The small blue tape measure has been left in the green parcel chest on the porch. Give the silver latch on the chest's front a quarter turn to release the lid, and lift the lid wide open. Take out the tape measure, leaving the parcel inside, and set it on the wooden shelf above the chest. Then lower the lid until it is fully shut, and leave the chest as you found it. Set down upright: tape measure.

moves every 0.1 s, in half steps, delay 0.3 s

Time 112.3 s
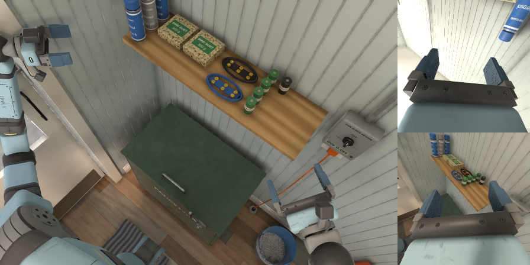C563 R560650304476507597590465525094e594739227 L419655398597512522477504597094e357736342

hold
R500504500 L500504500
R500516500e500516500 L500516500e500516500
R500532500e502532501 L500532500e499532502
R502544501e500544500 L499544502e500544500
R501552503e496550494 L499552502e502550494
R500548500e498546495 L500548500e502546496
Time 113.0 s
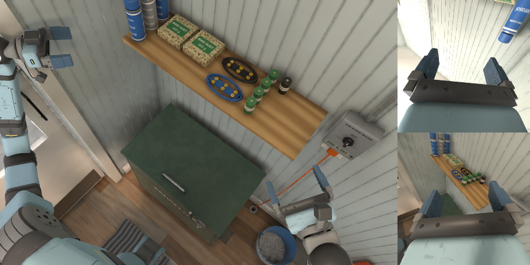C563 R560654303476507597590465525094e594743226 L419659398597512522477504597094e357740342

R499542497e501542498 L501540498e500542500
R500540500e502540501 L500540500e499540502
R501542503e499542502 L500542500e500542500
R500542500e500542500 L500542500e500542500
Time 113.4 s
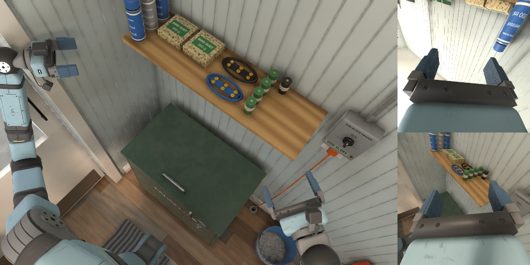C563 R560664303476507597590465525094e593753225 L419669398597512522477504597094e358751341

R500538500e501538503 L500538500e499538502
R500524500e504528511 L500524500e497528507
hold
L500502500
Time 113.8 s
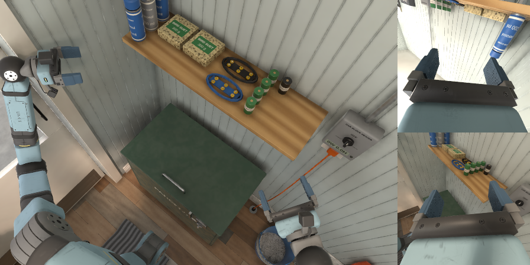C563 R560673304476507597590465525094e594762226 L419678398597512522477504597094e358760341

R499500497
hold
hold
hold
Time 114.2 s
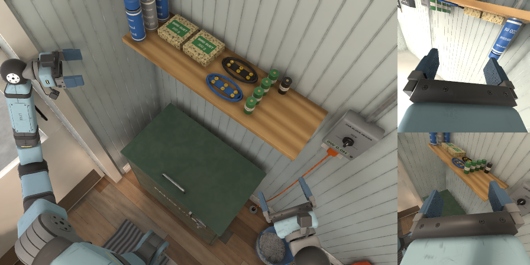C563 R560674304476507597590465525094e594763227 L419679398597512522477504597094e357761342

L504502500498502499500
L515504500493504497500
L530510502485506494500
L542516503478508491500e503504499
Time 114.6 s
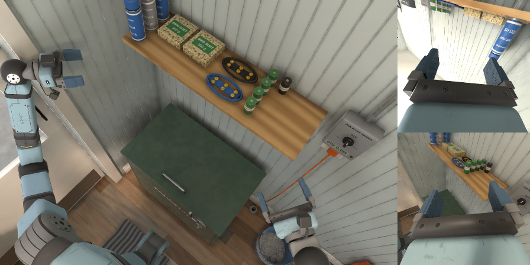C563 R560675304476507597590465525094e594763227 L420679398597512522478504597094e358761342

L556520502471510487500e502504496
L567526500463512484500e507508499
L581532500455516483500e511510500
L590540499446518483500e513510501
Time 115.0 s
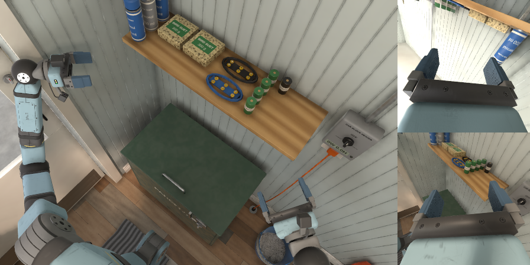C563 R560675304476507597590465525094e594763227 L429682398599509514484521596094e358762342

L596548495438518482500e514512497
L602556489429520483500e515516496
L608564487420520483500e515516496
L611574484412520486500e515516496
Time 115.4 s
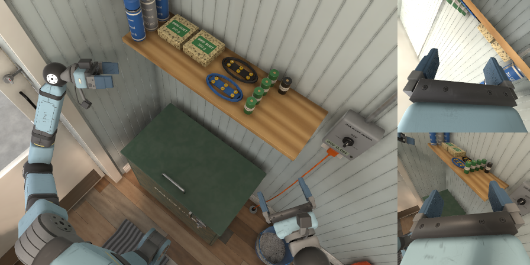C563 R560675304476507597590465525094e594763227 L448691398600498500501559581094e361764342

L613586481407520489500e517516496
L613596474401520492500e518518494
L611608469397518497500e516516494
L607618463395516501500e516516494
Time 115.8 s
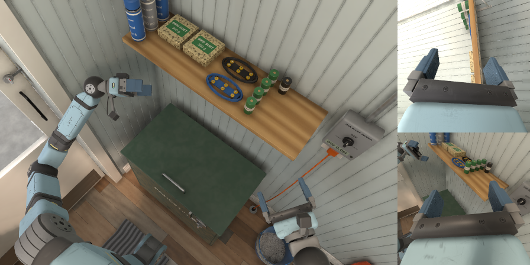C563 R560675304476507597590465525094e594763227 L470704395599486490517592535094e364767342

L601630456394514505500e516516494
L594640449392510508500e514516493
L585648438392508513500e514514493
L576656430395506516500
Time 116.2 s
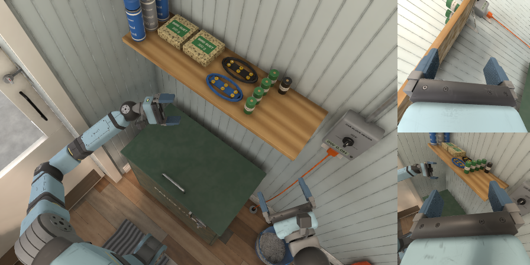C563 R560675304476507597590465525094e594763227 L497732386597477494517584448094e369772340

L563658423400502520500
L549656416407500523500
L535652413415498525500
L521646409422494525500
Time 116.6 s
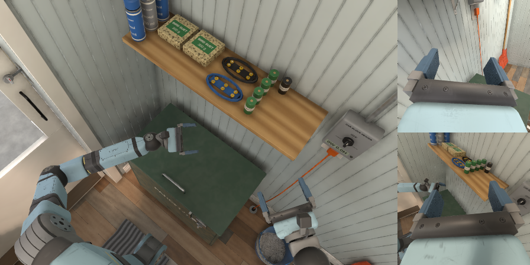C563 R560675304476507597590465525094e594763227 L512762373599485504508531405094e372775338

L510636411430494527500
L500622413439494526500
L493606421448492526500e508502501
L489592428456492522500e507500503
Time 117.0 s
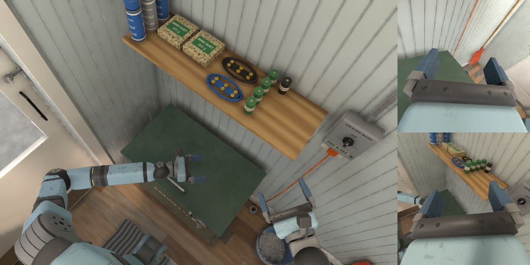C563 R560675303476507597590465525094e594763227 L519798351599511509513464408094e375779336

L488574441465494520500e507500503
L487556453474494515500e506502502
L490538467483496510500e503500503
L494522482491498507500e503498503
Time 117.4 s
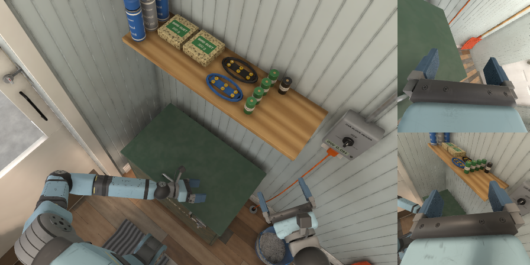C563 R560675304476507597590465525094e594763227 L517819335595531508526438426094e376780335

L499508493
hold
hold
hold
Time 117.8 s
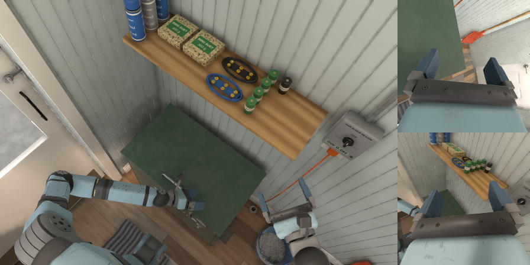C563 R560675304476507597590465525094e594763227 L515825330593537507531433433094e376780335

L490518483491498505466
L478538465484494513500
L471552451480492517500
L470558444474490519500
L468562438473490521500
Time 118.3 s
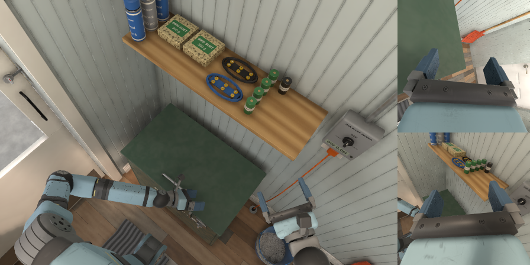C563 R560675304476507597590465525094e594763227 L514826329592538506533432434091e376780335

L467560440473490521500
L467558440474490519500e501510487
L469554445477492518500e502510490
L478542460483494514500e502508490
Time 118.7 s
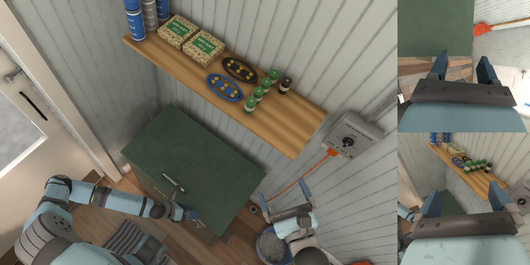C563 R560675304476507597590465525094e594763227 L507840315584554504549427452060e375783330

L486528472487496510500
L492516483493498506500
L496506494
L498500499499500502500
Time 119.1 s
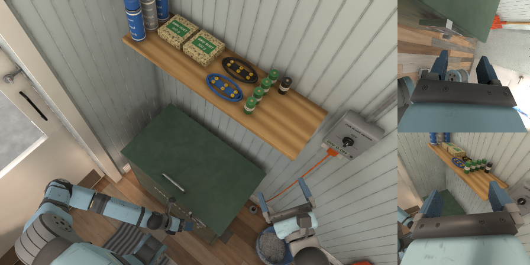C563 R560675304476507597590465525094e594763227 L501850306577564500560427466060e375785328

L500500500
hold
hold
L516508509507504494485
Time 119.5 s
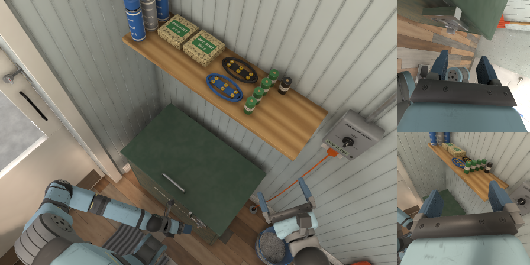C563 R560675304476507597590465525094e594763227 L500852303575566499562428469060e375785327

L533520519514506488500
L538546523514506487500
L534568521514508488500
L520580513509504493500
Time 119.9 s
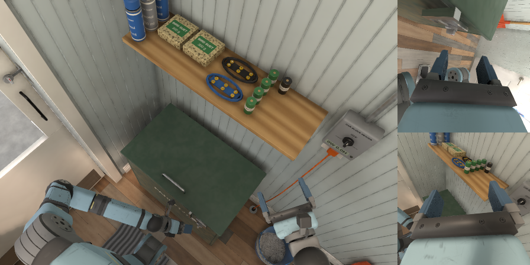C563 R560675303476507597590465525094e594763227 L503853305577564499560428465057e377787325

L507578503
L508560491
L517536486500500500500
L518524484
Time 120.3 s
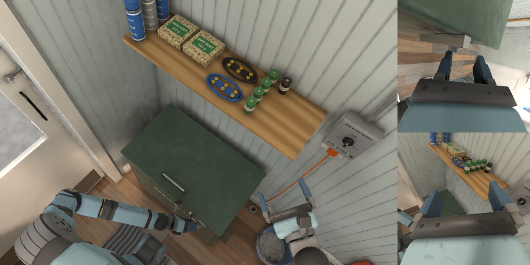C563 R560675304476507597590465525094e594763227 L509866308581558501553427457045e383793318

L515516489
L515510500
L515506511
L511504509
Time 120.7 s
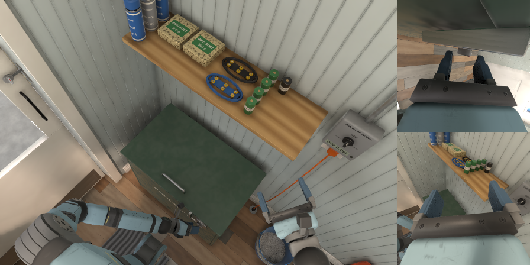C563 R560675304476507597590465525094e594763227 L512876305582558501553427457045e389798310

hold
L502500501
hold
hold
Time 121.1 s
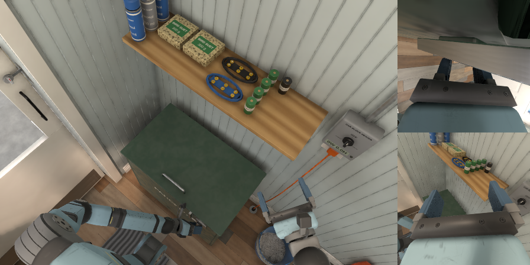C563 R560675304476507597590465525094e594763227 L515878307581558501553427457045e392798311

hold
L500500500500500500460
L500500500500500500460
L500500500500500500460
L500498500500500500467
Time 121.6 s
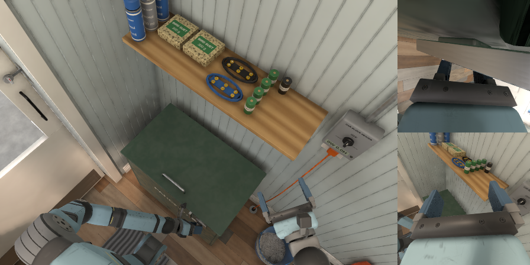C563 R560675303476507597590465525094e594763227 L515878307581558501553427457045e392798311

hold
hold
L502500501507500505500
L501502503514500517500e514492523
L501502503520500524500
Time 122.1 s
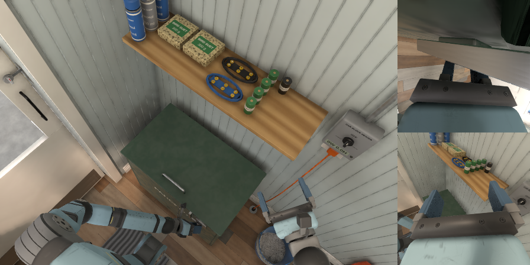C563 R560675304476507597590465525094e594763227 L515878307581558501553427457033e392798311

L501502503523500527500
L501502503523500527500
L500502504523500527500e533494525
L500502504522500529500
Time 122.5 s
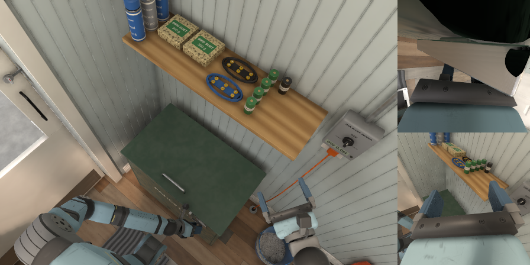C563 R560675304476507597590465525094e594763227 L515878307571570510564443448033e396797316

L500502504522502529500
L500502504523500527500
L500502504523500527500
L500502504523500527500
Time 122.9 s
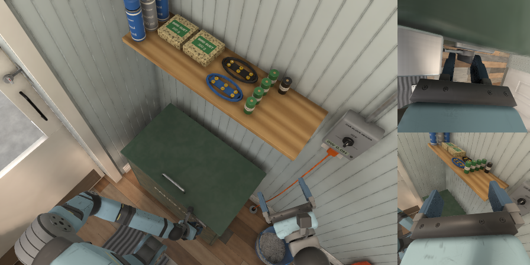C563 R560675304476507597590465525094e594763227 L514878307555580523573467440033e403796319

L499502506523500527500
L498502506523500527500e542504494
L498502506522500529500
L498502506522500529500
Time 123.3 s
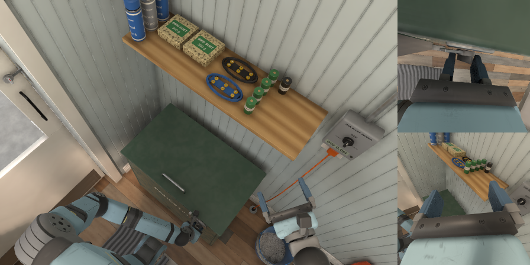C563 R560675304476507597590465525094e594763227 L514878307537585538577494437033e410797317

L498502506523500527500
L498502506523500527500
L498502506524500530500
L497502507524500530500e548500486
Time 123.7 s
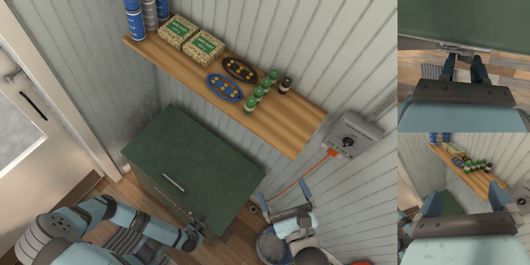C563 R560675303476507597590465525094e594763227 L514878308520583552576521438033e419798314

L497502507523500527500e548498486
L497502507523500527500
L497502507522500529500
L497502507522500529500
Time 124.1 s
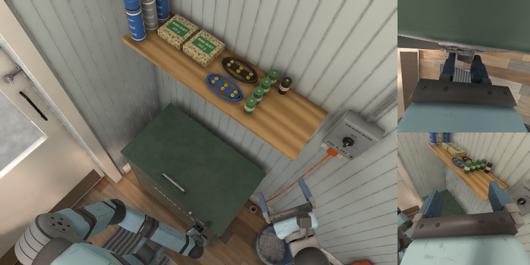C563 R560675303476507597590465525094e594763227 L513878308503575566569546444033e429798310

L497500507522500529500
L497500507518500523500
hold
hold
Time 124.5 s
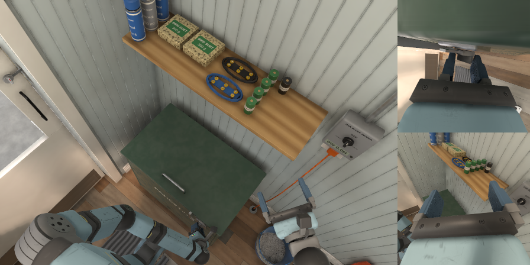C563 R560675303476507597590465525094e594763227 L513878308489562578556569454033e438798304

L497502507503500503510
L497502507503500503509
hold
hold
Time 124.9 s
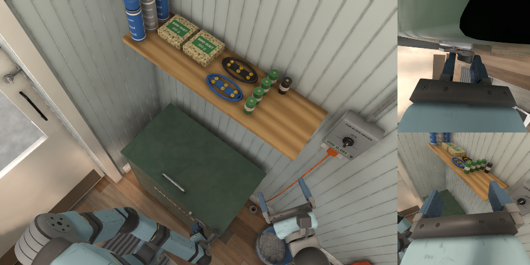C563 R560675303476507597590465525094e594763227 L513878308487559580554572456038e440798303

L499500497
L494498489
L492492479
L505480474
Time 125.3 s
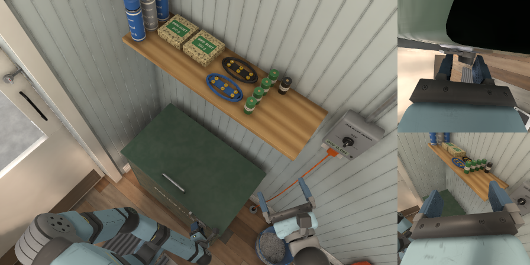C563 R560675303476507597590465525094e594763227 L513878309486558580553573457042e440798303

L519462476
L518436484e502494520
L509416493498498499500e491492537
L492420508497492492500e471494542
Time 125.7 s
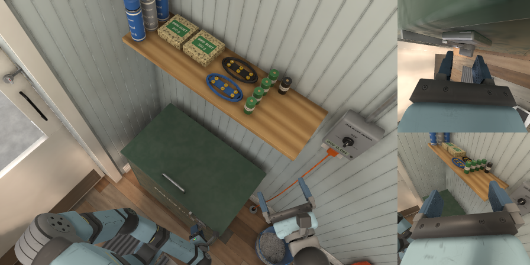C563 R560675303476507597590465525094e594763227 L514873304486558580553573457042e440798302

L478436521496486483500
L470456530495482476500
L466474533492480473500
L464482534491480470500
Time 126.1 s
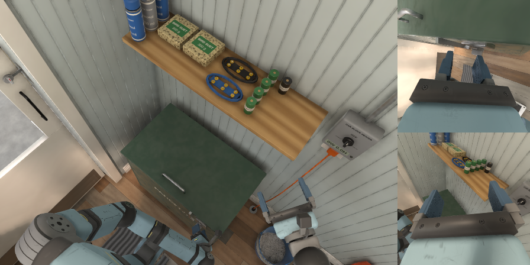C563 R560675303476507597590465525094e594763227 L513856305486561578560568458042e434797311

L464482534493478471500
L464482533493478471500e441496521
L467482532493480471500
L471484533493480471500
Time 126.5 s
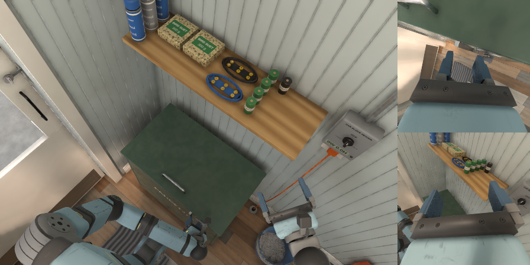C563 R560675304476507597590465525094e594763227 L505851312488569572579550465042e420798316

L474488530491480470500
L478492530491480470500
L479494528492478473500
L482494527492478473500
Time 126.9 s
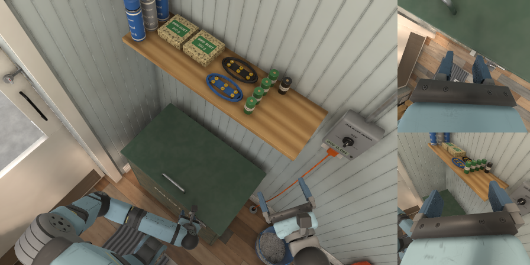C563 R560675304476507597590465525094e594763227 L499848319494575565593528476042e408796319

L484496528493480471500e457492503
L483496530493480471500e456490505
L484496528491480470500e456492501
L484494528491480470500e457494499
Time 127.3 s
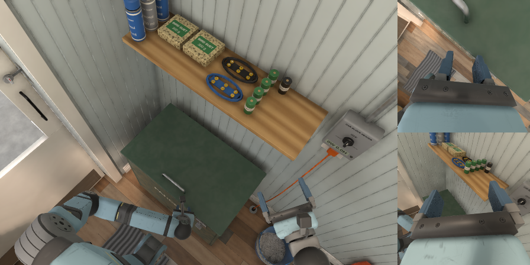C563 R560675303476507597590465525094e594763227 L495846325501580560599506491042e398795319

L484494528493480471500e458492497
L484494528493480471500
L483496530492480473500
L486494529491480470500
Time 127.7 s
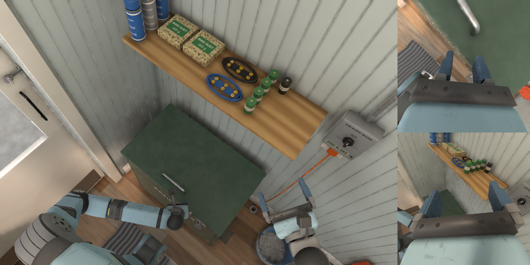C563 R560675304476507597590465525094e594763227 L491845332511583555598483507042e388794319

L484494528491480470500
L484494528493480471500
L483494530493480471500e465490496
L483494530490480472500e465488496
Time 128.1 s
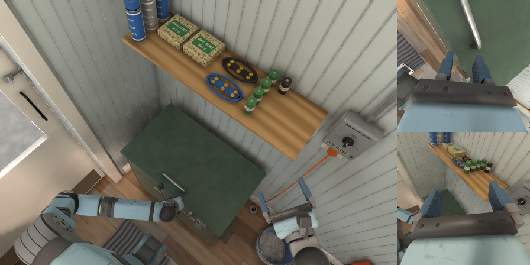C563 R560675304476507597590465525094e594763227 L488844337519583552591465521042e381792318

L483492530490480472500e467490490
L484492528493478471500e467492486
L486494529493478471500
L485494530493480471500
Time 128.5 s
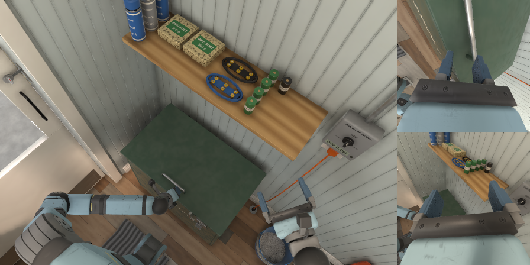C563 R560675304476507597590465525094e594763227 L484842345531581550575447540042e371789316

L485496530492482473500
L497510533494486478500
L509526534496490485500
L515532530499494493500e523510503
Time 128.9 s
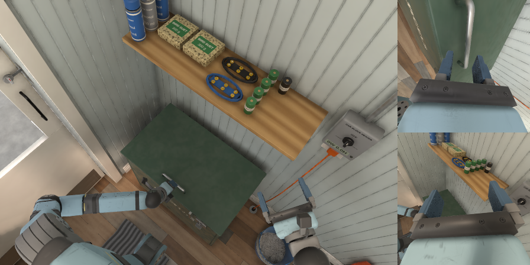C563 R560675304476507597590465525094e594763227 L481841350539577551557436552042e366788313

L516530524
L512520514
hold
hold
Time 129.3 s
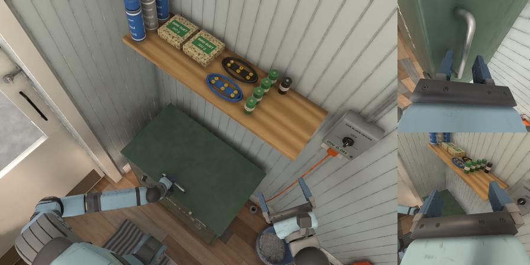C563 R560675304476507597590465525094e594763227 L483846357543574552547433557042e367790312

hold
L500500500500500500460
L500500500500500500460
L500500500500500500460
L500500500500500500479
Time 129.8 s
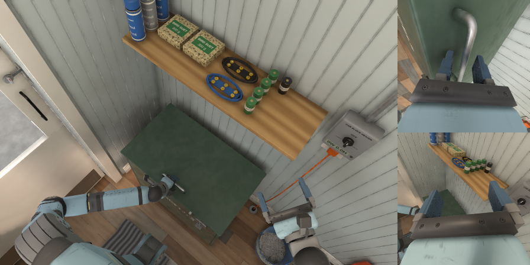C563 R560675304476507597590465525094e594763227 L484848358543574552547433557042e370791312

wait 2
L501494503
L502474505497500501500
L505446509494498504500
L511414515491498505500e502478546
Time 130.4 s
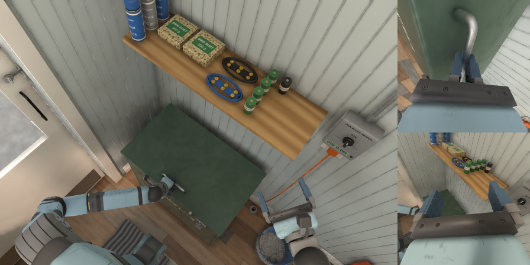C563 R560675304476507597590465525094e594763227 L484848358543574552547433557012e369790312

L517396522491498507500e509476556
L522388529491498507500e520478554
L526390535491498505500e530482552
L532392542491498505500e543484553
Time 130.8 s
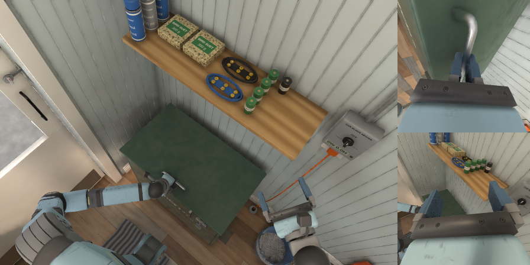C563 R560675304476507597590465525094e594763227 L485837359538580546551440562012e370787321

L537396546491498507500e553484555
L541400552491498507500e563484555
L545404558492498508500e570484554
L549410562493498506500e579480555
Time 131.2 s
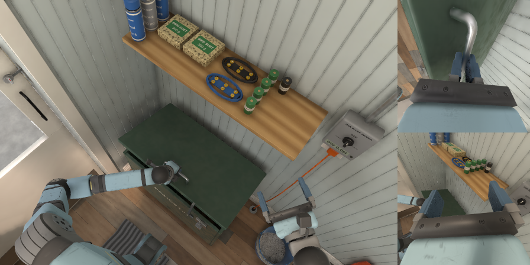C563 R560675304476507597590465525094e594763227 L489819364532586539555450566012e376784329

L552416568492498508500
L554424571491498507500
L557430575491498507500
L560438578492498508500
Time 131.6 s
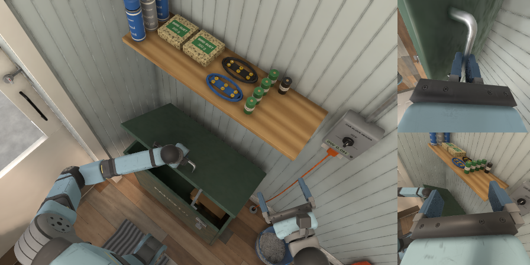C563 R559674303476507597590465525094e594763227 L497799374526592530559461571012e390780341

L563446581492496508500
L564454584490496509500e595444543
L566460585490498509500
L567470587492498509500
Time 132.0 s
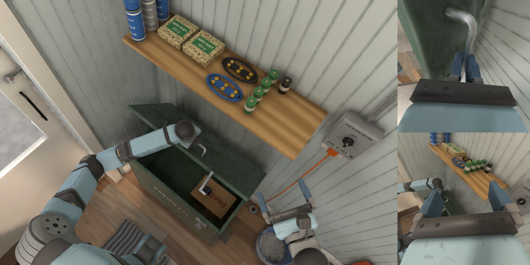C563 R559674303476507597590465525094e594763227 L510782390517596520562474574012e415770353

L567476587492496509500
L564486584492496509500
L561492581492498508500
L548500566495498507500
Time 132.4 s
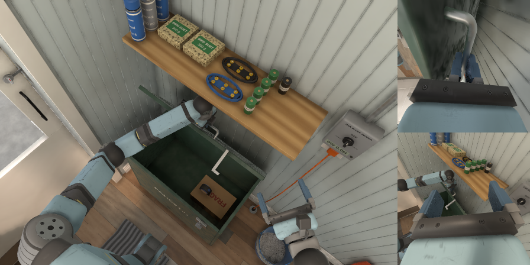C563 R559674303476507597590465524094e594763227 L523773406509599510564486576012e437756360

L534504547498498504500
L519506528
L507508514502496501500
hold
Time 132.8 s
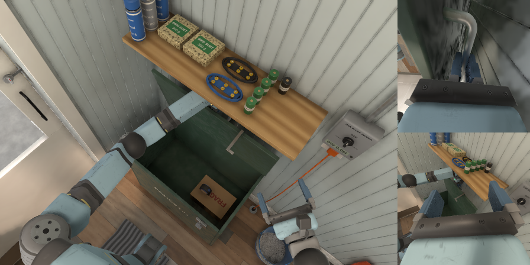C563 R560674303476507597590465524094e594763227 L535770420503600503564496577012e455741361

hold
L501508507503498499514
hold
hold
hold
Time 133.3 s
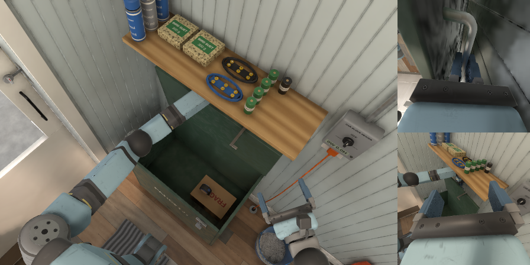C563 R560674303476507597590465525094e594763227 L536770421503600502564496577012e456739361

L501498498
L501490498507500494500
L501486503514500488500
L500482504520498483500
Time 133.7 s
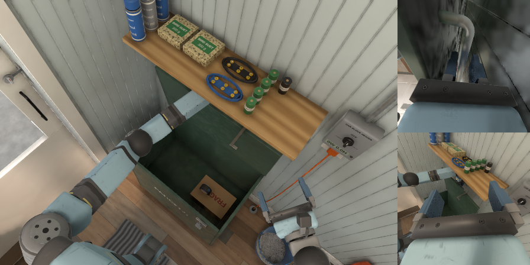C563 R560675304476507597590465525094e594763227 L536771422503600503563496577026e456740361

L502478505527498479500e451530507
L505476504529500478500
L506478507529500478500
L506480507527500477500
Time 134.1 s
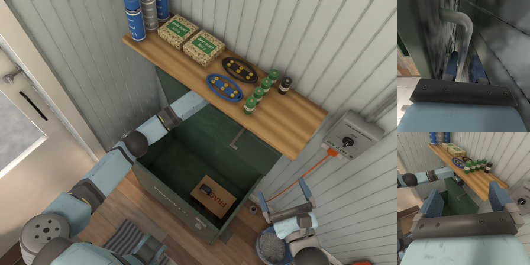C563 R560675304476507597590465525094e594763227 L537767423513598515562480576026e448745362

L506478507527502477500
L501474503529500478500
L496470494530500476500
L486466483528500475500
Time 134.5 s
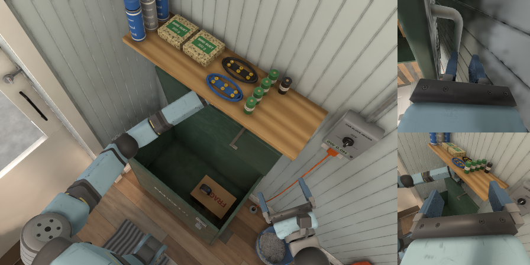C563 R560675303476507597590465525094e594763227 L538763424528590534557456570026e441750362

L478464471527500477500e438532493
L472466453524500480500e438530493
L472472434517500486500e445530487
L478488414502500496500e470526485
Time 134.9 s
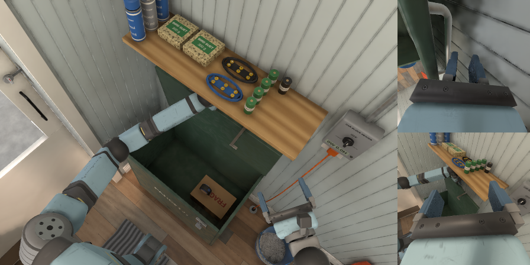C563 R560675304476507597590465525094e594763227 L536755422544572554545430556026e427759361

L487502399487500505500e494522484
L492512392480500511500e506520485
L492514392477498512500e513518484
L493512395480498511500e516518483
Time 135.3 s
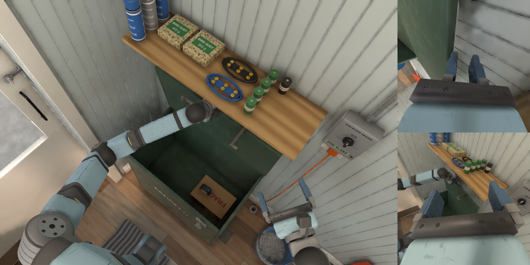C563 R560675303476507597590465525094e594763227 L530750406550564559539423550026e419765357

L492508401480500511500e518518484
L494508423483500508500e517514486
L498506449489500506500
L498504473
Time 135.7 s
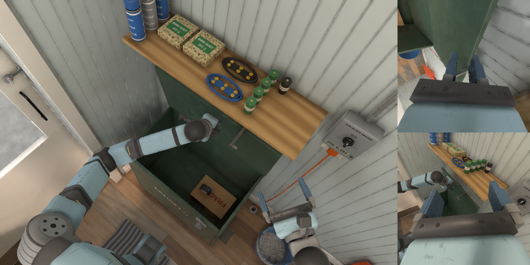C563 R560675304476507597590465525094e594763227 L528752385545574551544433560026e421768355

L500502489497500503500
hold
hold
L500500500
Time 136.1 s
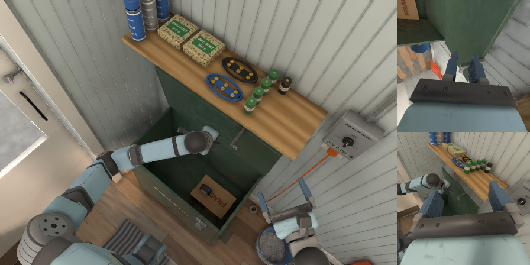C563 R560675303476507597590465525094e594763227 L527754372541580544546440565026e424770352

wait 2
R500506500e500506500 L500506500e499506502
R500516500e500516500 L500516500e499516502
R502526501e500526500 L500526500e500526500
R502534501e500534500 L500536500e500534500
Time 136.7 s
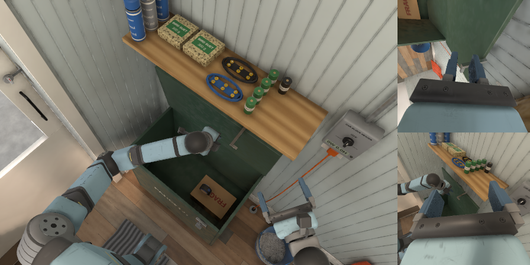C563 R560675303476507597590465525094e594764227 L527754372541580544547441566026e424771352

R500544500e499542497 L500544500e498542499
R500552500e497550492 L500552500e497546497
R500548500e498546495 L502548501e499544497
R500540500e500540500 L500540500e500540500
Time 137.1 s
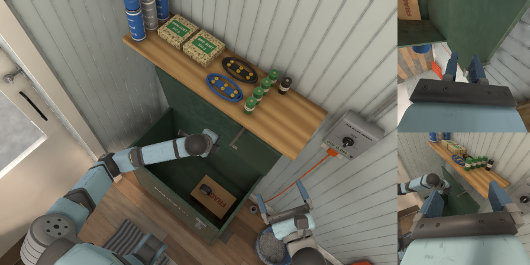C563 R560681303476507597590465525094e594772226 L527761372541580544547441566026e424778352

R500538500e499538502 L500538500e500540500
R500540500e500540500 L500540500e500540500
R500540500e502538501 L500540500e500540500
R500540500e501540503 L500540500e500540500
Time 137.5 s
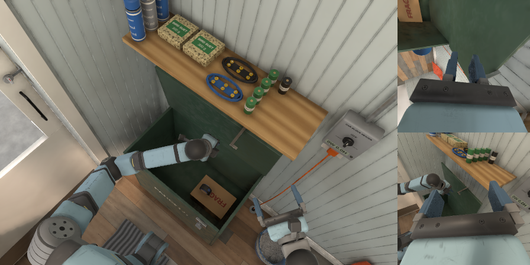C563 R560692303476507597590465525094e593781225 L527771372541580544547441566026e423788352

R500540500e499540502 L500540500e500542500
R500542500e500542500 L500542500e500542500
R500542500e500542500 L500542500e500542500
R500542500e500540500 L500542500e500542500
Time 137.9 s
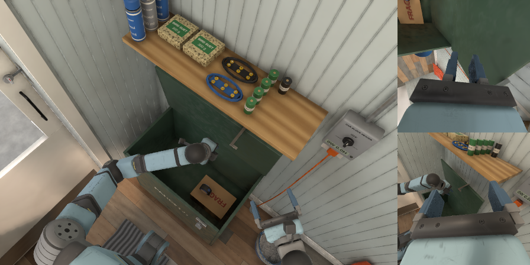C563 R560701303476507597590465525094e593790226 L527780372541580544547441566026e423797352

R500540500e502540501 L500540500e500540500
R500540500e500540500 L500542500e500542500
R500540500e500540500 L500540500e500540500
R500540500e499540502 L500538500e500540500
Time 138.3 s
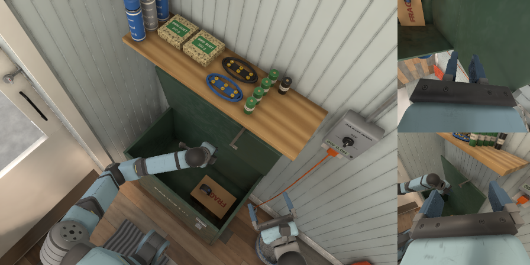C563 R560710303476507597590465525094e593800225 L527789372541580544547441566026e423806352

R500540500e500540500 L500538500e500540500
R500538500e502538501 L500540500e500540500
R500534500e502534505 L500534500e501538503
R500524500e504526511 L500524500e505530504
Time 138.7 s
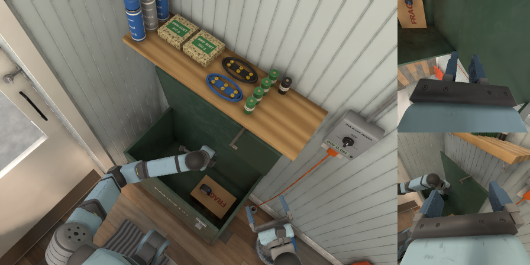C563 R560719303476507597590465525094e593809225 L527798372541580544547441566026e423815352

R500512500e504514506 L500512500e503516503
hold
hold
hold
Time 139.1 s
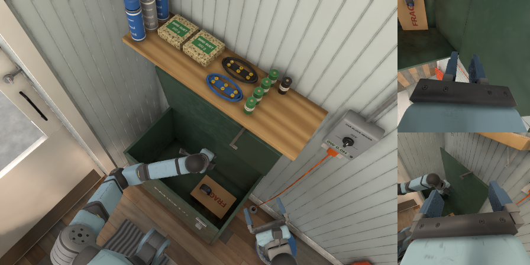C563 R560725304476507597590465525094e594814227 L527804372541580543547441566026e424821352

hold
L503502499
L509508493497504501500
L524520484494510504500e508490506
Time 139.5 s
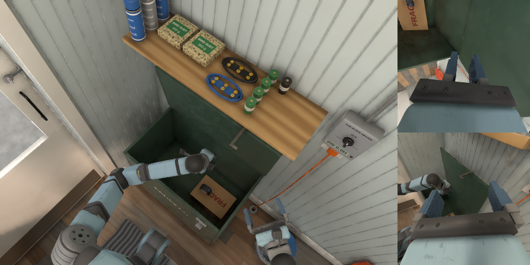C563 R560725303476507597590465525094e594814227 L527805372541580544547441566026e424821352

L540536473491514505500e512480514
L551548463488518508500e519476517
L559562453483522510500e524472519
L559576449479524513500e527464523
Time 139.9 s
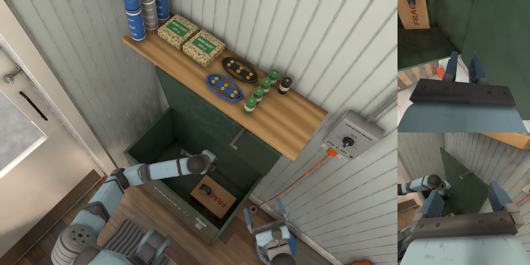C563 R560725303476507597590465525094e594814227 L531807370541582539551443565026e426819354

L553588447476522516500e529458523
L545596452473518517500e531454524
L534600462473512517500e530448526
L518602477474506519500e530444526
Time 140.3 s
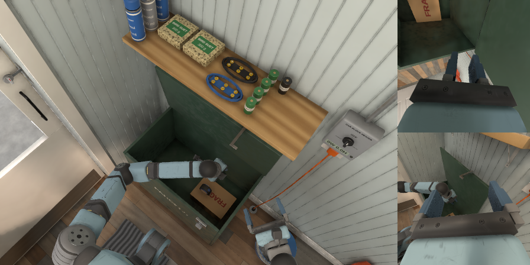C563 R560726303476507597590465525094e594814227 L544823359539590521566457562026e432812358

L504598495474498519500e529444523
L496592514477492518500e525442522
L488580532482486516500e524442519
L483566549487480514500e521444518
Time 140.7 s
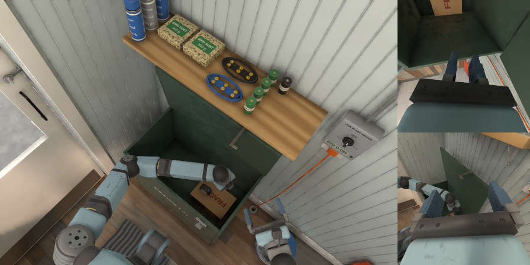C563 R560726303476507597590465525094e594814227 L550842352528596503575477562026e437803362

L480552561491478511500e515448515
L480538568495478507500e516454513
L481526564498480506500e511462509
L483516556498482504500e508468508
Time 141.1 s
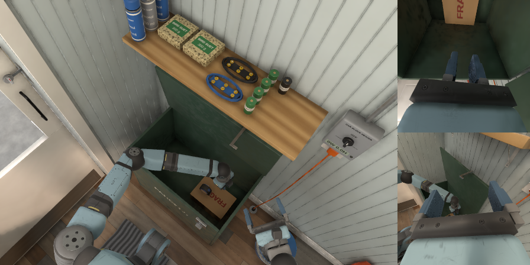C563 R560726303476507597590465525094e594814227 L547862361515598491568497573026e444788367

L487510545500488500500e506474507
L492504529502492501500e503484503
Le502494501
hold
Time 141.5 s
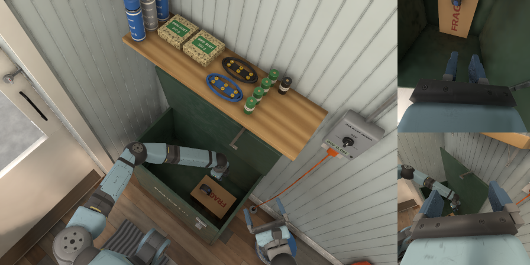C563 R560726303476507597590465525094e594814227 L543867374513599491557500582026e446781369

L500502500
hold
L500502500500500500540
L498520495500500500540
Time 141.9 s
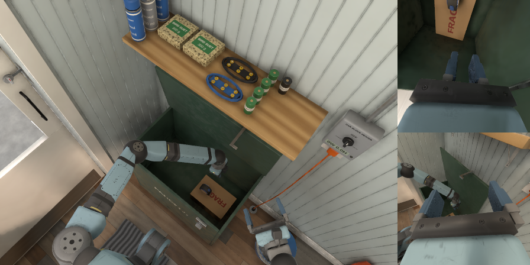C563 R560726303476507597590465525094e594814227 L543867376513599492555500584026e446780369

L493546491500500500540
L487572484500500500534
L484590480e506548481
L482602477e508552475
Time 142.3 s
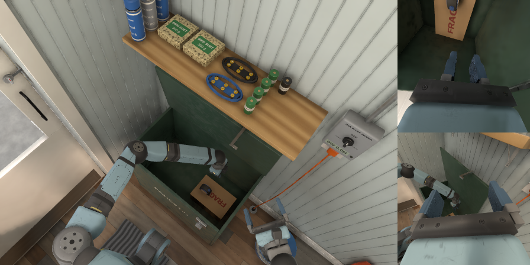C563 R560725303476507597590465525094e594814227 L542870376513599492555500584051e447783368

L482602477e510554472
L481600479e509556469
L483596478e510556465
L486578483e511546470
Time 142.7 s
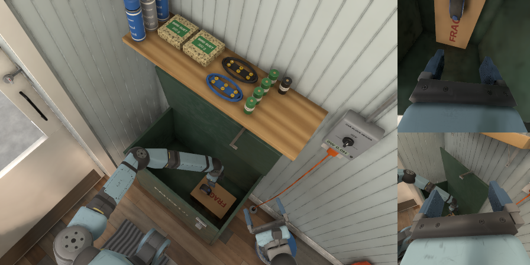C563 R560726303476507597590465525094e594814227 L539888372513599492555500584074e448791364

L492552488
L496528494
L499510497
L497504501
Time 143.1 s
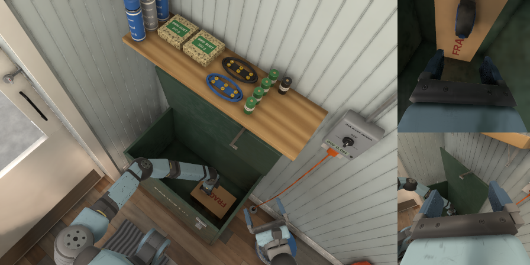C563 R560726304476507597590465525094e594814227 L535909367513599492555500584074e450805356

hold
L500500500
hold
L500500500
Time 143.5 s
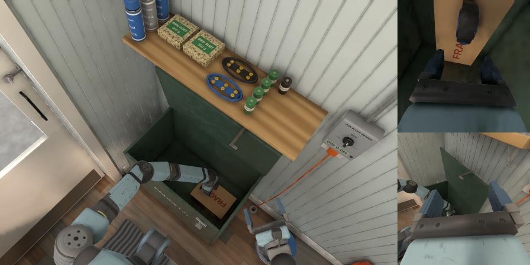C563 R560726303476507597590465525094e594814227 L535912367513599492555500584074e451806355

L489516506501500503500
L475538513502500505500
L470554515504500506500
L472560514505498504500
L483556508
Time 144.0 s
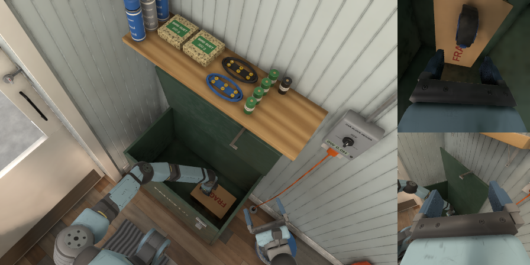C563 R560726303476507597590465525094e594814227 L532916368511599493555500584074e451808354

L495548502501500503500
L503528499
hold
hold
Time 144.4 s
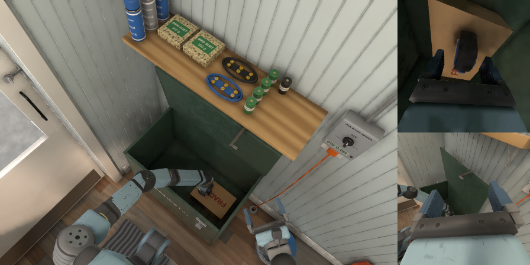C563 R560726304476507597590465525094e594814226 L528927370509599494554500584074e452814348

L500500500500500500460
L500500500500500500460
L500500500500500500460
L499500502500500500460
L500500500500500500460
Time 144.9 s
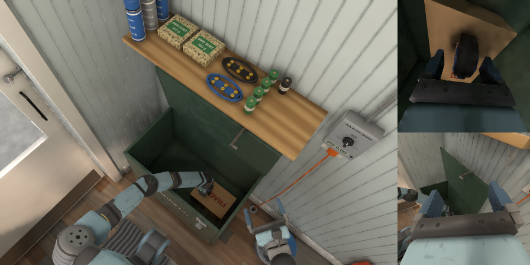C563 R560726303476507597590465525094e594814227 L528929370508600495554500584074e455817344

L498500499500500500467
hold
hold
hold
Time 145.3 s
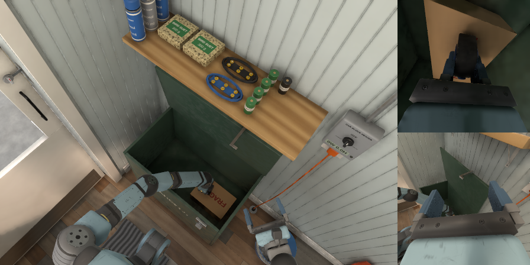C563 R560726303476507597590465525094e594814227 L528929370508600495554500584032e455817344

R500496500 L500496500e503492503
R500486500e499486502 L500488500e503482503
R500476500e500476500 L502474501e502474501
R498466499e498466499 L502462501e500464500
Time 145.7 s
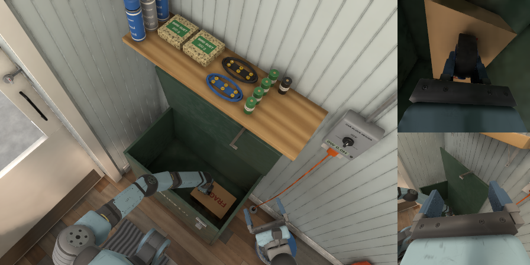C563 R560725304476507597590465525094e594814227 L528929370508600495554500584032e455816344

R498456499e501458503 L500452500e495456507
R500448500e504450506 L500446500e489448515
R500454500e503454503 L500452500e493454510
R500462500e500462500 L502458501e499460502
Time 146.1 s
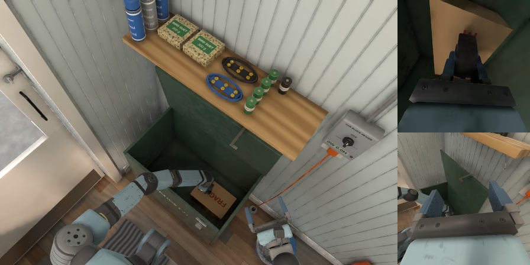C563 R560718304476507597590465525094e594807227 L528922370508600495554500584032e455809345

R500462500e498462499 L500460500e500460500
R500460500e500460500 L500458500e499458502
R499462497e499462497 L500460500e500460500
R501462498e500462500 L500460500e500460500
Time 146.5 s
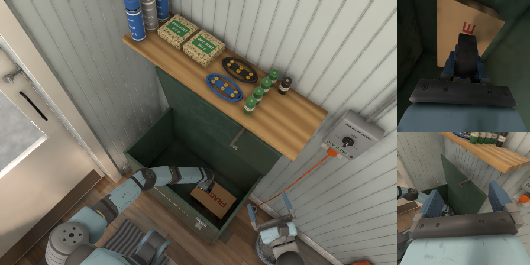C563 R560708304476507597590465525094e595797228 L528912370508600495554500584032e454799346

R500462500e498462499 L500460500e500460500
R500460500e500460500 L500458500e500460500
R500458500e500458500 L501458498e499458502
R500462500e500462500 L500460500e500460500
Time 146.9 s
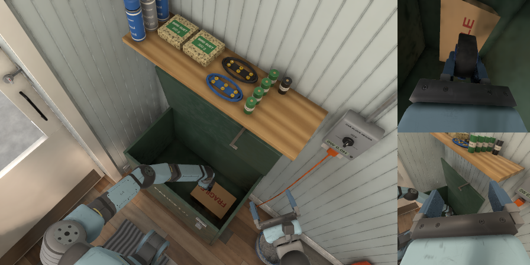C563 R560699304476507597590465525094e595788228 L528903370508600495554500584032e454790346

R498464499e498462499 L500462500e500462500
R498462499e500462500 L500460500e500462500
R500458500e500460500 L502458501e499458502
R501462498e501462498 L500460500e500460500
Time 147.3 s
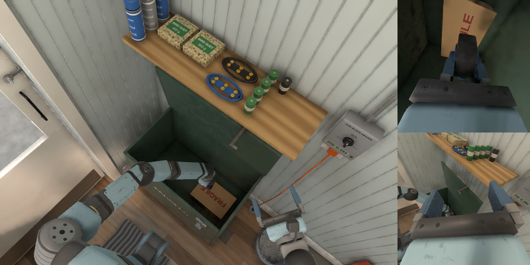C563 R560691304476507597590465525094e595780228 L528894370508600494554500584032e454782346

R501462498e499462497 L500460500e498460499
R500460500e500460500 L500458500e497458501
R500460500e500462500 L500460500e500460500
R500470500e496468494 L500468500e506466492
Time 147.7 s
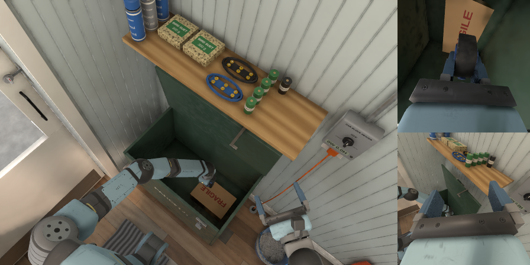C563 R560682304476507597590465525094e595771228 L528886370508600495554500584032e454773346

R500480500e495480491 L500480500e507476488
L500490500e503490493
Le500498500
hold
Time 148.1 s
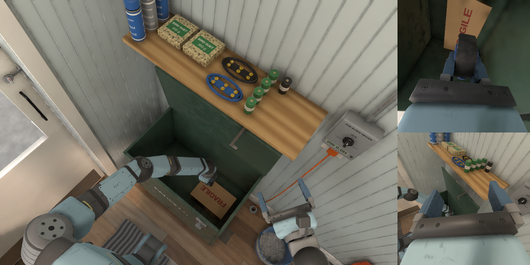C563 R560675304476507597590465525094e594764227 L528879370508600494554500584032e456766344

hold
hold
L509476489
L521454476500502500500
L529432467500504500500
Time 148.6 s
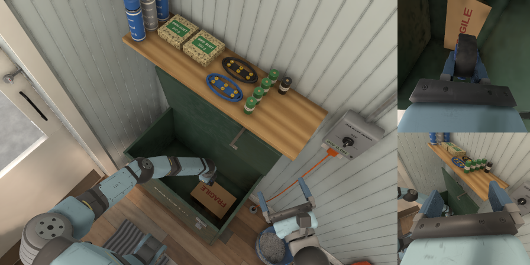C563 R560675304476507597590465525094e594764226 L528879370508600494554500584032e456766344

L536420457500504500500
L539412456500504500500e502442540
L539412454500504500500e510442533
L539410454500504500500e512446527
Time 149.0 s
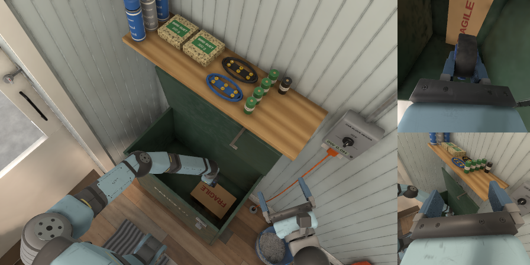C563 R560675304476507597590465525094e594764226 L532870365508600495555500583032e454760350

L540410452498504499500e515448522
L539410454498504499500e519452517
L537410455500506500500e518448514
L534406456e519452512
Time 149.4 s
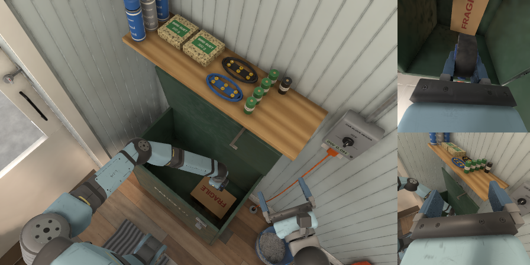C563 R560675304476507597590465525094e594764227 L542849354508600495558499581032e456745359

L532404461499504502500e515450511
L528402466499506502500e515446511
L524402469500506500500e515444511
L518398473e505444513
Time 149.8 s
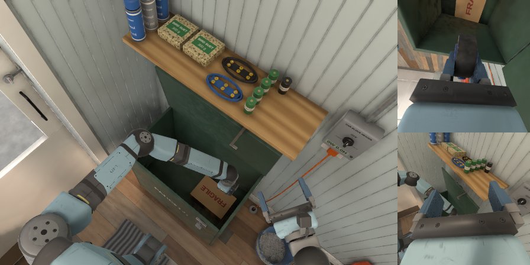C563 R560675304476507597590465525094e594764227 L550829344508600495561499579032e459734362

L514396478498504499500e503446512
L510394481498506499500e502444512
L507394483e500444511
L506394487500504500500e501444509
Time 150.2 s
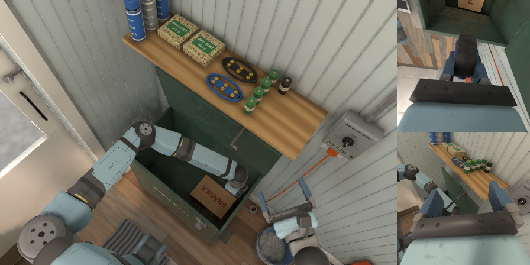C563 R560675304476507597590465525094e594764227 L554807338508600494564499577032e461721364

L505394489500506500500e494444508
L503394488e500444504
L503394488499504502500e498444504
L503394488500506500500e500444500
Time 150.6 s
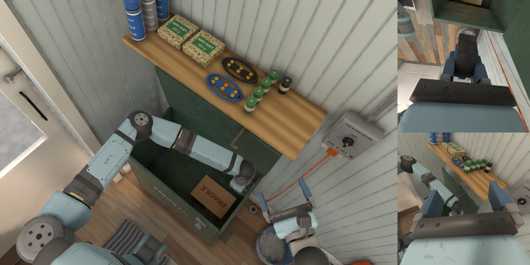C563 R560675304476507597590465525094e594764227 L556786334508600494566499575032e461712366

Re500500500 L505394489500504500500
L504394486500504500500
L506392487500504500500
L503396488500506500500
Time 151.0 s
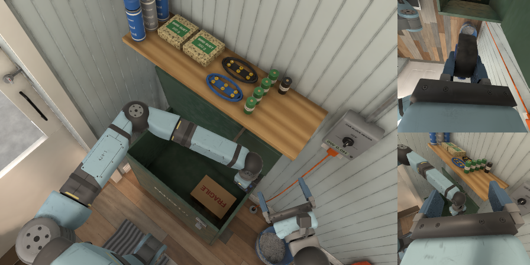C563 R560675304476507597590465525094e594764227 L556760332508599493569499572032e460696367

R500500500 L505394489500506500500
L503394488500504500500
L503392488500504500500e504446486
L504394486500504500500e505444483
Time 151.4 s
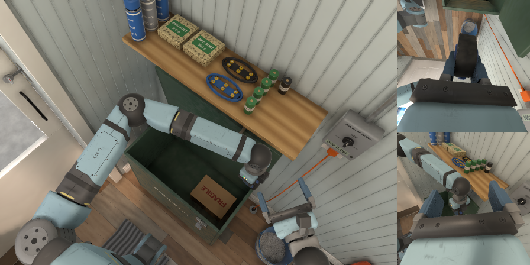C563 R560675304476507597590465525094e594764227 L557737329507600493572500569032e460685365

L504394486500504500500e508450482
L505394489500504500500e509450480
L508396497500504500500e510448476
L517406516500506500500
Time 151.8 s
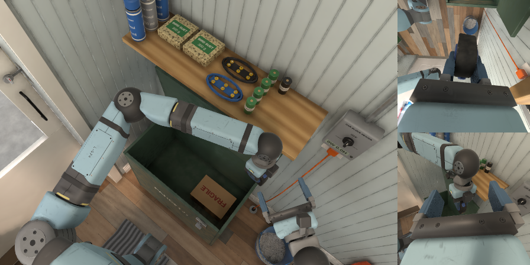C563 R560675304476507597590465525094e594764227 L558713326507600493574500567032e461674362

L528420540500506500500
L540450569500504500500
L547480588
L549496595500502500500
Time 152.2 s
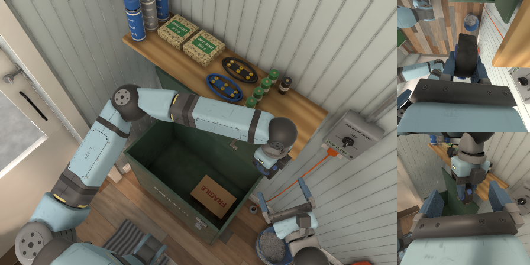C563 R560675303476507597590465525094e594764227 L561692328506600492577500564032e464665357

L548500590e544506469
L540504574503502499500e541504470
L529508554503502499500e534508476
L516520533e520512489
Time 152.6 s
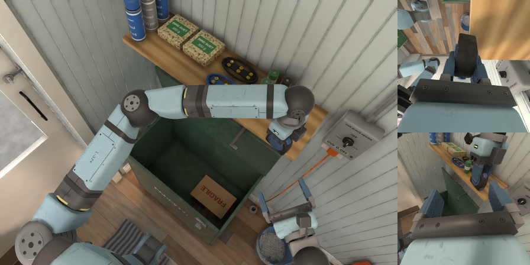C563 R560675304476507597590465525094e594764227 L570687344506599491578501563032e470666353

L506530516
L502532505
L500528500
L501516498
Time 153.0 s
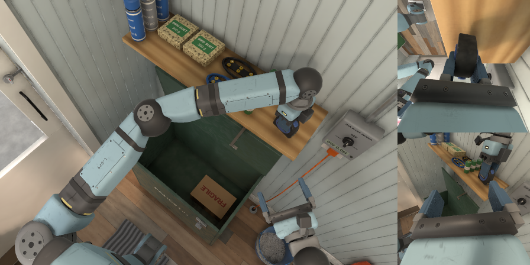C563 R560675304476507597590465525094e594764227 L577690357506600492579500562032e477669348

hold
L500506500
hold
L500508500499500502528
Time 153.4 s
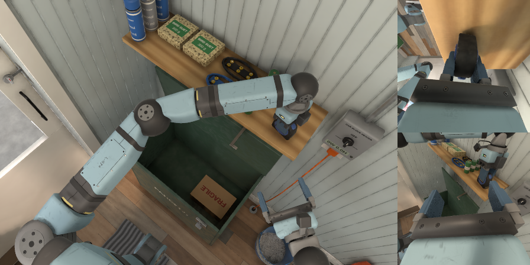C563 R560675303476507597590465525094e594764227 L577694357507599493579499562032e477671350

hold
hold
hold
L500500500500500500500
hold
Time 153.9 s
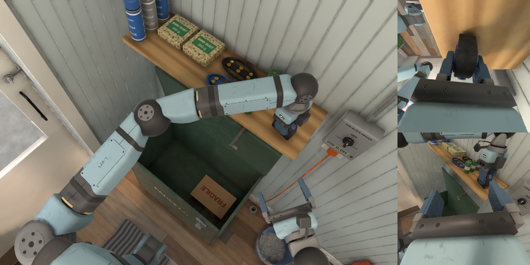C563 R560675304476507597590465525094e594764227 L577695357506600492579500562060e477671350

L500494500
L499474502
L498452499
L488442482503500497500
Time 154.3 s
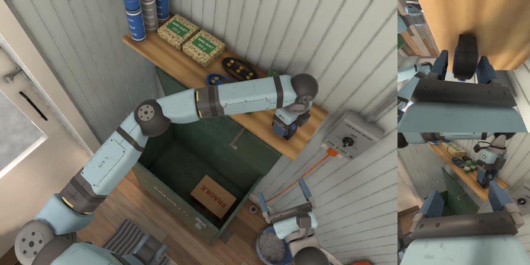C563 R560675304476507597590465525094e594764227 L577695357506600492579500562060e477671350

L476444459507498494500e466460509
L462464436510496491500e445464527
L451488420514496488500e434474537
L446512418517494486500e431480540
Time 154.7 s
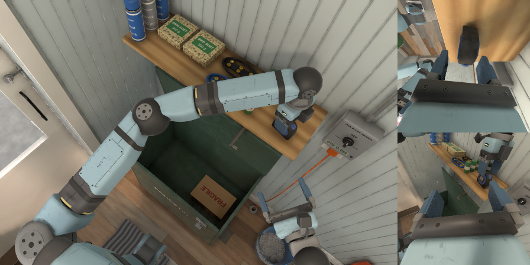C563 R560675304476507597590465525094e594764227 L574684353508600495578497562060e474665349

L445530426520492483500e432486536
L443552450523492482500e433494534
L444574474525492478500
L449588493525490478500
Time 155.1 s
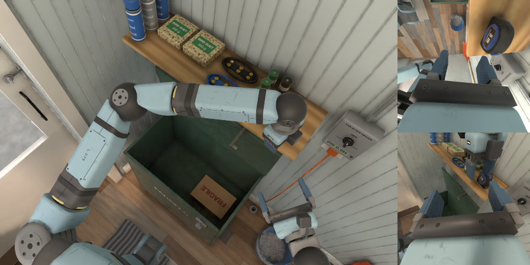C563 R560675304476507597590465525094e594764227 L563685336519598509574479564060e459660357

L455588505524492480500
L467568506518494484500
L479544504513496490500e481504509
L485534500509498493500e492528514
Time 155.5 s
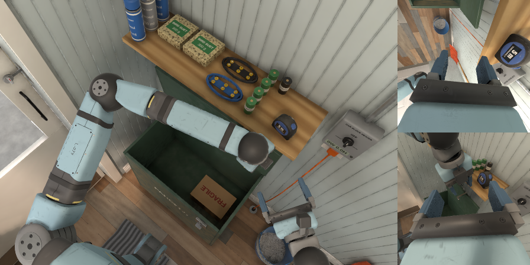C563 R560675304476507597590465525094e594764227 L553700333532591527565458563060e449661363

L485532500509498493500e503602534
L482536506509496493500e508640538
L477546512513494490500e505652528
L470558509517494486500e496664520
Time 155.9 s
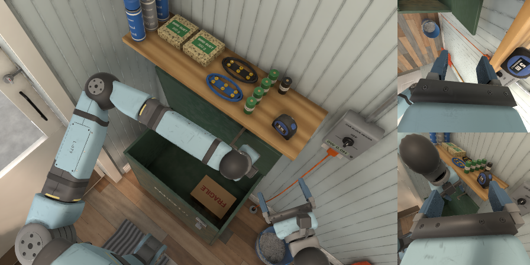C563 R560675303476507597590465525094e594764227 L547711333540584537559446559060e444673369

L465568505520492483500e485662509
L460578507523492482500e475650498
L457584508523490482500e461638494
L462572508520492483500e462610488
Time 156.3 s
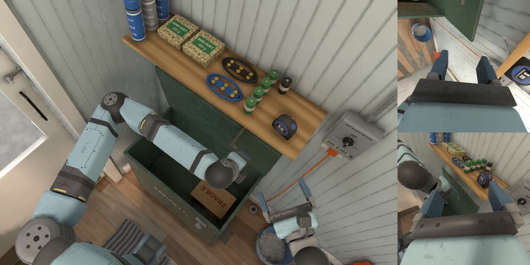C563 R560675304476507597590465525094e594764227 L542721335545576547552435556060e444699374

L471552503516494487500e468578488
L485528500509496493500e483538493
L496510500e494512498
hold
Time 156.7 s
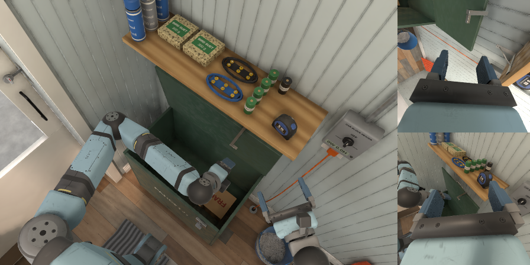C563 R560675304476507597590465525094e594764227 L533738336551560562538420546060e435732372

hold
L498502525500500500466e480524496
L495506552e458552491
L492512579e443566486
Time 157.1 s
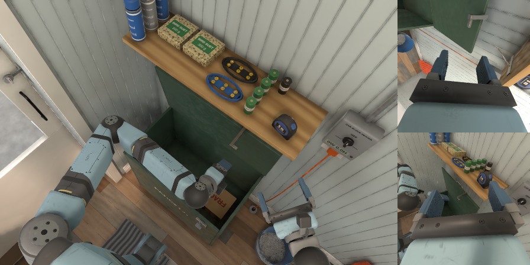C563 R560675304476507597590465525094e594764227 L532740336551558563537419545060e434733372

L490516596e439570480
L488516604e437550484
L487514606
L487514606
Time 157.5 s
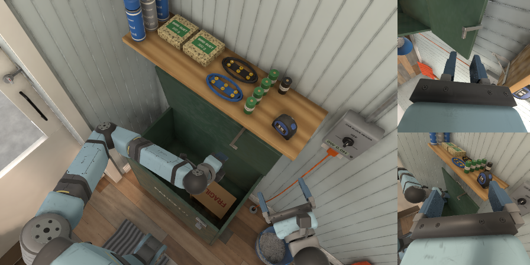C563 R560675304476507597590465525094e594764227 L531742352551559563537419546026e423746368

L487514606
L489514606e455484509
L488516604e464482508
L487514606e469484506
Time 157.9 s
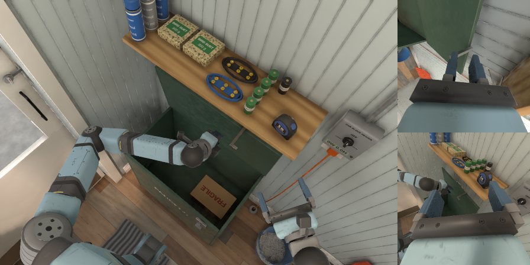C563 R560675304476507597590465525094e594764227 L528745376551559563537419546026e411748369

L490512605e478486506
L504510602e498488506
L519510597e522490505
L537516586493500506500e550488506
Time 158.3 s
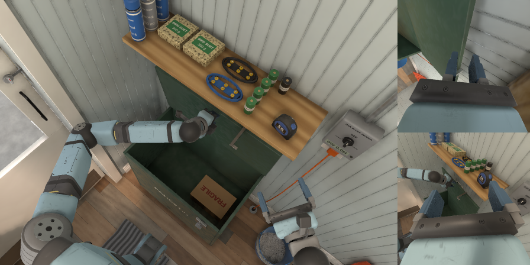C563 R560675304476507597590465525094e594764227 L526748399551559563537419546026e405744370

L550524571486500513500e571484507
L549532554480500517500e578480505
L538536538473500521500
L521534522470500524500
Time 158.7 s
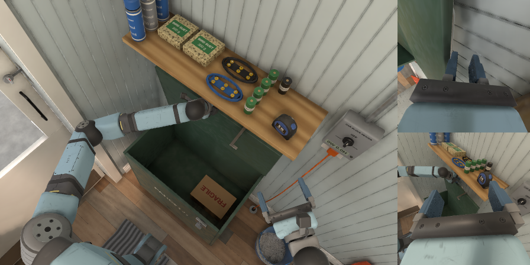C563 R560675304476507597590465525094e594764227 L531751417549562561539422549026e410742371

L509532508470500524500
L503528499471500522500
L500526496471500522500
L496522494471500522500
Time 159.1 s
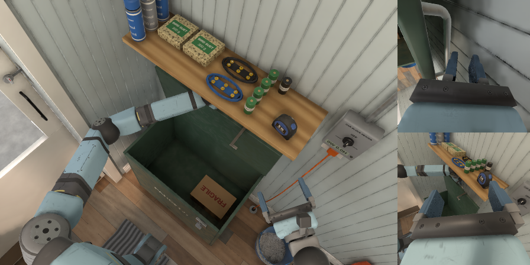C563 R560675304476507597590465525094e594764227 L538760425535583544552444564026e429737371

L495520491473500523500
L495516491475500522500
L494516493479500519500
L495516496483500514500
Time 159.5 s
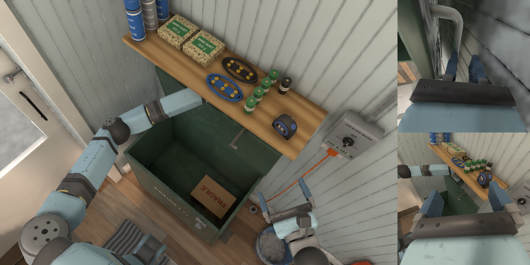C563 R560675304476507597590465525094e594764227 L538765424522594526559465573026e436735370

L497518497484500513500
L499516497486500512500
L499514497489500511500
L499508497493500506500
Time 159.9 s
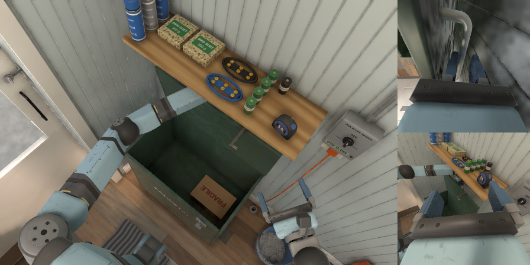C563 R560675304476507597590465525094e594764227 L537769423509599511562485577026e445732369

hold
hold
L500500500500500500474
hold
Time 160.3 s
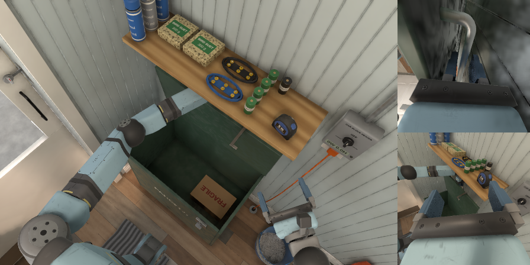C563 R560675304476507597590465525094e594764227 L536771422503600504563495577026e450731367

hold
hold
hold
hold
L493500491503498499500e473504506
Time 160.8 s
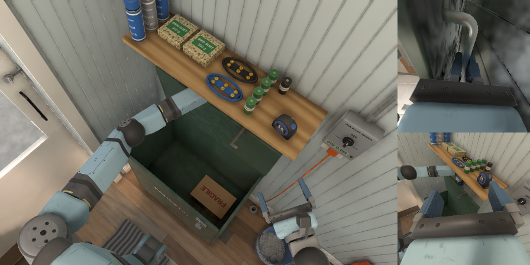C563 R560675304476507597590465525094e594764227 L536771422503600504564495577012e450731367

L477502473506498496500
L458506450508498492500
L441512429508498492500
L434520420508498491500
L433528417510498491500e387542500
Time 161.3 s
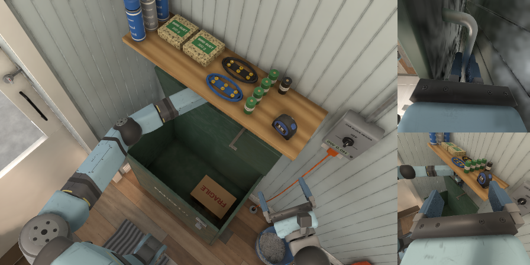C563 R560675304476507597590465525094e594764227 L534771419506600508564490577012e439735370

L433536417510498491500e394536494
L436542420508498491500e401534488
L437550423508498491500e408532482
L440556427508498491500e414530478
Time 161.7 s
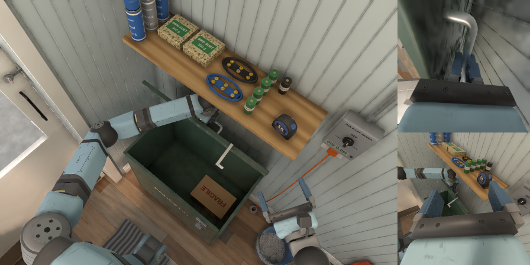C563 R560675304476507597590465525094e594764227 L520776402514597518562478575012e415745370

L442564427508498491500e419528476
L445570431508498491500
L449576437509498489500
L452580440509498489500
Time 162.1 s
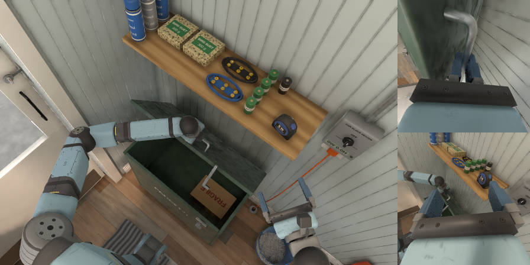C563 R560675304476507597590465525094e594764227 L507786387521594527560466572012e396751366

L455586444508498491500
L458590450508498491500e451526466
L463594454509498489500e457526464
L466598457509498489500e462536457
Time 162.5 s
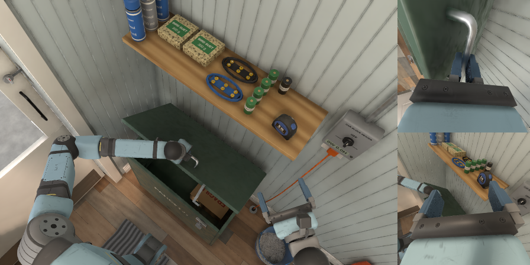C563 R560675303476507597590465525094e594764227 L496801373529589536557454568012e382757359

L472602464509500489500e466558438
L477602468509500489500e467578414
L482600475509500489500e473584401
L486600481509498489500e483582393
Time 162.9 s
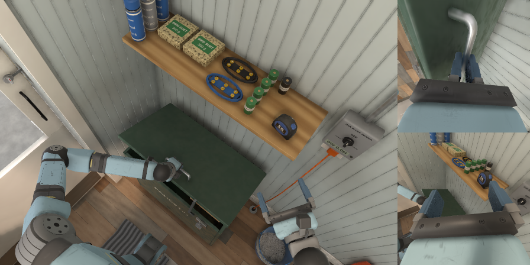C563 R560675303476507597590465525094e594764227 L489821364535582544553443563012e373766349

L492584488508498491500e490568400
L496564494505500493500e499550421
L497540497502500496500e502530449
hold
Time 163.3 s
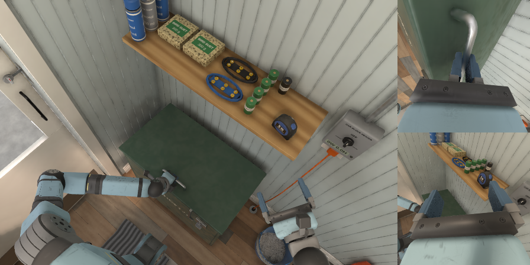C563 R559675303476507597590465525094e594764227 L485840359541576551548435558012e369779332

hold
hold
hold
L501510498498498499531
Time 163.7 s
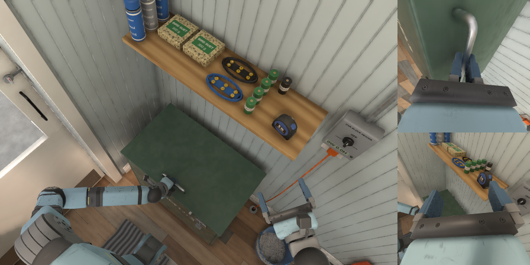C563 R560675303476507597590465525094e594764227 L484848358544572553546431555012e369786320

hold
hold
hold
hold
hold
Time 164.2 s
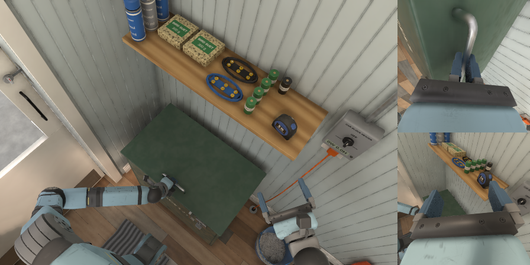C563 R560675303476507597590465525094e594764227 L484849358544572553546431556026e369787320

L494488493499500502500e491502490
L486470483e478502475
L484460471499504506500e475496483
L490462463501508513500e485492500
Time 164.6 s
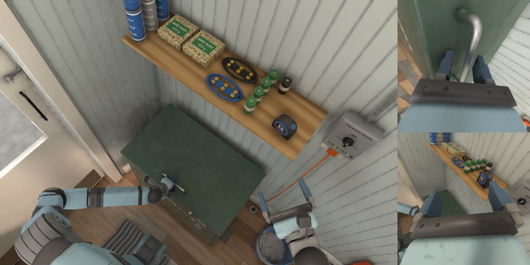C563 R560675304476507597590465525094e594764227 L484849358543573553546431556043e369787319

L502478460505512519500e502496510
L515496461507518525500
L520506463507520529500
L522508464507520529500
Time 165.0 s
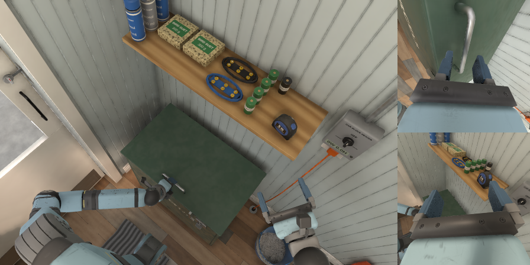C563 R560675303476507597590465525094e594764227 L481842352541575552551434555043e365786317

L522508464509520530500
L522508464509520530500
L524508465507520529500
L524508465508520527500e545512511
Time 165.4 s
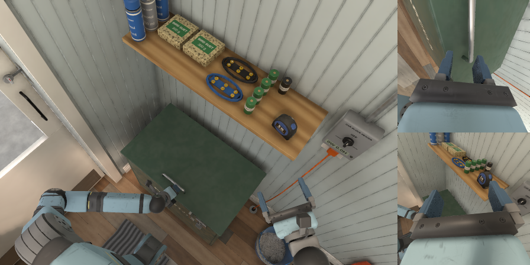C563 R560675304476507597590465525094e594764227 L485842344533580551571444543043e371788319

L522508464508520527500
L522508464507520529500
L522508464509522530500
L522506464509522530500
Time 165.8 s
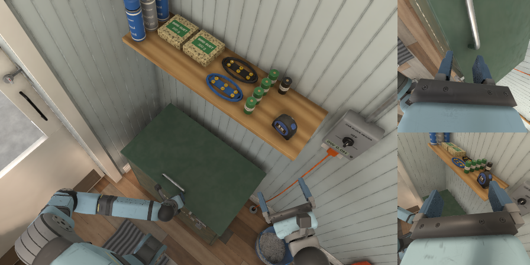C563 R560675304476507597590465525094e594764227 L491844335521582553589461525043e384792321

L522506464507520529500
L521508466507520529500
L523506466508520527500e554506501
L524506465510520528500e556506502
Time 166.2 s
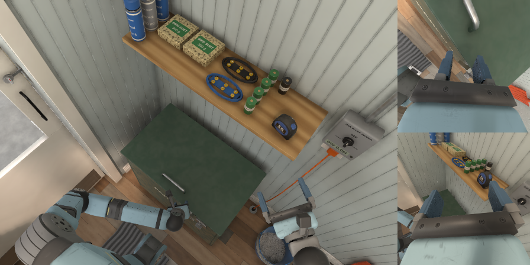C563 R560675304476507597590465525094e594764227 L495846326511582555598482507043e394795320

L523506466509520530500
L520508467507520529500
L521510472507520529500
L519512476507520529500
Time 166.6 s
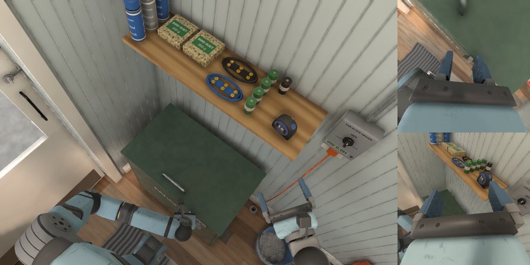C563 R560675304476507597590465525094e594764227 L500848319502580560600504491043e406796320

L520512478508520527500
L519514480507520529500
L519512480509520530500
L519512480510520528500e550494495
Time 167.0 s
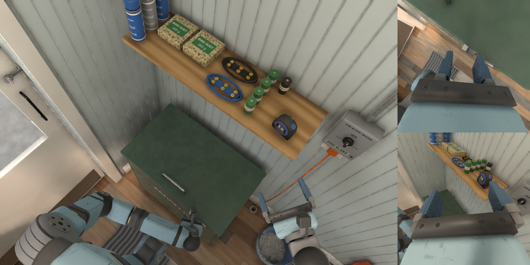C563 R560675304476507597590465525094e594764227 L504849313495576564595524479043e414797319

L519514480508520527500e550494495
L520514483507520529500
L521514481507520529500
L521512481507520529500
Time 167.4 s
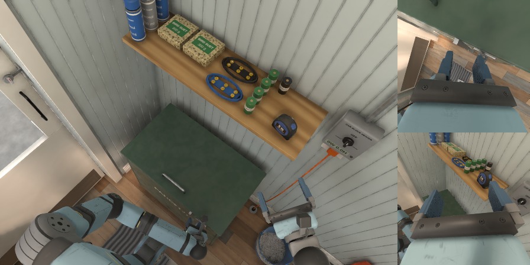C563 R560675304476507597590465525094e594764227 L509853308489569572581548466043e428796317

L517524481506518527500
L514548487506516522500
L510568491504512515500
L504576495
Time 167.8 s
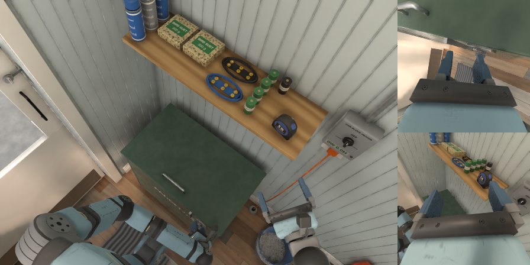C563 R560675304476507597590465525094e594764227 L514856304486562578562567458043e438796313

L495566502e514504473
L485546511e501502494
L482528516
L482520512
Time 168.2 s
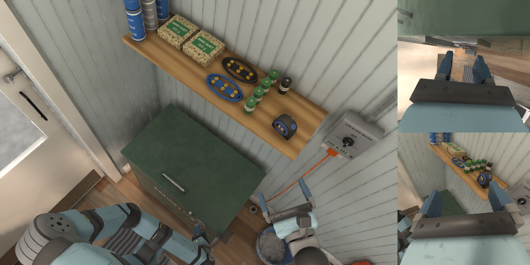C563 R560675304476507597590465525094e594764227 L515871303485558580552573457043e443797305

L493512512
L503508519
L508504521
L506502511
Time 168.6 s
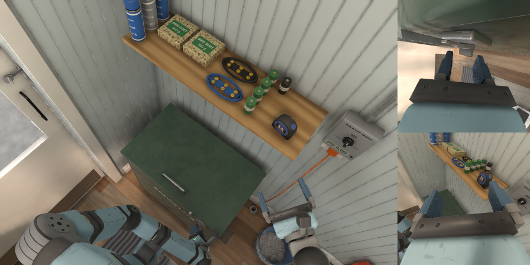C563 R560675304476507597590465525094e594764227 L512876305486558580553573457043e442797305

hold
hold
L500500500500500500460
L500502500500500500460
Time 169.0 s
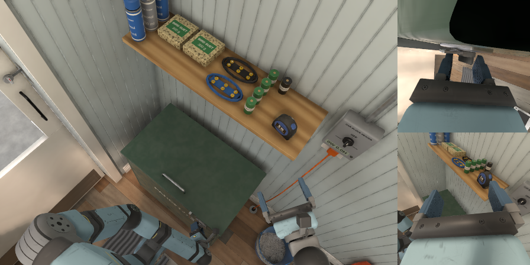C563 R560675304476507597590465525094e594764227 L513878309486558580553573456043e442797306

L500500500500500500460
L500500500500500500463
hold
hold
L497498501499500497500
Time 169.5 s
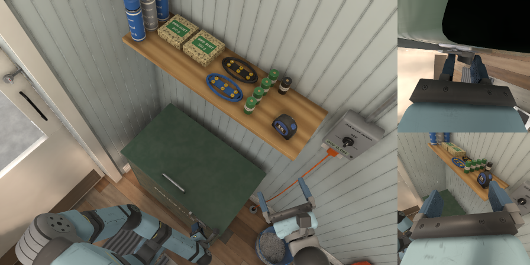C563 R560675304476507597590465525094e594764227 L513878309486558580553573456034e443797306

L500500500492500488500
L500500500484502476500
L500500500483504469500
L500500500483502469500
L500500500480502470500e458496532
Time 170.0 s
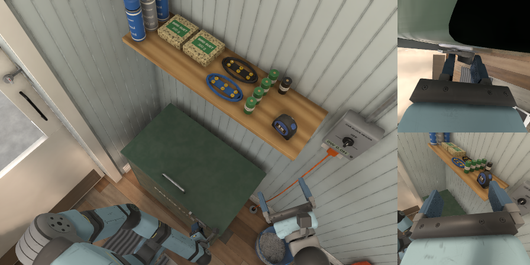C563 R560675304476507597590465525094e594764227 L513878309490563577557567453034e438797308

L500500500480502470500
L500500500479502472500
L501500498479500472500
L501500498479500472500
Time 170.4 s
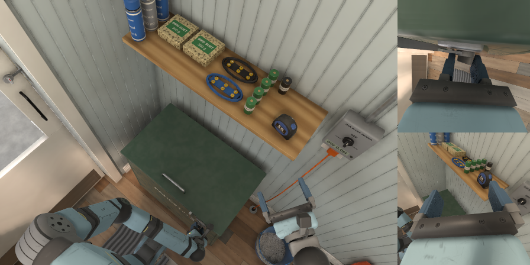C563 R560675304476507597590465525094e594764227 L514879308507574567569545443034e429797315

L501500498480500470500
L501500498479500472500e460494522
L501500498478500471500
L501500498478500471500
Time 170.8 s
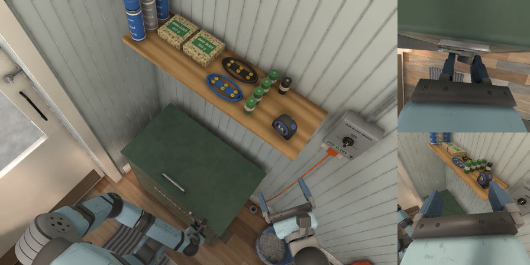C563 R560675304476507597590465525094e594764227 L514879308524580554576519438034e419796319

L501498498477500473500
L501498498477500473500
L501498498477502473500e467494510
L501498498477502473500
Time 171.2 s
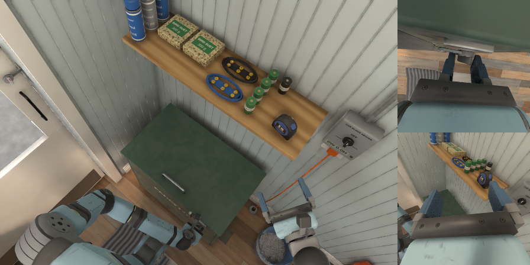C563 R560675304476507597590465525094e594764227 L514879308540581543577495437034e413796321

L501498498476502475500
L501498498476502475500
L503498499476502475500
L503498499476502475500e472502490
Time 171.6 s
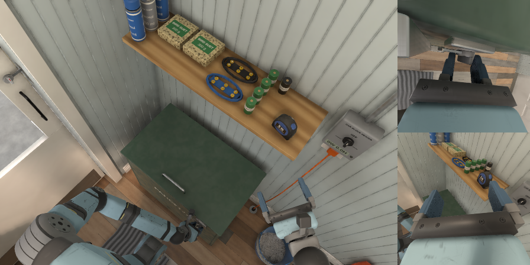C563 R560675304476507597590465525094e594764227 L515879307559577526573465441034e404795323

L503496499474502474500
L503496499474504474500
L503496499477504477500
L501498498487502486500
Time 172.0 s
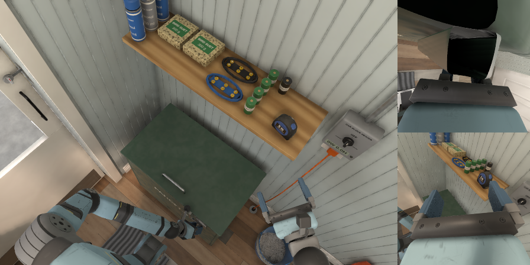C563 R560675304476507597590465525094e594764227 L515878307571569514564444448034e399795321

hold
hold
hold
L501498498497500497511
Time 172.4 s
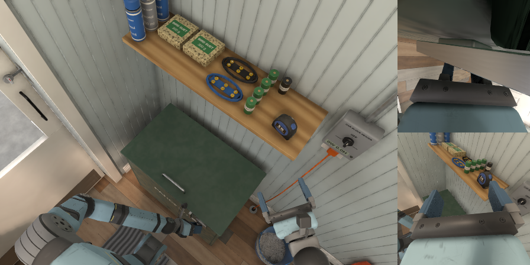C563 R560675304476507597590465525094e594764227 L515878307581559503554428456034e394797316

hold
hold
hold
L493500497
L485496489
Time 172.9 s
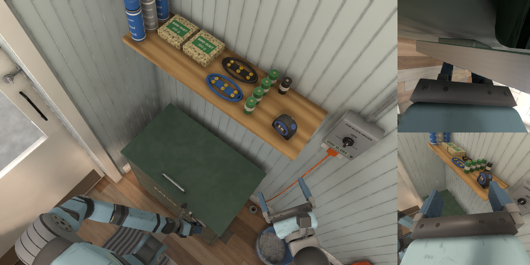C563 R560675304476507597590465525094e594764227 L515878307581558502553427456045e394797315

L477488492
L475476507
L478456517
L485434515e475462563
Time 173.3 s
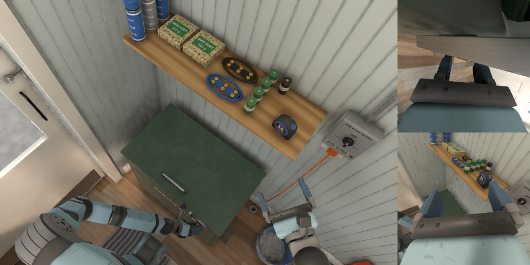C563 R560675304476507597590465525094e594764227 L514877305582558502553427457045e392797314

L487418505
L482410501
L470412498
L454420496
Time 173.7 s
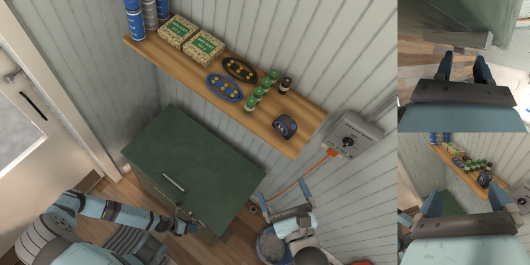C563 R560675304476507597590465525094e594764227 L509865308582557502553427457045e384789325

L445426496e443452532
L445430496
L454442496
L465458496
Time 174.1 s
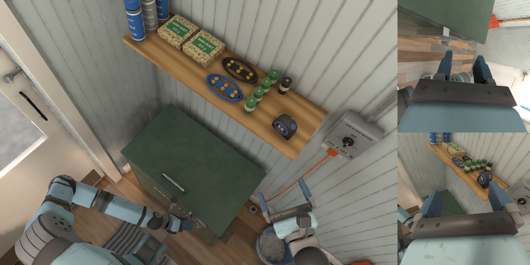C563 R560675304476507597590465525094e594764227 L502849307582558502553427457045e376782332

L478474499
hold
hold
hold
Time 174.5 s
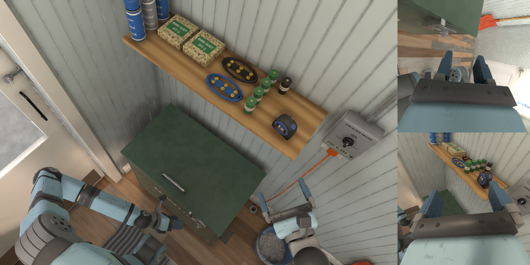C563 R560675304476507597590465525094e594764227 L491835306582558502553427457045e365773337

hold
hold
L500500500
hold
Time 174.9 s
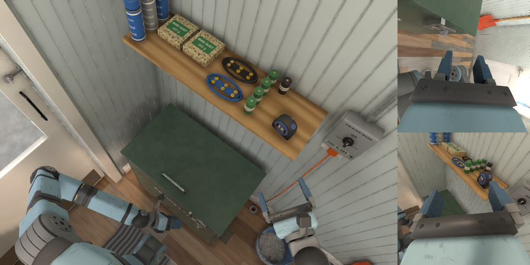C563 R560675304476507597590465525094e594764227 L491834307582557502552427457045e364773337

hold
hold
hold
hold
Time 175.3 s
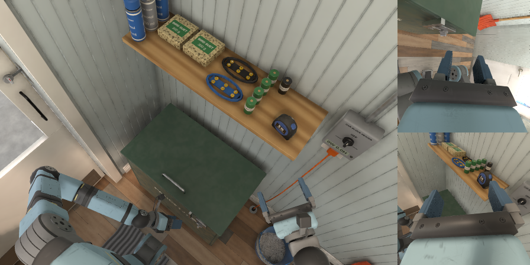C563 R560675304476507597590465525094e594764227 L491834307582557502552427457045e364773337

hold
hold
hold
hold
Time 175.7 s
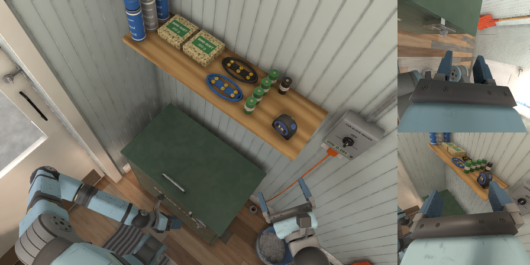C563 R560675304476507597590465525094e594764227 L491834307582557502552427457045e364773337

done
